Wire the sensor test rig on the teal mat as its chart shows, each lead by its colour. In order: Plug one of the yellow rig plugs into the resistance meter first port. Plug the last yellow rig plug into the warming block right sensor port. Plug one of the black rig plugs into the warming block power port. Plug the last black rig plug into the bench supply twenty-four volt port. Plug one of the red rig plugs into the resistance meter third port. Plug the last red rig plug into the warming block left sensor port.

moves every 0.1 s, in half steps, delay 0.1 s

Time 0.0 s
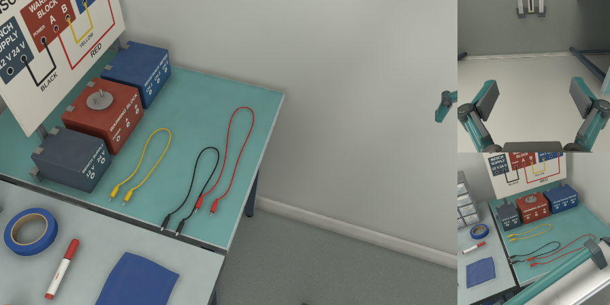C552 R616626364500600500406500533096e608577342

hold
B502500503
B508500512
B515500525
B523500537
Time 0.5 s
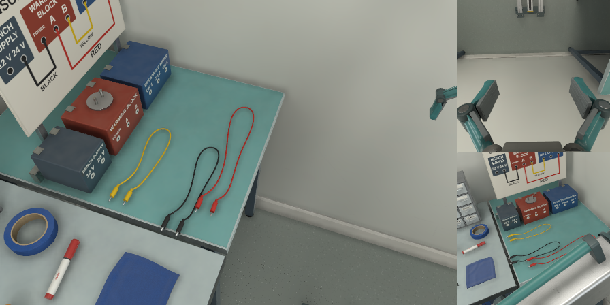C552 R612625367500600500405500531096e607577344

B530499548
B537497557
B542496565
B545494570
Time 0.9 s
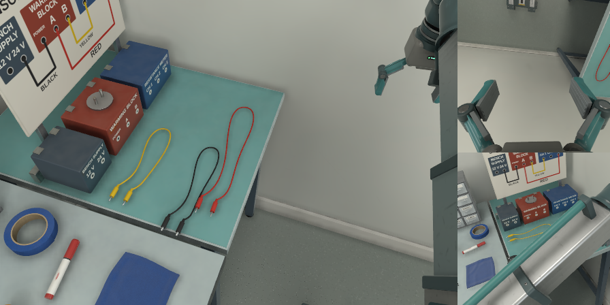C552 R588626386500600500401500516096e589577360

B547490574
B548487576
B547485576
B544483573
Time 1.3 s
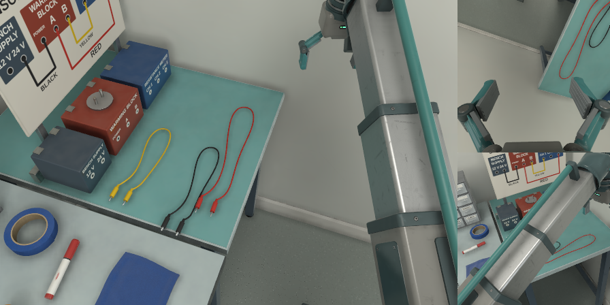C552 R553626407500600500400500493096e559577382

B540481568
B535481562
B529483554
B523485544
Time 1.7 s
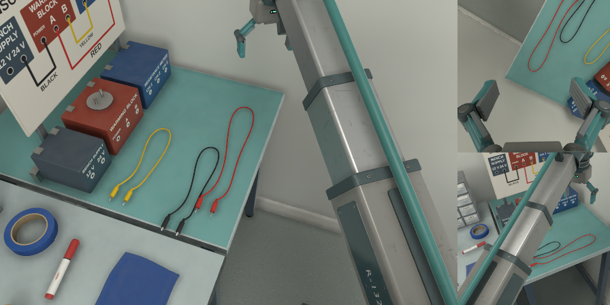C552 R522626417500600500404500473096e531577394

B517488533
B510492521
B504497509
hold
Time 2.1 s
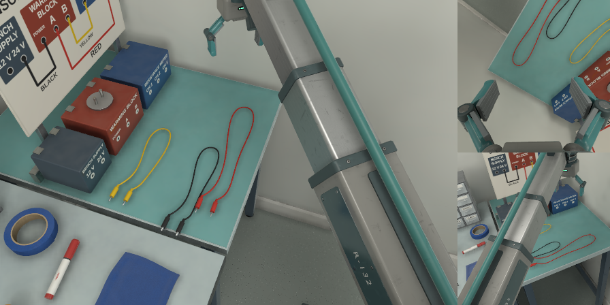C552 R509626419500600500406500465096e518577397

hold
hold
hold
hold
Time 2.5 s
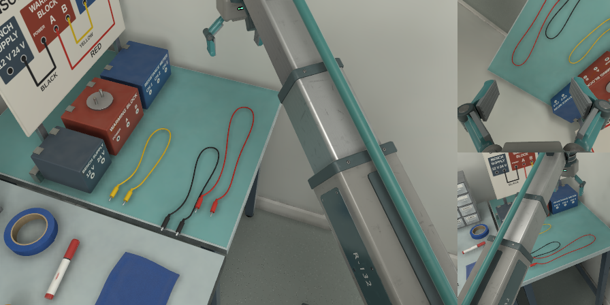C552 R509626419500600500406500465096e518577397

R490508495500490500460
R476518487500476500460
R454534474500454500460
R433548463500434500460
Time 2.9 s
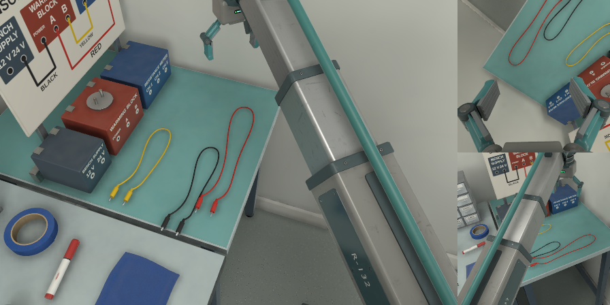C552 R506628418500600500410500456091e516579397

R419560455500418500460
R412564451500412500460
R409568450500408500468
R408568448500408500500
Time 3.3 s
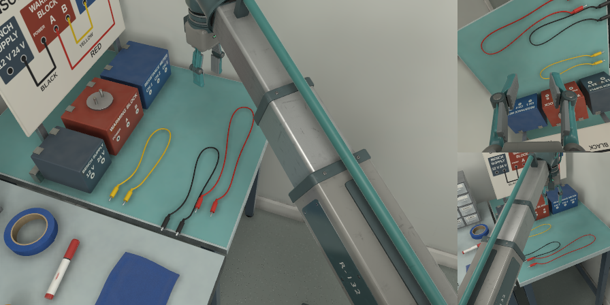C552 R492638410500600500442500419038e505587390

R406568449500408500500
R408566448500408500500
R409566450500406500500
R409566450498406501500
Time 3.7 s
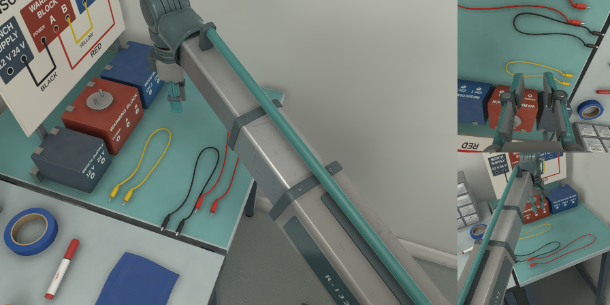C552 R476650401501600500495500400028e491598381

R409568450498408501500
R408568448499408503500
R408568448501408502500
R408568448501408502500
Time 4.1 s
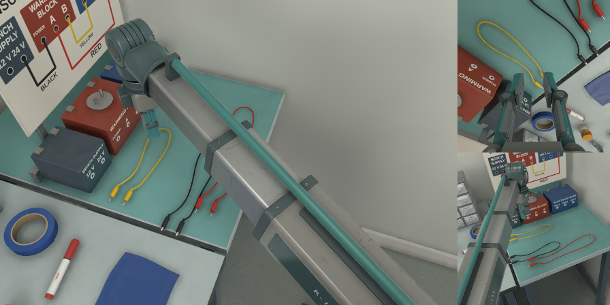C552 R459663391500600500550500414028e477608374

R410572452500414500500
R414578454500422500500
R420586457498438501500
R430592461498452501500
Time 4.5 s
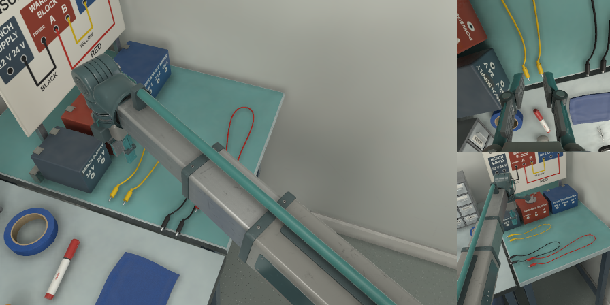C552 R443676383501600500587500450028e463619366

R447578471498468501500
R464556480500482500500
R481530488501492502500
hold
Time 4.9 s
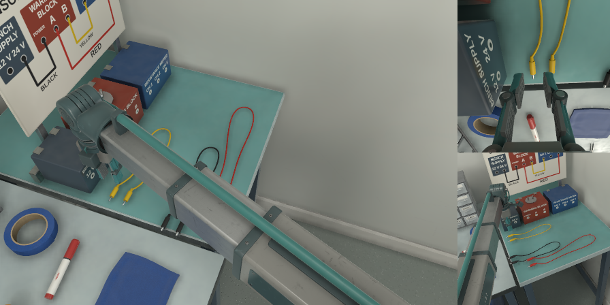C552 R434689378501600500595499467028e453632362

hold
hold
R500516500
R500534500500498500500
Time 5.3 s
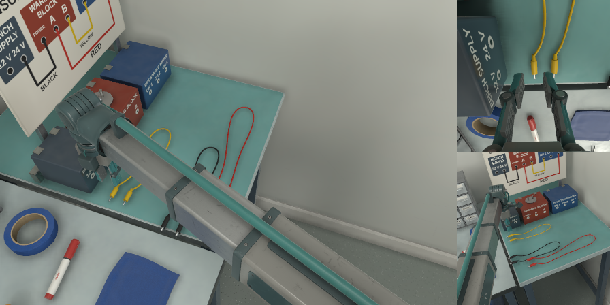C552 R434690377500600500595500468028e453633361

R502558499
R502568499500496500500
R500560500500498500500
R500542500
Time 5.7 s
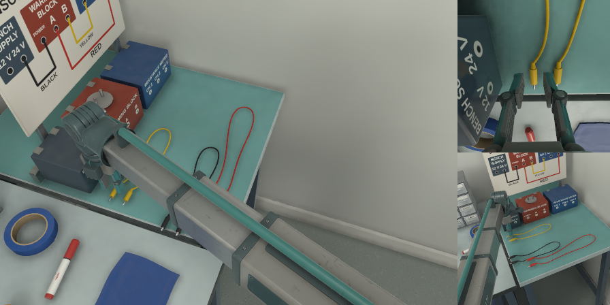C552 R434700377500600500595500470028e453640361

R500522500
hold
hold
R500498500500500500472
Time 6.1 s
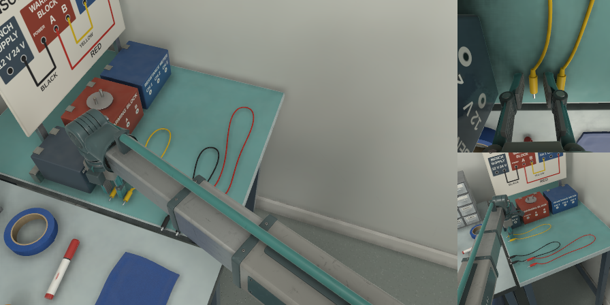C552 R434704377500600500595500470028e453645361

hold
hold
hold
hold
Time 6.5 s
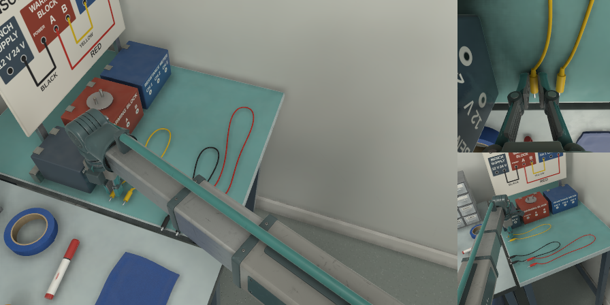C552 R434704377500600500595500470011e453645361

hold
hold
hold
R500486500
R501468502
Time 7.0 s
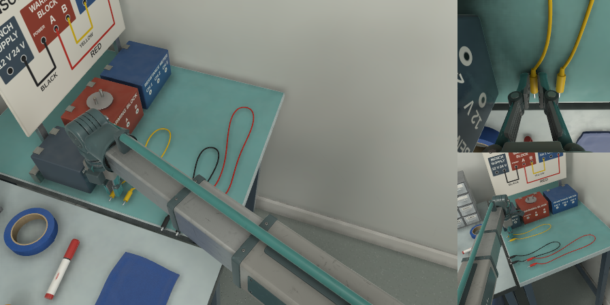C552 R434704377500600500595500470010e453645361

R505444511500506500500
R511430526500516500500
R524438558500536500500
R538458589500556500500
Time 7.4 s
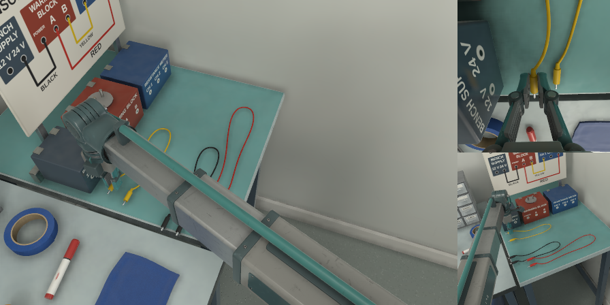C552 R434695379500600500594500466010e454638363

R549480620500572500500
R556492635500580500500
R560498641500584500500
R560500641500586500500
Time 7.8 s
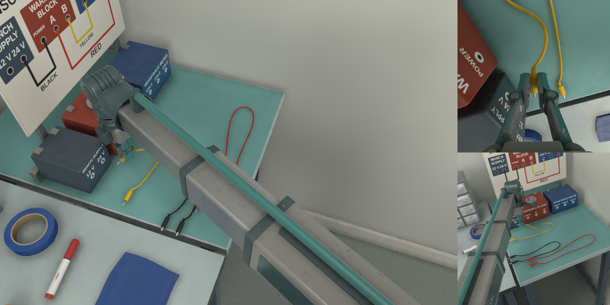C552 R442690398500600500574500432010e460633380

R560500641500586500500
R560500641502586499500
R561500643502586499500
R558500642502586499500
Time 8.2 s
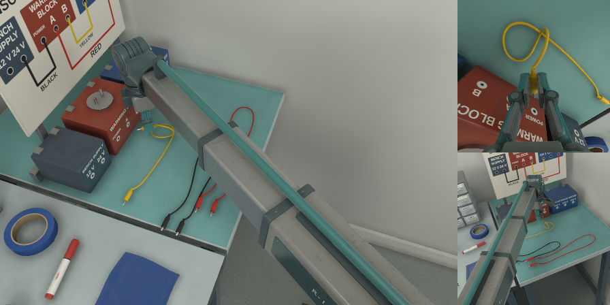C552 R453690423500600499529500404010e468633403

R549502631500580500500
R536506616500568500500
R508514586500548500500
R484522559502528499500
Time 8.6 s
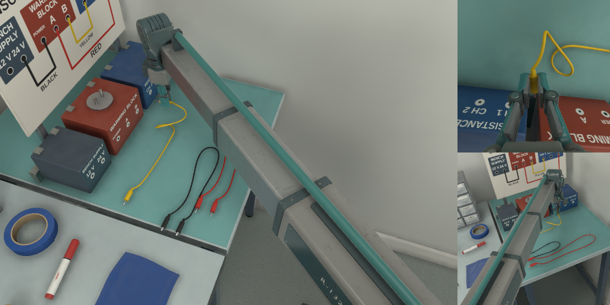C552 R462690447500600499480499402010e475633426

R473522533
R475516517
R484508508500502500500
hold
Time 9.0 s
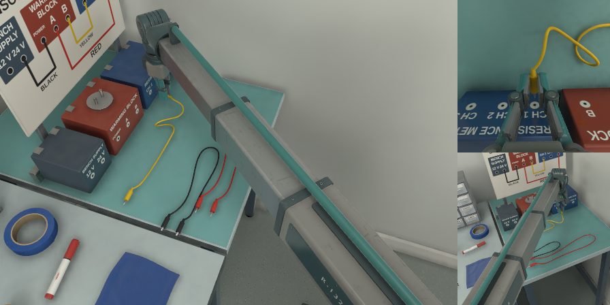C552 R459694455500600500468500405010e471636434

hold
hold
hold
R496500500
R492498502
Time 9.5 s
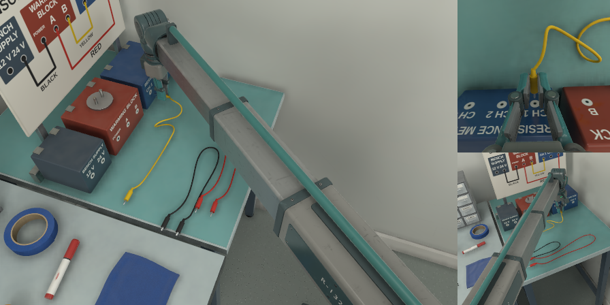C552 R458694456500600500467500406010e470637434

R488498503
R488498503
R488500503
R489500505
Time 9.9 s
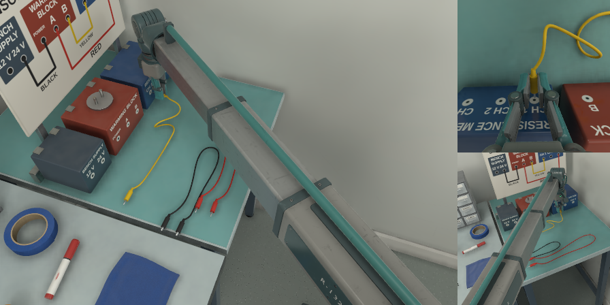C552 R456694456500600500467500406010e469637434

R487500506
R487500506
R486500504
R486500504
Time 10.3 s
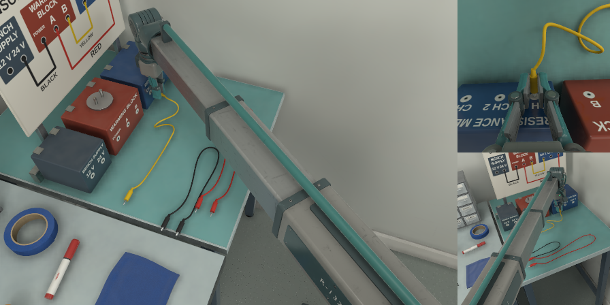C552 R454694457501600500467500406010e467637435

R484500505
R484500505
R483500506
R481500507
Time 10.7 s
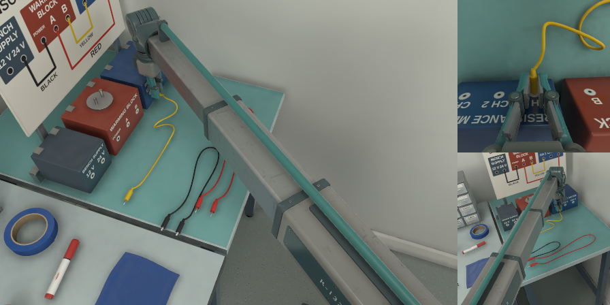C552 R453694457501600499467500406010e465637436

R481500507
hold
hold
R497500499
R503500498
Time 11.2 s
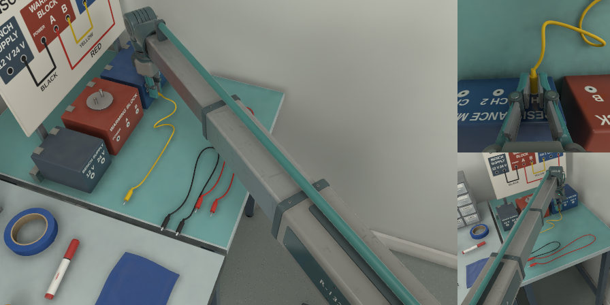C552 R451694458501600499467500406010e464637437

R505500497
hold
hold
R500500500500500500500
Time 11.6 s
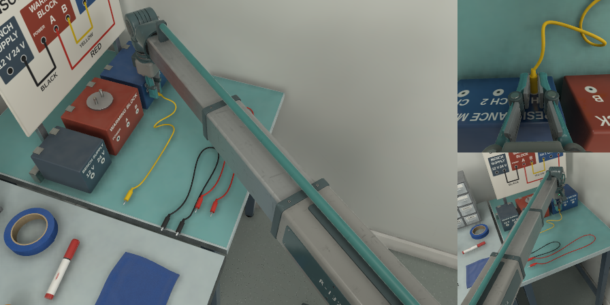C552 R451694458500600500467500406010e465637436

hold
hold
hold
R500500500500500500517
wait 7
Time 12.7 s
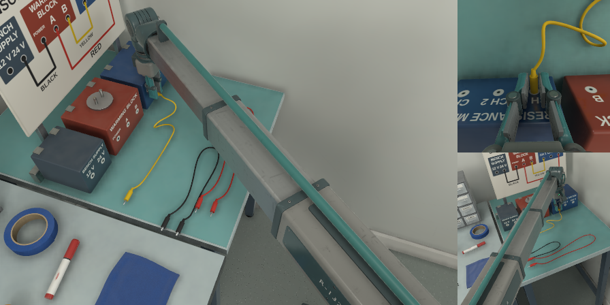C552 R452694458500600500467500406020e465637436

hold
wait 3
R510488497
R518476491500498500500
R533460478500494500500
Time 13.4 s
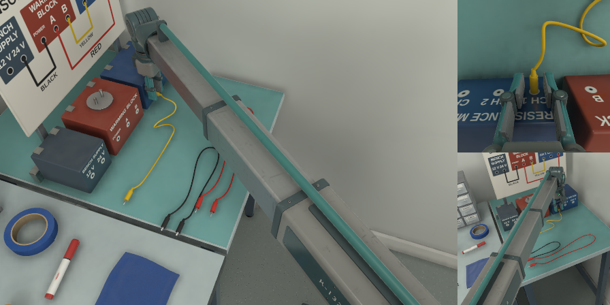C552 R452694457500600500467500406027e465636436

R541456459500486500500
R532466429500468500500
R514480400500450500500
R493494376500434500500
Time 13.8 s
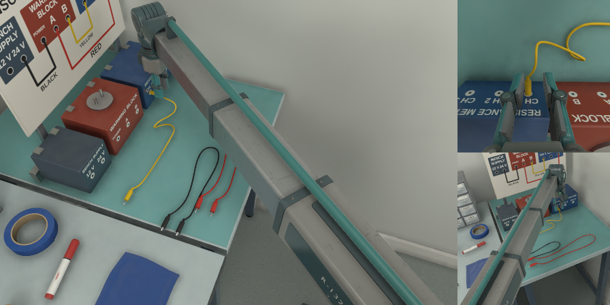C552 R458687451500600500475500403027e471630429

R480502363499424498500
R471508356499420498500
R467510356499418498500
R467510356500418500500
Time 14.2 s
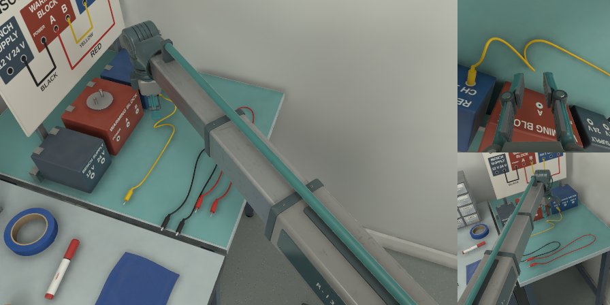C552 R456686428500600500519500402027e470630407

R467508356498418501500
R468508355498418501500
R467508356498418501500
R470508362500420500500
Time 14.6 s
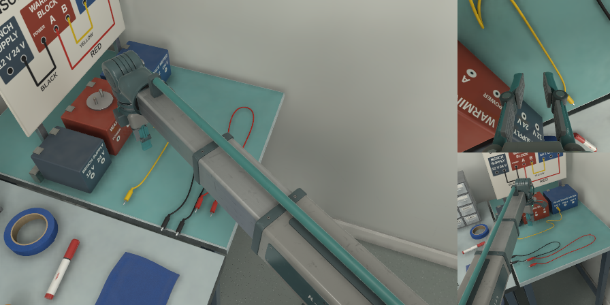C552 R450688402500600500565500424027e466631383

R471508370500426500500
R477506397499442498500
R484506428497458499500
R492504463498478501500
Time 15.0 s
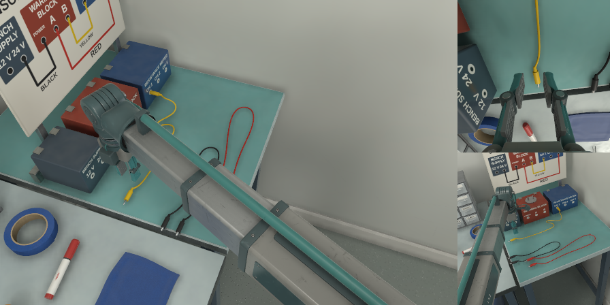C552 R445689379500600501592500460027e463632361

R498502485498490501500
hold
hold
hold
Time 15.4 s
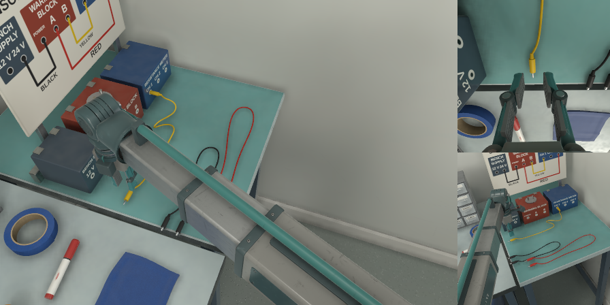C552 R444690374500600500595500470027e462633357

R498516501
R498534504
R496558505500498500500
R498568504
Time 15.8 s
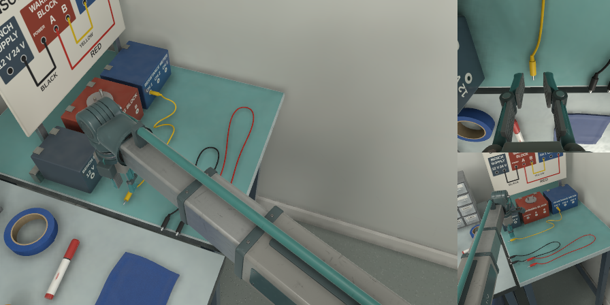C552 R443694374500600500595500470027e462635357

R499560503
R500542500
R500522500
hold
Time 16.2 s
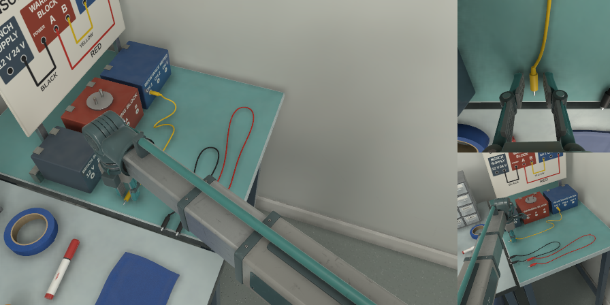C552 R443703374500600500596500471027e462644358

hold
R500500500500500500472
hold
hold
hold
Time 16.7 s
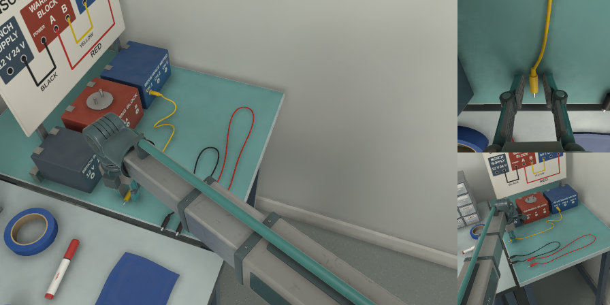C552 R443704374500600500596500471025e462645358

hold
hold
hold
hold
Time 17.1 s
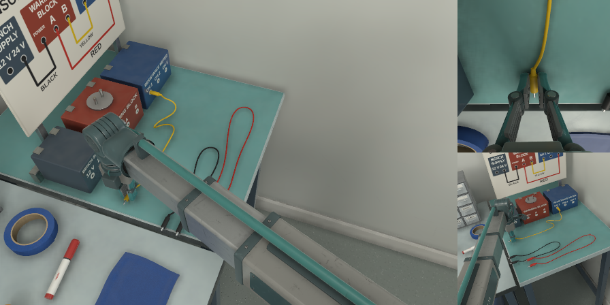C552 R443704374500600500596500471010e462645358

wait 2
R499486503500502500500
R501472506500504500500
R505448516500510500500
R508434528500518500500
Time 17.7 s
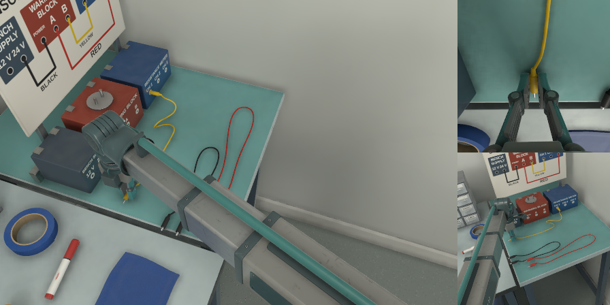C552 R443702375500600500595500470010e462643358

R513438548500536500500
R518452569500552500500
R522474590500570500500
R526488604500582500500
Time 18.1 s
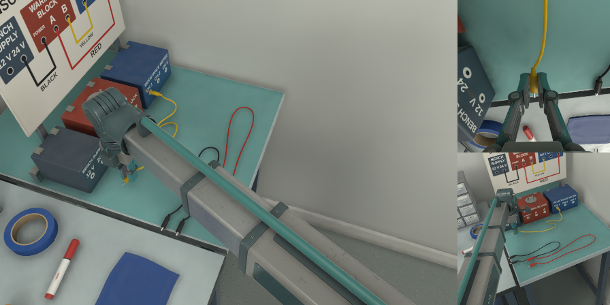C552 R445691382500600500588500452010e463634365

R528498612500588500500
R531500612502590499500
R531500612502590499500
R531500612502590499500
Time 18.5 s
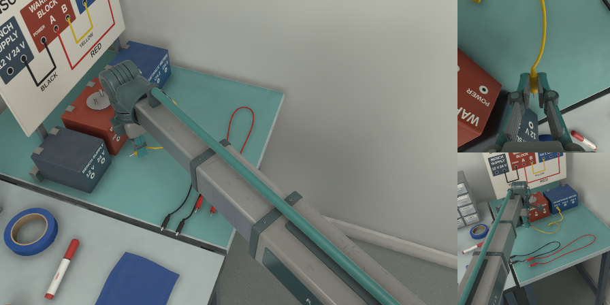C552 R450690401500600500552500414010e467633383

R529500613500590500500
R527500610500588500500
R518504599500578500500
R504508584500564500500
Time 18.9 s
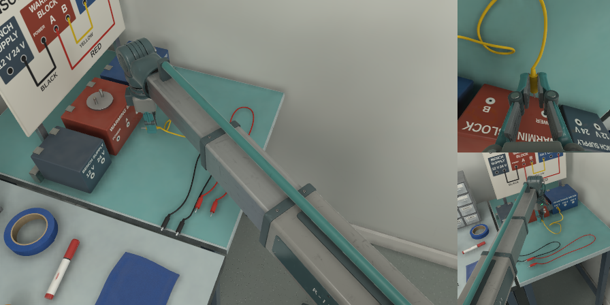C552 R455690422500600500499500400010e470633401

R486516562502542499500
R471520541502524499500
R469520521
R474514511
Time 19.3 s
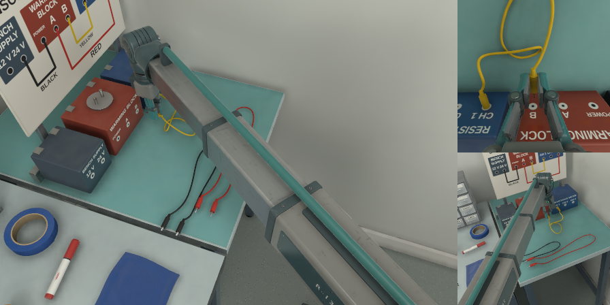C552 R454692434500600500468500405010e468635413

R487508506
hold
hold
hold
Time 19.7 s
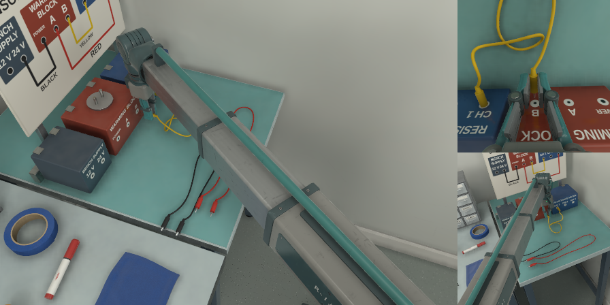C552 R451694436500600500467500406010e465637415

hold
R496500500
R492500502
R488500503
R486500504
R487498506
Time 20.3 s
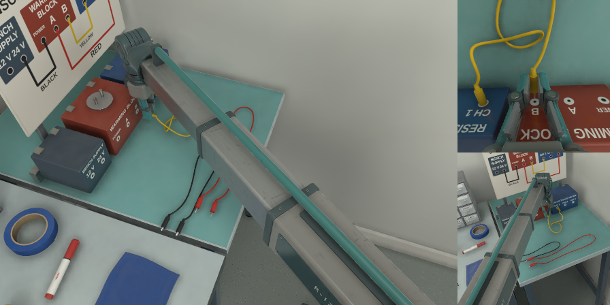C552 R449694436500600500467500406010e464637415

R489498505
R489500505
R488500503
R487500506
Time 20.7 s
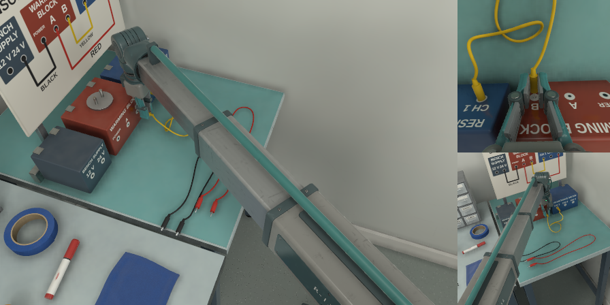C552 R447694437500600500467500406010e462637416

R487498506
R485500507
R484500505
R483500506
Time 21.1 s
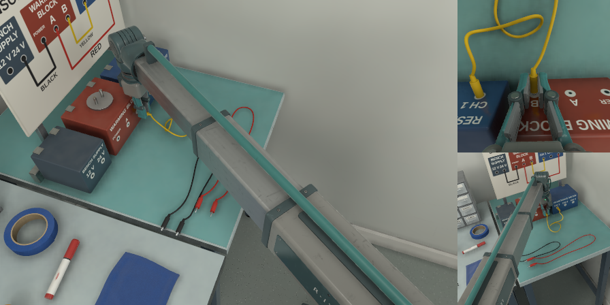C552 R446694437501600500467500405010e460637417

R481500507
hold
R484500508
hold
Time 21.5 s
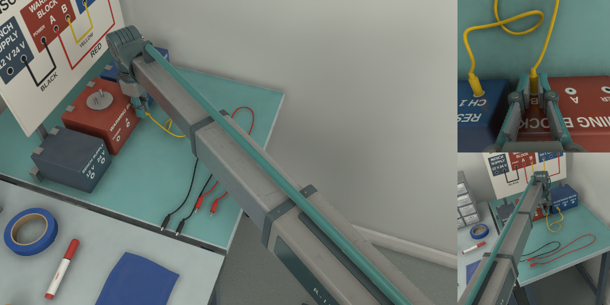C552 R444694438501600500467500406010e458637417

hold
R498500501
R504500500
R506500499
hold
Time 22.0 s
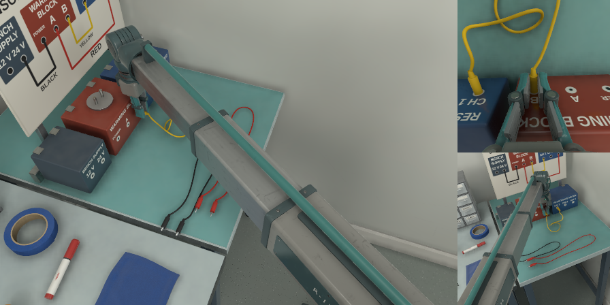C552 R444694438501600500467500406010e459637417

hold
R500500500
hold
hold
hold
R500500500
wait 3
R500500500500500500518
hold
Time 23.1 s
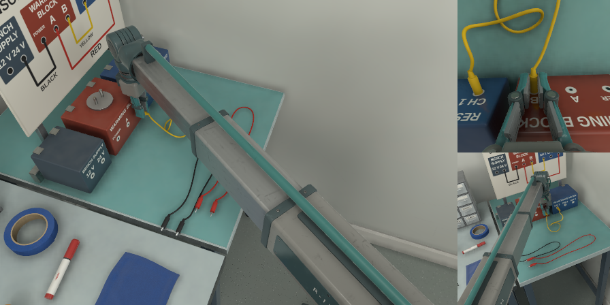C552 R444694438500600500467500405010e459637417

hold
hold
R500500500
hold
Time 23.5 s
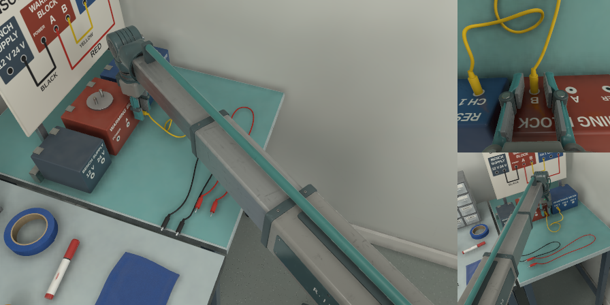C552 R444694438500600500467500405028e459637417

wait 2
R508488498
R516476492
R534460479500494500500
R547454462500488500500
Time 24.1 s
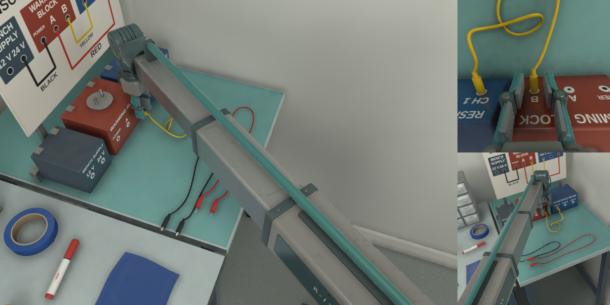C552 R446692437500600500468500405028e460635417

R555464432500470500500
R554480404500452500500
R544496380500436500500
R536504366500426500500
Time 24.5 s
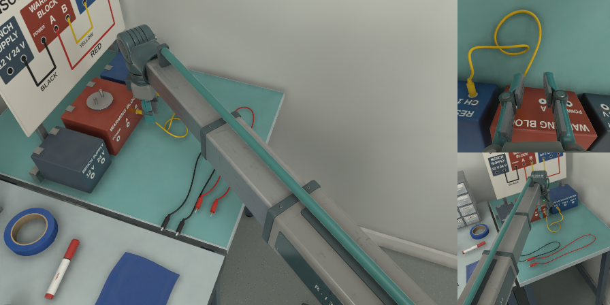C552 R455686424500600500488500401028e469630406

R529506359499420498500
R526508358499418498500
R526508358499418498500
R526508358498418501500
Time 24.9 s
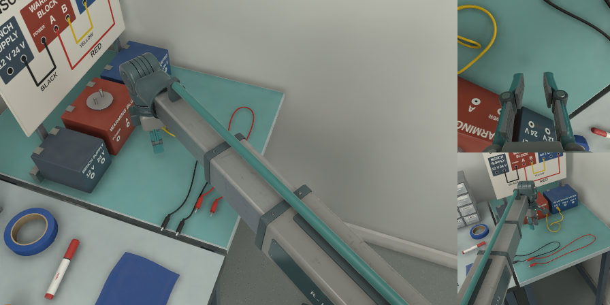C552 R461687399500600500536500407028e476630382

R528508357498418501500
R527508360500420500500
R527508364500422500500
R524508373499428498500
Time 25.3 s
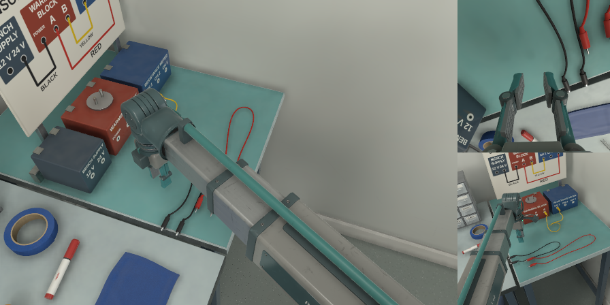C552 R466689374500600501577501436028e482632358

R519506400497442499500
R514504431497460499500
R508502463498478501500
hold
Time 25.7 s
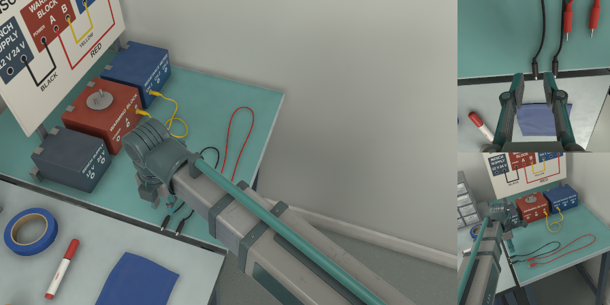C552 R469689357500600500594500465028e487633341

R500502496500498500500
hold
hold
R498516501
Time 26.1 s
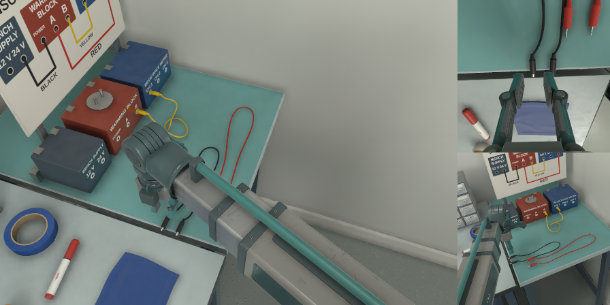C552 R469690356500600500594500467028e488633339

R498534501
R497556502
R497568502500498500500
R498560501
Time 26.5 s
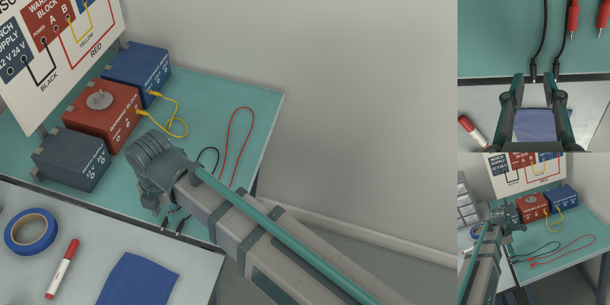C552 R469696356500600500594500467028e487637339

R500542500
R500520500
R500508500
hold
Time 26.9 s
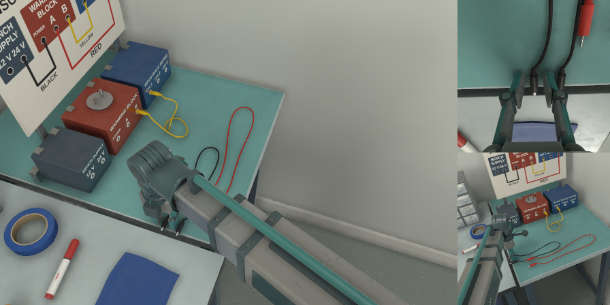C552 R469704356500600500595500468028e487644339

R500500500500500500472
hold
hold
hold
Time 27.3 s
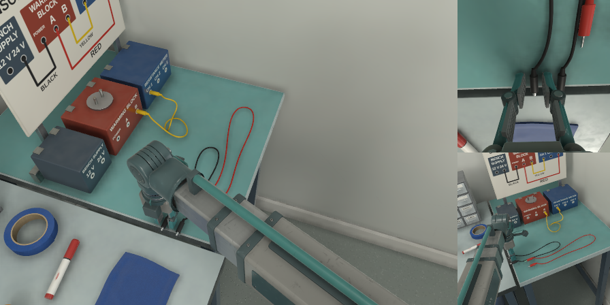C552 R469704356500600500595500468019e487644339

hold
hold
hold
hold
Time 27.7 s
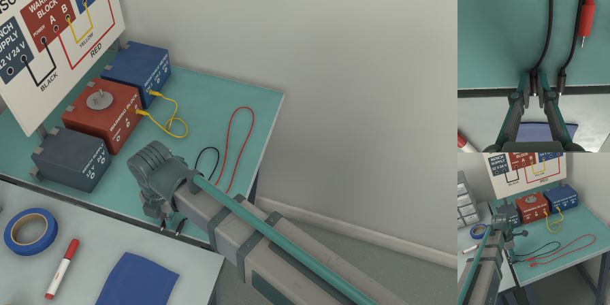C552 R469704356500600500595500468010e487644339

R499486503500502500500
R498468508500506500500
R494444520500514500500
R487430533500526500500
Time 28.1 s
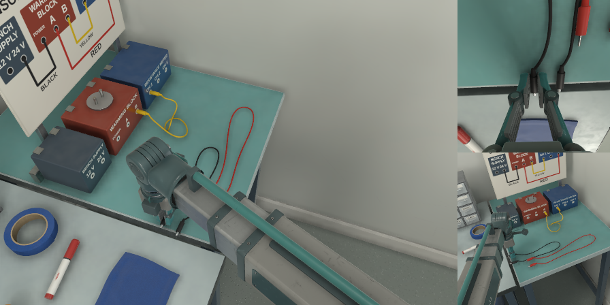C552 R468700357500600500594500465010e487643340

R478438556500548500500
R469458577500568500500
R462480596500584500500
R459492607500592500500
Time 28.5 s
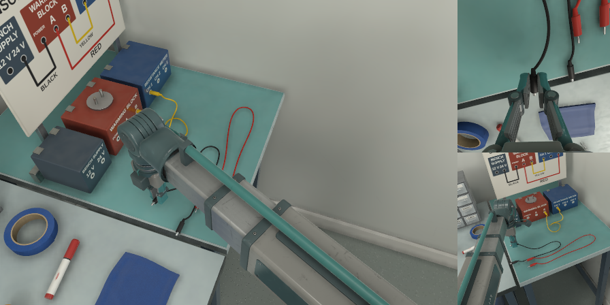C552 R464690367500600500579500438010e483634348

R457498610500596500500
R457500610500598500500
R457500610500600500500
R456500609502598499500
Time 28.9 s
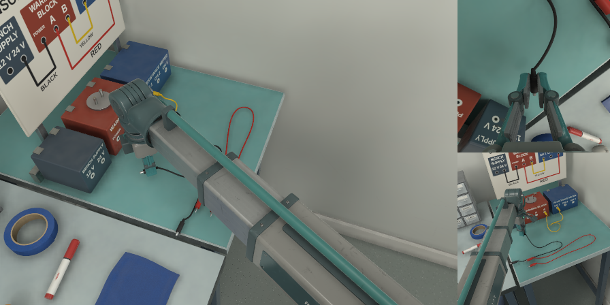C552 R457690387500600499530499405010e475633366

R455502602502590499500
R453506592501578502500
R451514570501556502500
R450520549501534502500
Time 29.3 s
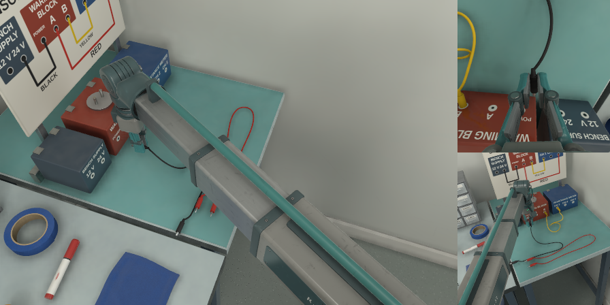C552 R448690405500600500477500403010e466633384

R458522528500516500500
R470516516
R485508507
R494504501
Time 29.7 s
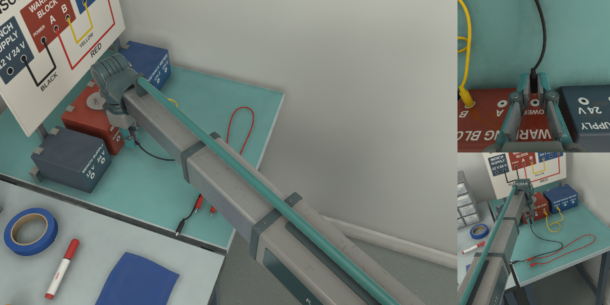C552 R441694410500600500467500406010e458636391

hold
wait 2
R498498501
R494498501
R490498503
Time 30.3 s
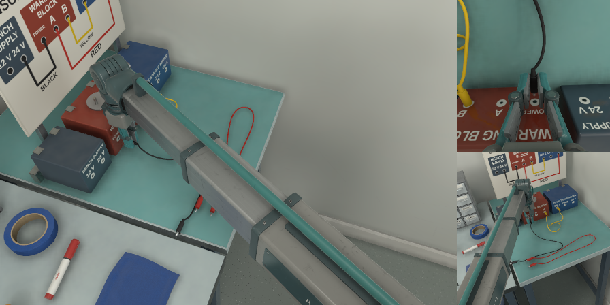C552 R441694410500600500467500406010e458637391

R488498503
R488498503
R488500503
R487500506
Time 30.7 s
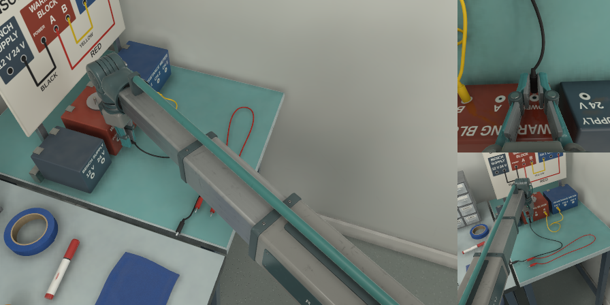C552 R439694410500600500467500406010e456636392

R487500506
R487500506
R484500505
R483500506
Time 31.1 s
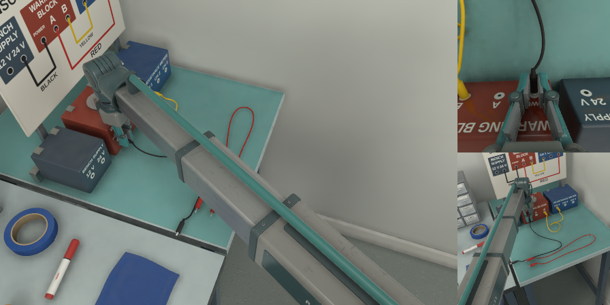C552 R437694411501600499467500406010e454637393

R481500507
R479500508
hold
hold
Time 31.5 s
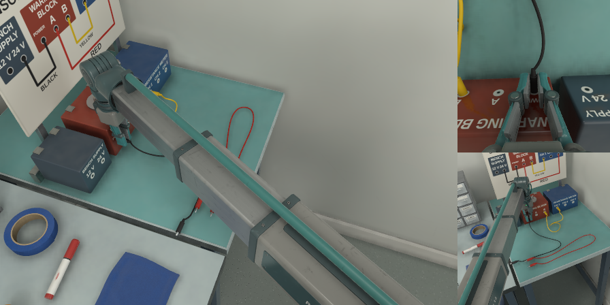C552 R436694412501600499467500406010e452637393

hold
R497500502
R503500498
hold
R503500498
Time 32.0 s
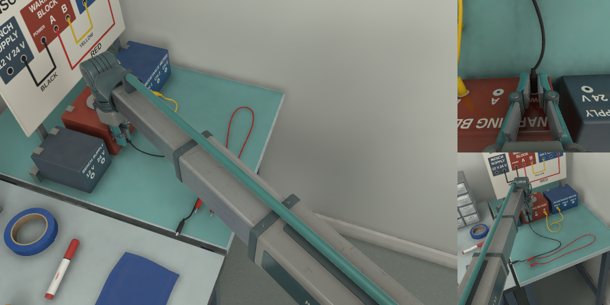C552 R436694411500600500467500406010e452637393

hold
hold
R503498498500500500517
hold
hold
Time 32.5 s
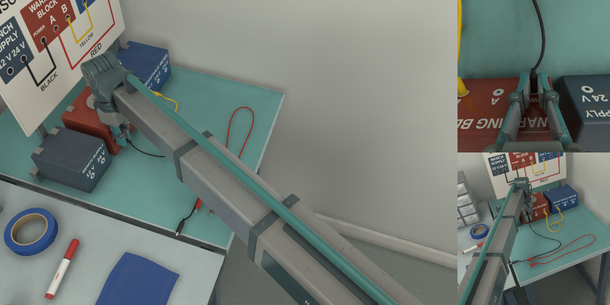C552 R436694411500600500467500406012e453636393

R502500499
hold
hold
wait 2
R506488499
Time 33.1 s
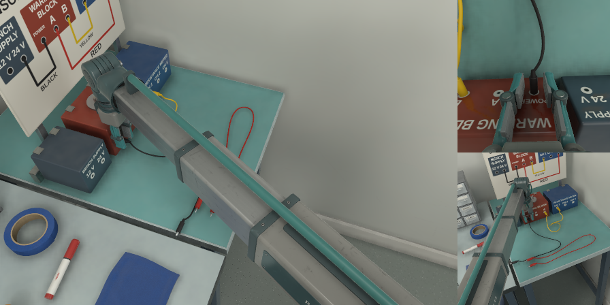C552 R436694411500600500467500406027e453636393

R513476494500498500500
R535460481500492500500
R555456464500482500500
R572466438500462500500
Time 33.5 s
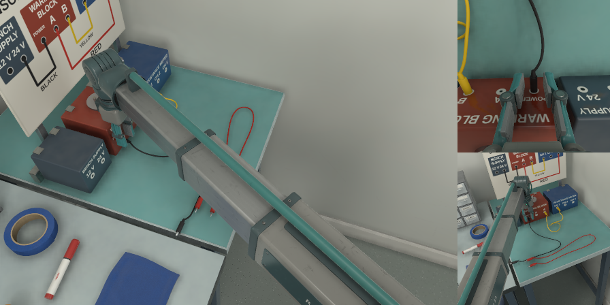C552 R438690410500600500469500405028e455633391

R577482416500442500500
R576498398500422500500
R574506387499412498500
R571510382499406498500
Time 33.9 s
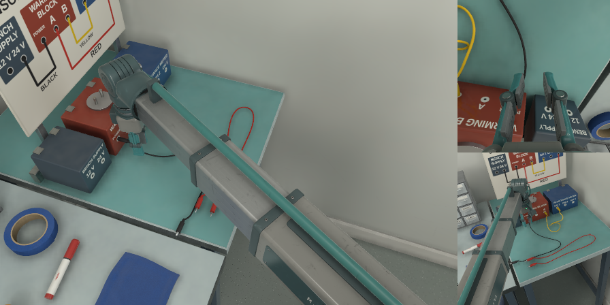C552 R452686397499600500500500400028e469630378

R568510381499404498500
R568510381500404500500
R569510383500404500500
R567510387500406500500
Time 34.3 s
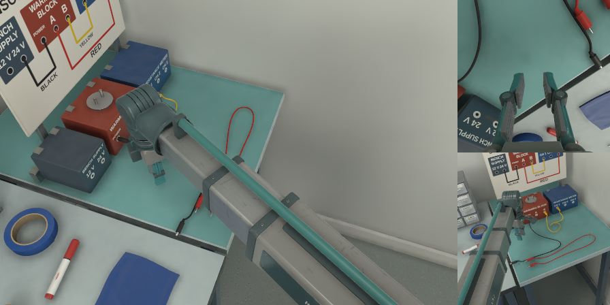C552 R464688376500600500555500417027e481631358

R562510394500412500500
R550508416500430500500
R535506442499452498500
R518504468499474498500
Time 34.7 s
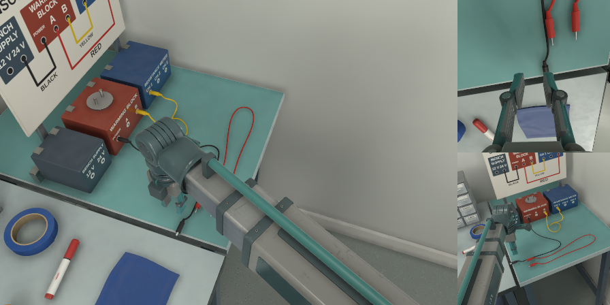C552 R476689357500600500590501457028e494633339

hold
hold
hold
R500516500
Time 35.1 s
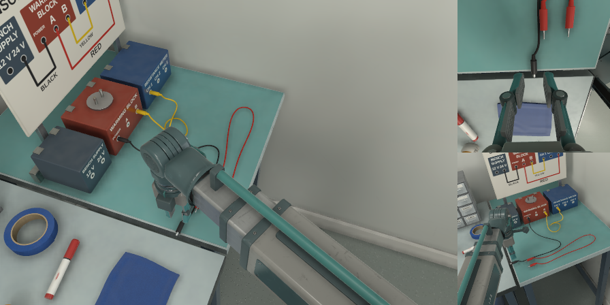C552 R478690353500600500594500467028e496633335

R502534499
R502556499
R502566499
R500560500500498500500
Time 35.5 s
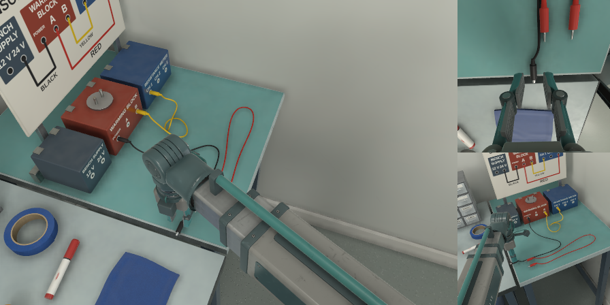C552 R478697353500600500594500467027e496637335

R500542500
R500520500
R500508500
hold
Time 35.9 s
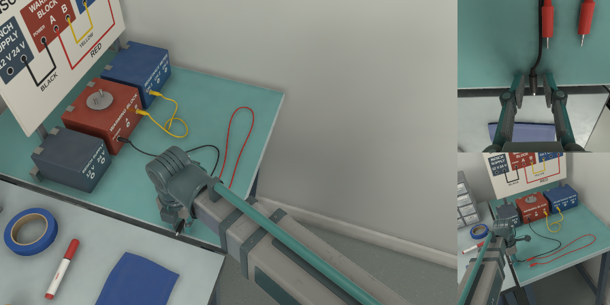C552 R478704353500600500595500468028e496644335

R500500500500500500472
hold
hold
hold
hold
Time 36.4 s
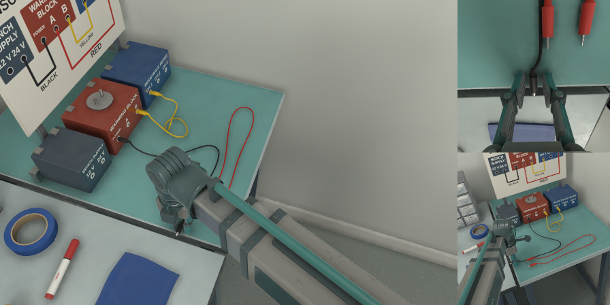C552 R478704353500600500595500468021e496644335

hold
hold
hold
hold
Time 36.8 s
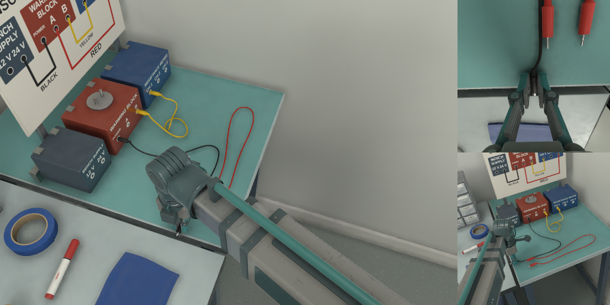C552 R478704353500600500595500468010e496644335

hold
R497486502500502500500
R494468506500506500500
R485444514500516500500
R477430523500528500500
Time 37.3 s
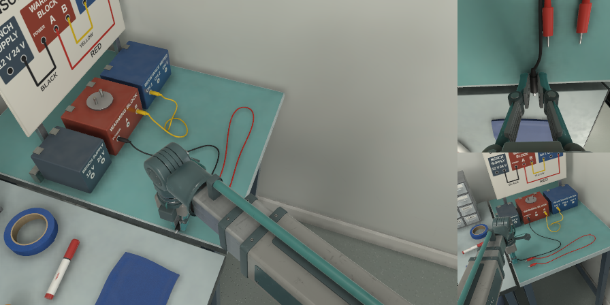C552 R477700353500600500594500466010e495642336

R459438541500548500500
R444458555500566500500
R431480568500584500500
R425492573500592500500
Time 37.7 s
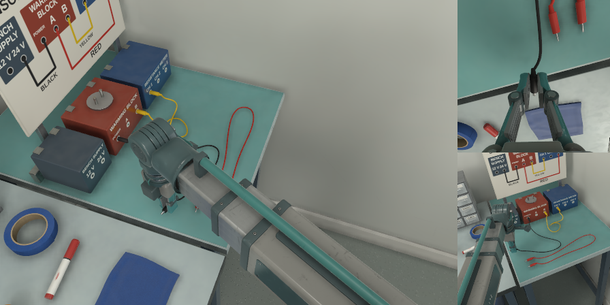C552 R470690361500600500579500438010e489634342

R425498576500598500500
R423500577501598502500
R423500577501600502500
R422500575501598502500
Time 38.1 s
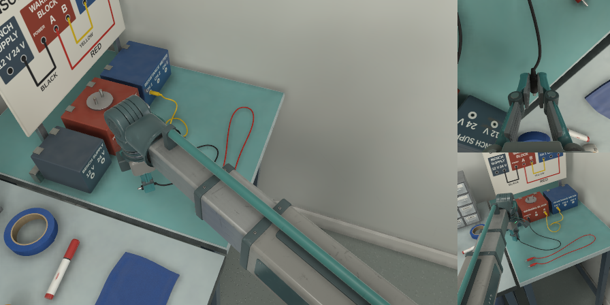C552 R456690374500600500530500405010e476633355

R424502572500592500500
R426506563500580500500
R432514550500556500500
R438520537501532502500
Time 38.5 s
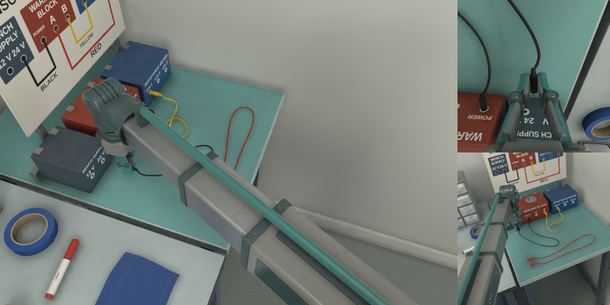C552 R443690387500600500477500403010e462633368

R453520524501514502500
R468516512
R484510505500502500500
R494504501
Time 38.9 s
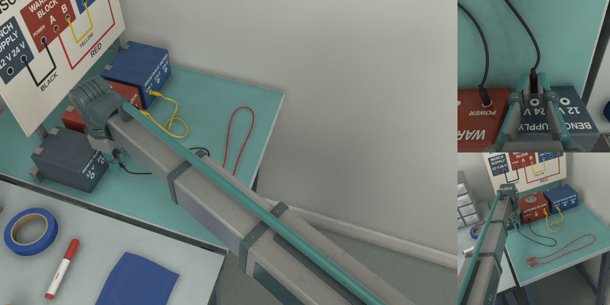C552 R435694391500600500467500405010e453636373

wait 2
R498500501
R495500503
R491500505
R489498505
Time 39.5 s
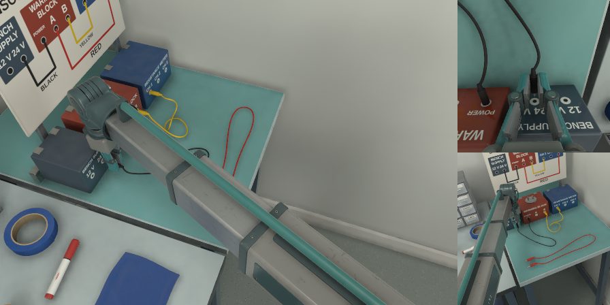C552 R434694391500600500467500406010e452637374

R489498505
R488498503
R487500506
R486500504
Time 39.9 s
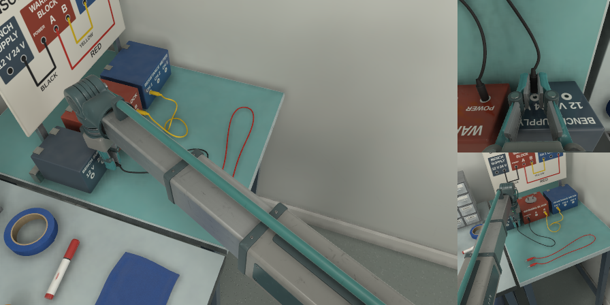C552 R432694392500600500467500406010e450636375

R487500506
R485500507
R484500508
R482500509
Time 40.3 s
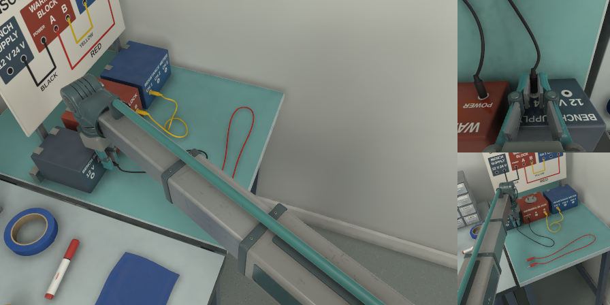C552 R430694392501600499467500406010e448637376

R479500508
hold
hold
hold
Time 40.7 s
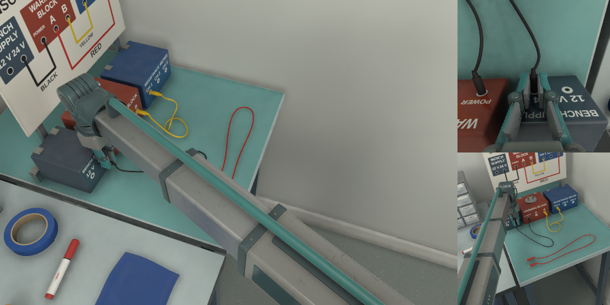C552 R429694393501600499467500406010e447637376

R497500502
R504500500
hold
R504500500
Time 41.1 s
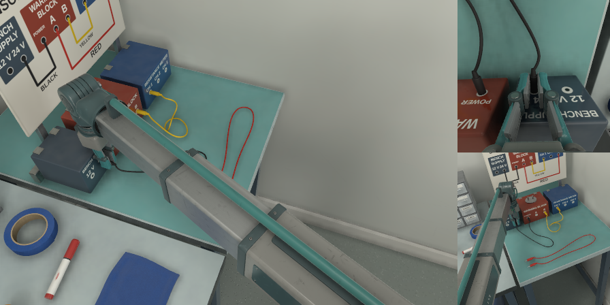C552 R429694393500600500467500406010e447637376

hold
hold
R504498500500500500518
hold
hold
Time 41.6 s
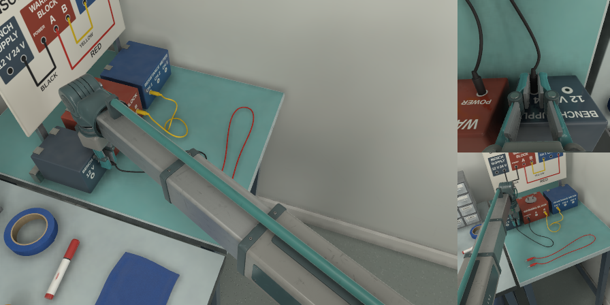C552 R429694393500600500467500406013e448637376

hold
hold
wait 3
R505490497
R515476493500498500500
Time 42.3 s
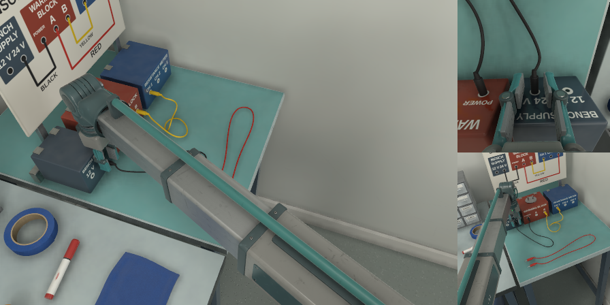C552 R430694393500600500467500406028e448636376

R538462486500492500500
R562456479500484500500
R586466469500462500500
R600482460500440500500
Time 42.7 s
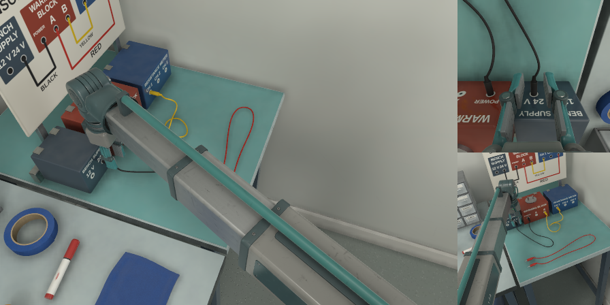C552 R437687390500600500474500404028e454631373

R605498457500422500500
R605506457501410497500
R606510459501406497500
R606510459500404500500
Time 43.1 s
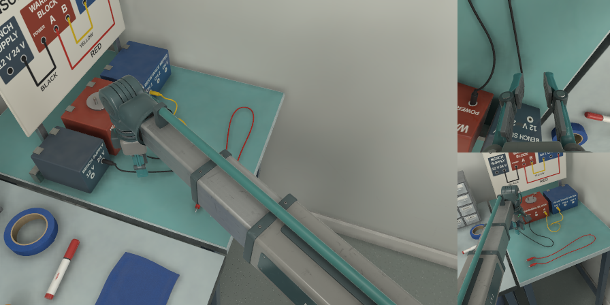C552 R456687383500600500521500402028e471630365

R605510457500404500500
R603510458500404500500
R602510459501406497500
R594510462499412498500
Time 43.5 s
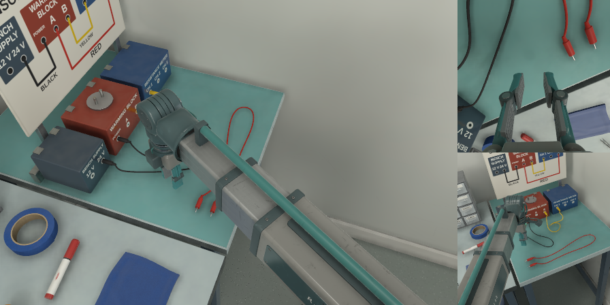C552 R475688375500600500572500431028e489632357

R576508470500430500500
R552506478500450500500
R529504490500472500500
R511502495
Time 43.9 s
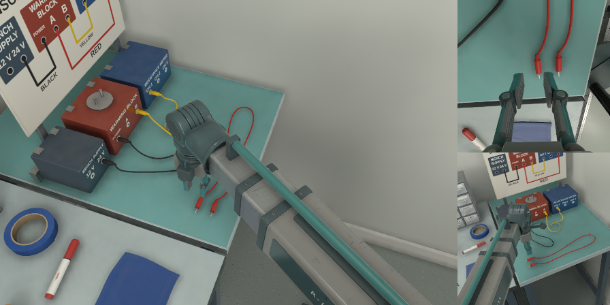C552 R487690370499600500594501465028e503633351

hold
hold
R500516500
R502534499500498500500
R502556499500496500500
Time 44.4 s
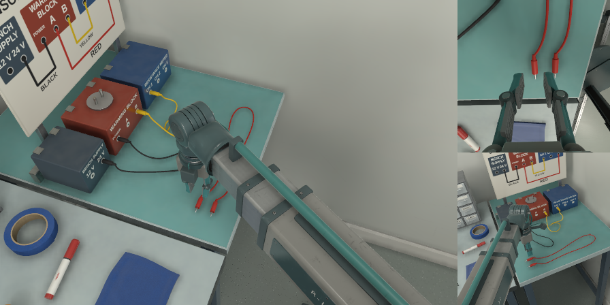C552 R488691370500600500595500468028e504633350

R502566499500494500500
R501558497
R500540500
R500520500
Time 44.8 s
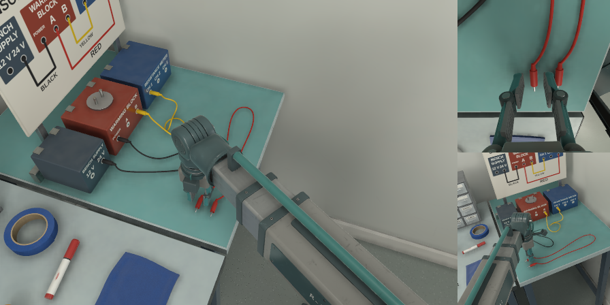C552 R489701370500600500596500471028e504642350

hold
hold
R500500500500500500472
hold
hold
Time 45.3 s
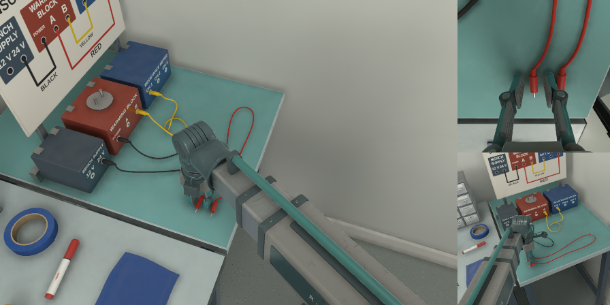C552 R489704370500600500596500471028e504644350

hold
hold
hold
hold
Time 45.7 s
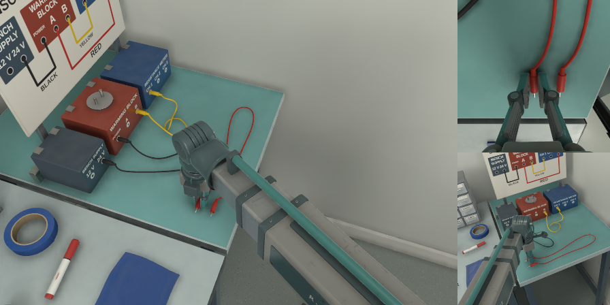C552 R488704370500600500596500471011e504644350

hold
hold
hold
R499486503500502500500
R498468508
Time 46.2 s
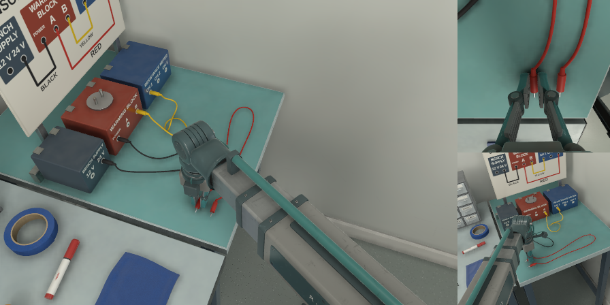C552 R489704370500600500596500471010e504644350

R497444523500508500500
R496430540500516500500
R491440571500530500500
R487458602500542500500
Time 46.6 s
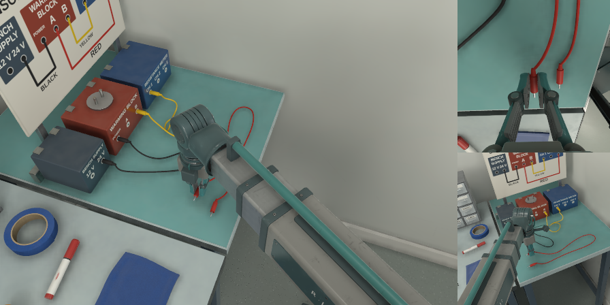C552 R488694374500600500593500464010e503637353

R483480630500554500500
R482492644499560498500
R481498650502562499500
R480500652502564499500
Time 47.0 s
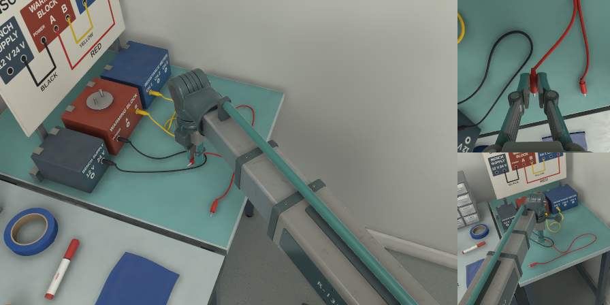C552 R485690397500600499577500436010e499633373

R479500651502564499500
R482500651500564500500
R482500651500564500500
R482500651502564499500
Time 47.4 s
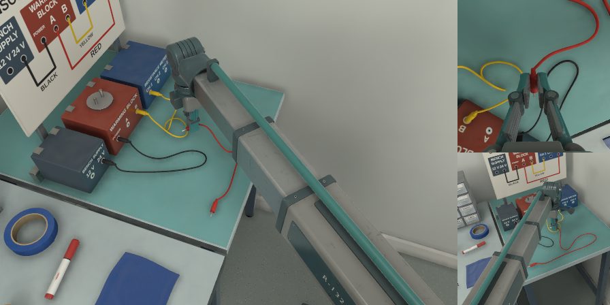C552 R481690424500600499546499411010e494633399

R481500650502564499500
R481500650503564501500
R482498651501564502500
R481500650501564502500
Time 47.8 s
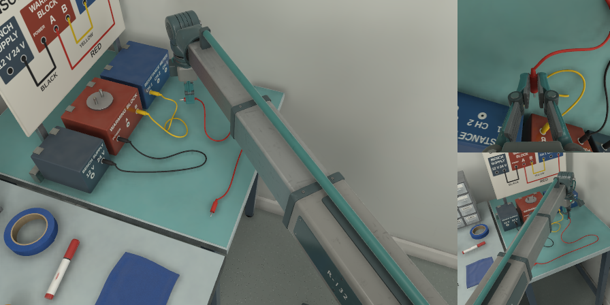C552 R478690451500600500508500400010e489633426

R477502640500558500500
R471508623502550499500
R463514590502534499500
R459520560502520499500
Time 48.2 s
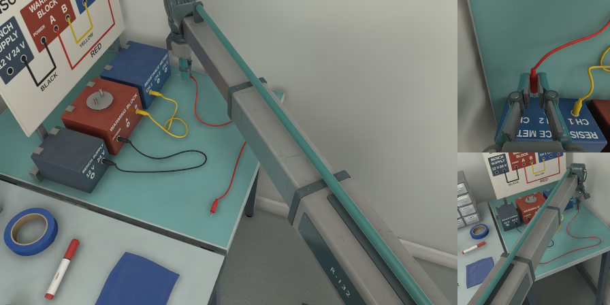C552 R473690475500600500473500404010e484633451

R463520532500510500500
R470516516
hold
hold
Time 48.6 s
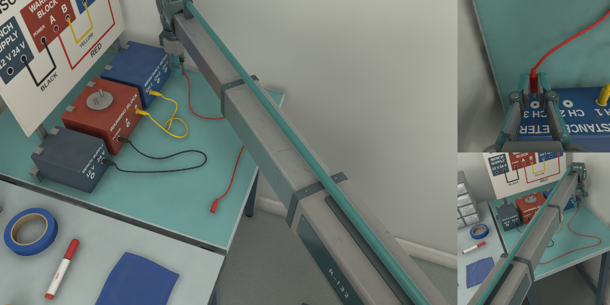C552 R467694481500600500467500406010e478636459

R497500499
hold
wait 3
R497500502
R493500504
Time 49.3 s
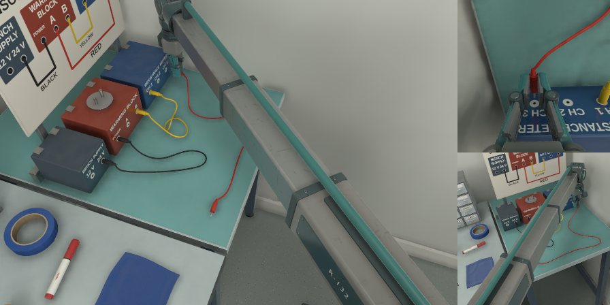C552 R466694481500600500467500406010e477637459

R489500505
R489500505
R487498506
R487498506
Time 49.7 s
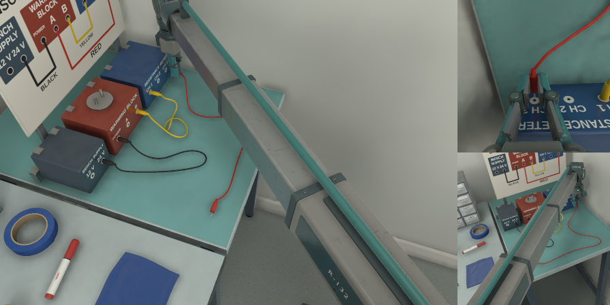C552 R465694482500600500467500406010e476637460

R487500506
R489500505
R489500505
R487500506
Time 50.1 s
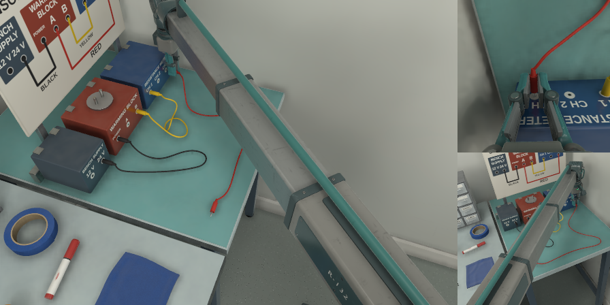C552 R463694483501600499467500406010e474637461

R484500508501500502500
R484500508
R484500508
R481500507
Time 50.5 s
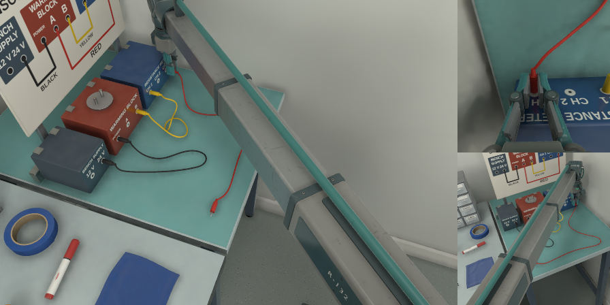C552 R461694483501600499467499405010e472637461

R481500507
hold
R487500506
hold
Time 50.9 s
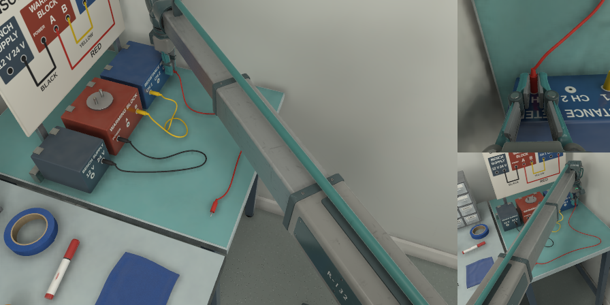C552 R460694484501600499467500406010e471637462

hold
R497500502
R504500500
R506500499
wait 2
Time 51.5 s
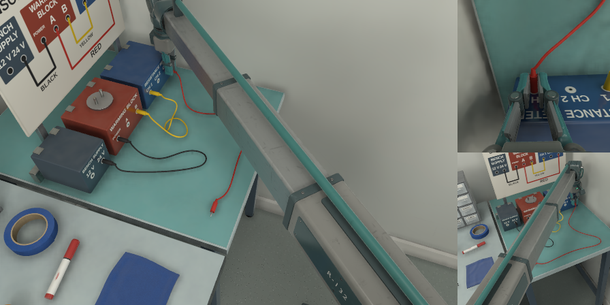C552 R460694484500600500467500406010e472637461

R503500498500500500517
hold
hold
hold
hold
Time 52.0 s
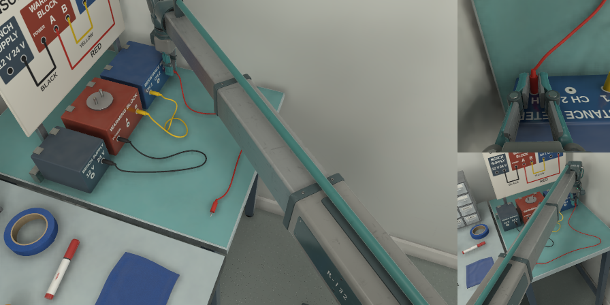C552 R461694484500600500467500406017e472637461

hold
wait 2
R506490499
R513478494
R531462481500496500500
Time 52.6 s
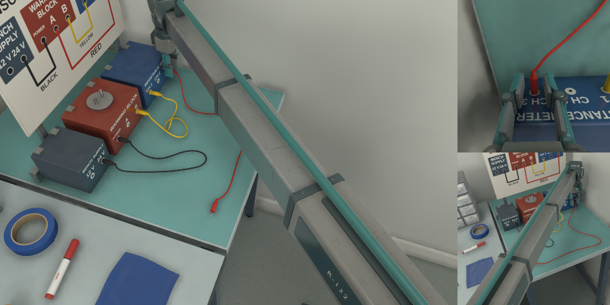C552 R461694483500600500467500406027e472636461

R546454465500490500500
R557462435500480500500
R556478407500468500500
R546492383499456498500
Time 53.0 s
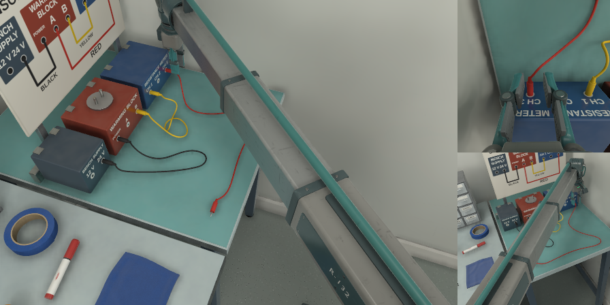C552 R468687478500600500472500404027e479630455

R541500370499448498500
R535504364500444500500
R535506362500444500500
R533506361500444500500
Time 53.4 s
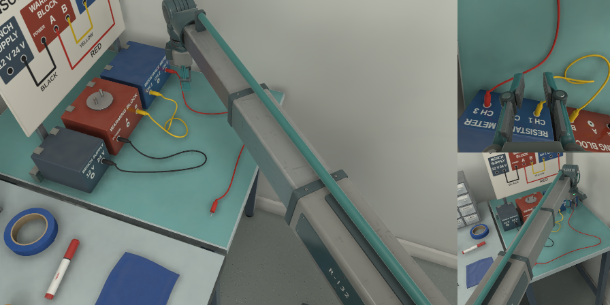C552 R476686456500600500502500400027e487629433

R533506361499444498500
R533506361499444498500
R533506361500444500500
R535506362500444500500
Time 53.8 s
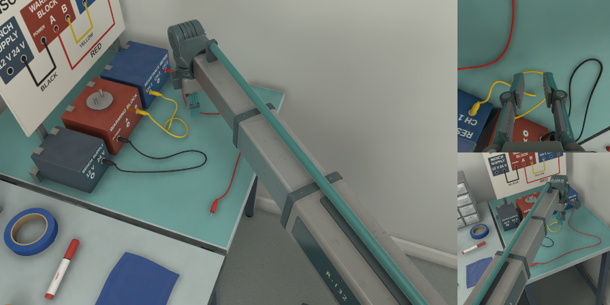C552 R482687431500600500536500407027e494630409

R535506362500444500500
R533506361497444499500
R533506361497444499500
R534506363497444499500
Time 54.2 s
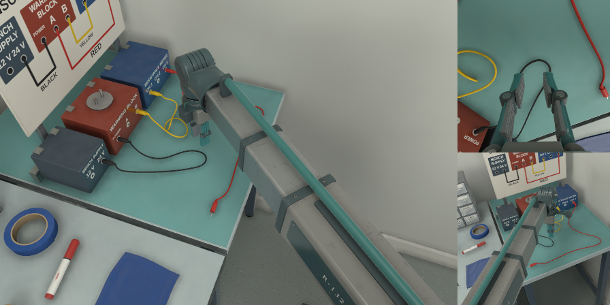C552 R488688406500600501566500425027e501631384

R534506363500444500500
R534506367500446500500
R530506376500450500500
R523504402500460500500
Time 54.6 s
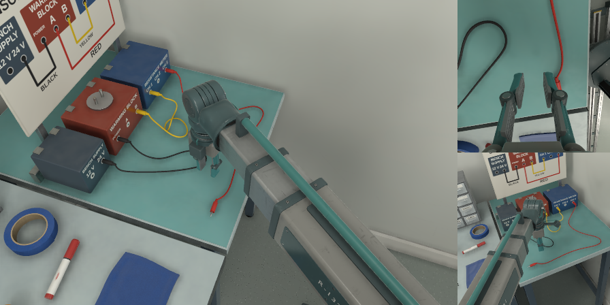C552 R495689381500600500588500452027e508632360

R517502431498472501500
R509502464497484499500
hold
hold
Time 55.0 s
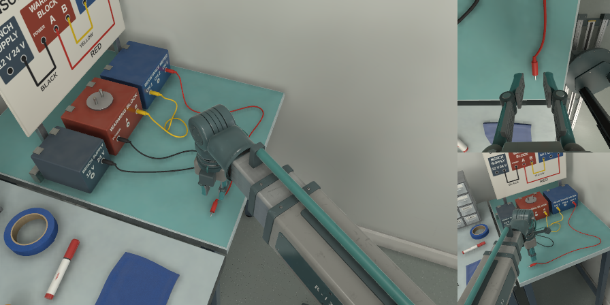C552 R498690367500600500596500470027e513633347

R500500500
hold
R500502500
R500516500
R500534500
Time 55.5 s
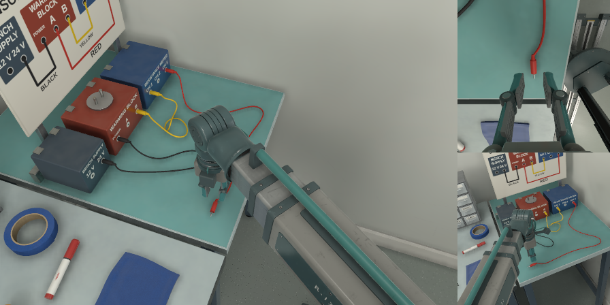C552 R498690367500600500596500471027e512633347

R500556500
R499566498
R499560498
R500542500
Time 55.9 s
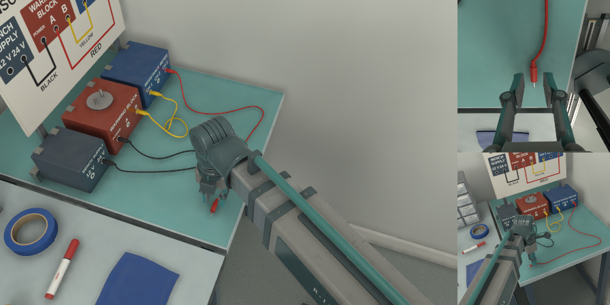C552 R498698367500600499596500471027e512640347

R500520500
hold
hold
R500500500500500500472
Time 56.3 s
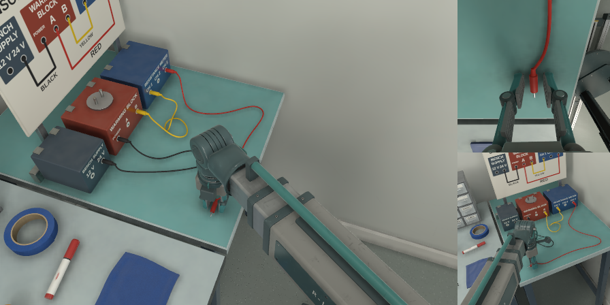C552 R498704367500600500596500471027e512644347

hold
hold
hold
hold
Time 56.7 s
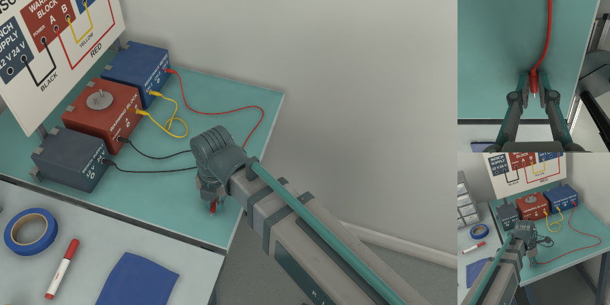C552 R498704367500600500596500471011e512644347

hold
hold
hold
R499488503
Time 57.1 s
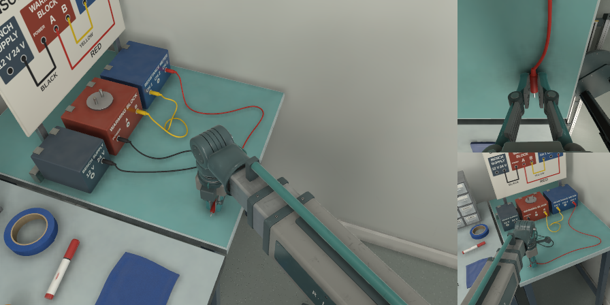C552 R498704367500600500596500471010e512644347

R496472505500502500500
R489450513500510500500
R480434524500518500500
R463438543500536500500
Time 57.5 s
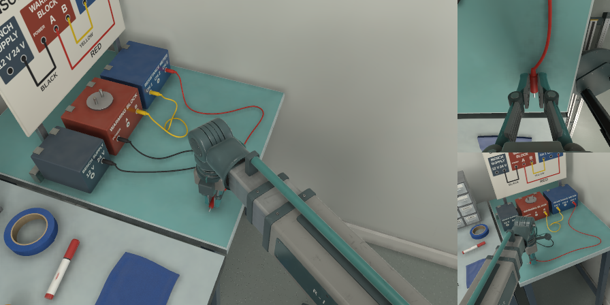C552 R497698368500600500595500468010e512641348

R447454563500554500500
R431474584500572500500
R423488596500582500500
R417496602500588500500
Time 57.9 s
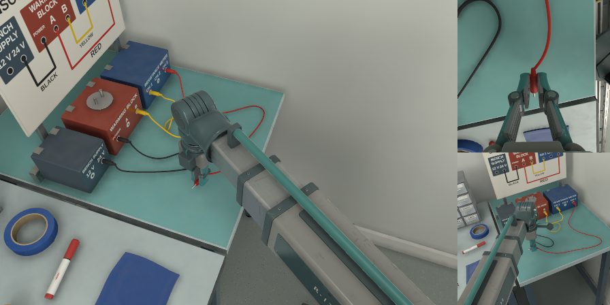C552 R487690380500600500578500438010e503633358

R414500601501590502500
R414500601503590501500
R414500601502590499500
R415500603500590500500
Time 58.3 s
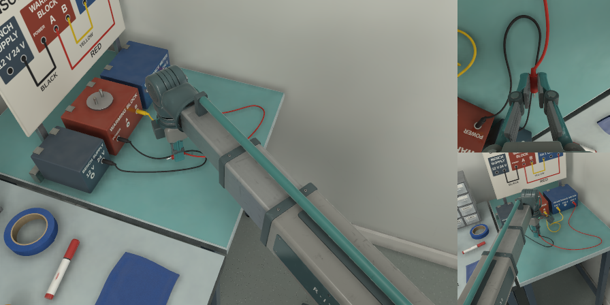C552 R472690398500600500534500406010e489633376

R416500600500590500500
R419504591501580502500
R424508579501566502500
R432516558501542502500
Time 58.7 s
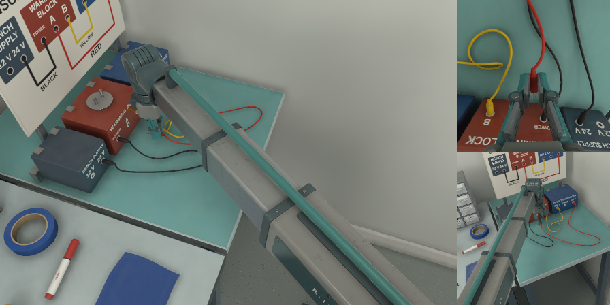C552 R457690415500600500482500402010e473633394

R444522539500524500500
R459520520
R474514511
R486506504
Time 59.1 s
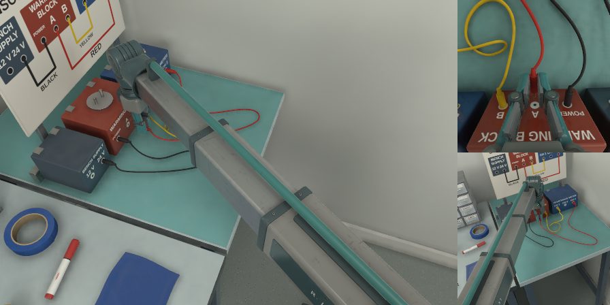C552 R447694422500600500467500405010e463636402

R494502501
hold
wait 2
R498500501
R495500503
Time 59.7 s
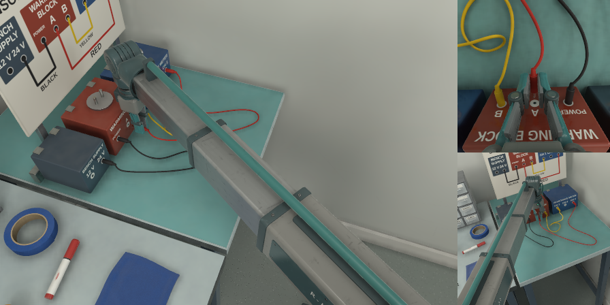C552 R446694422500600500467500405010e461637403

R490500503
R487500506
R486500504
R487500506
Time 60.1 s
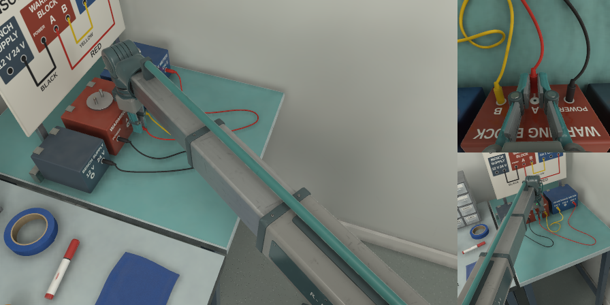C552 R444694423500600500467500405010e460637403

R489500505
R489500505
R488500503
R485500507
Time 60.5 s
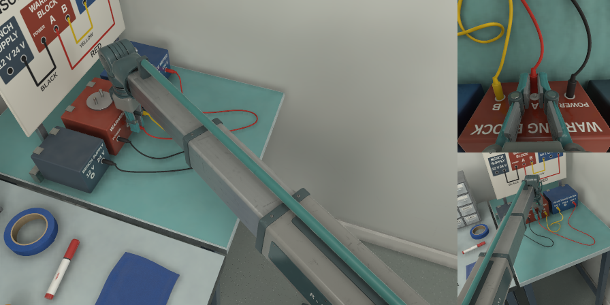C552 R443694424500600500468500405010e458637404

R485500507
R484500508501500502500
R484500508
R481500507
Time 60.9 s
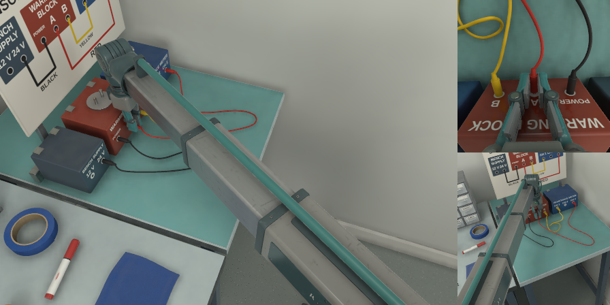C552 R441694424501600499468500405010e456637405

R479502508
hold
hold
R497500502
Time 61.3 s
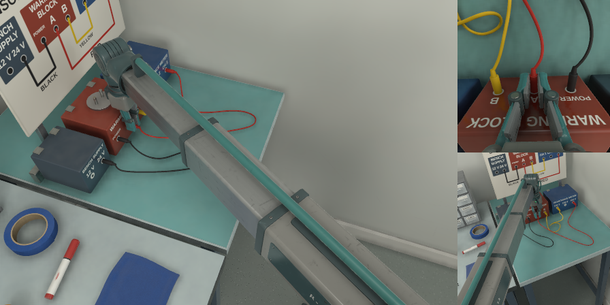C552 R440694425501600499467500405010e455637406

R504500500
R506500499
hold
hold
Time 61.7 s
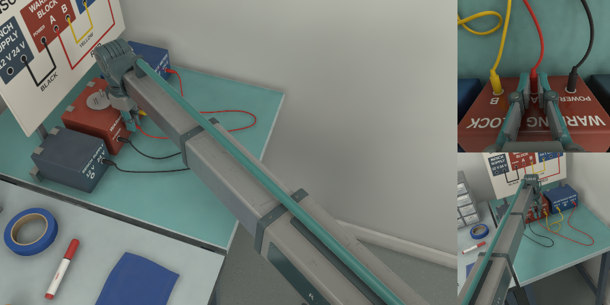C552 R440694425500600500467500405010e456636405

R500500500
hold
hold
hold
R500500500500500500518
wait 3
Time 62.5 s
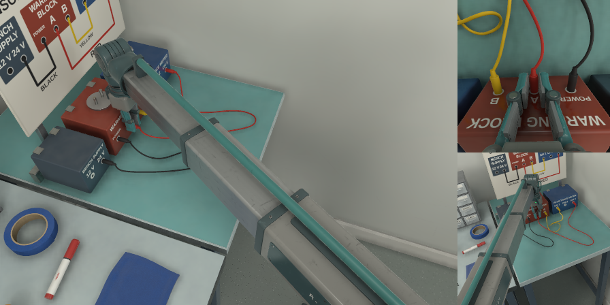C552 R440694425500600500468500405019e456637405

hold
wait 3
R510488497
R520474495
R543452486
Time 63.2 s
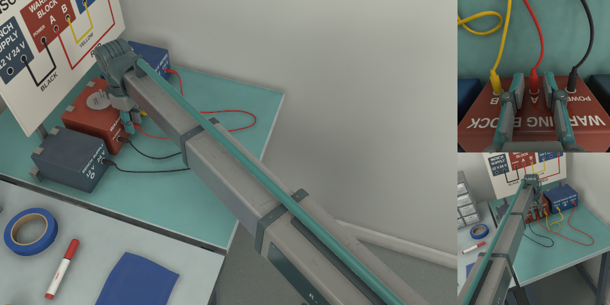C552 R440694424500600500468500405028e456636405

R565436477
R588422468
R600412465
R605408465
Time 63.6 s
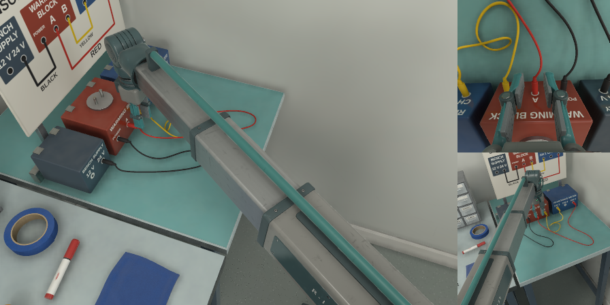C552 R451683421500600500468500405028e466627401

R597410467
R577428472
R554450481
R529472490
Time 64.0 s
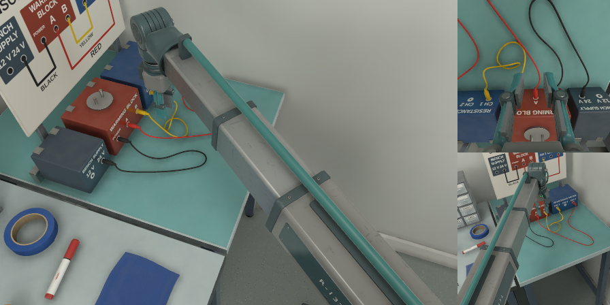C552 R468667415499600500468500405028e482613394

hold
hold
hold
hold
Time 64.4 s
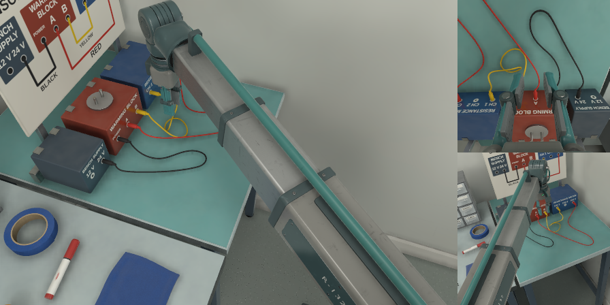C552 R472664414500600500468500405028e485610393

hold
hold
hold
hold
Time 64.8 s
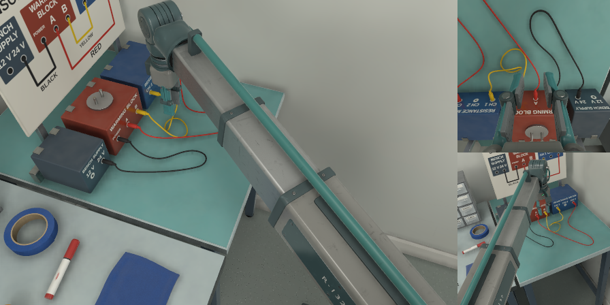C552 R472664414500600500468500405028e485610393

hold
hold
hold
hold
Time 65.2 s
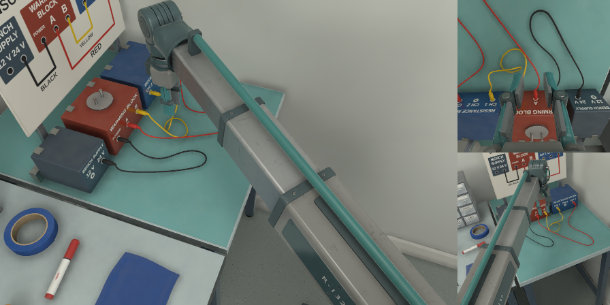C552 R472664414500600500468500405028e485610393

done
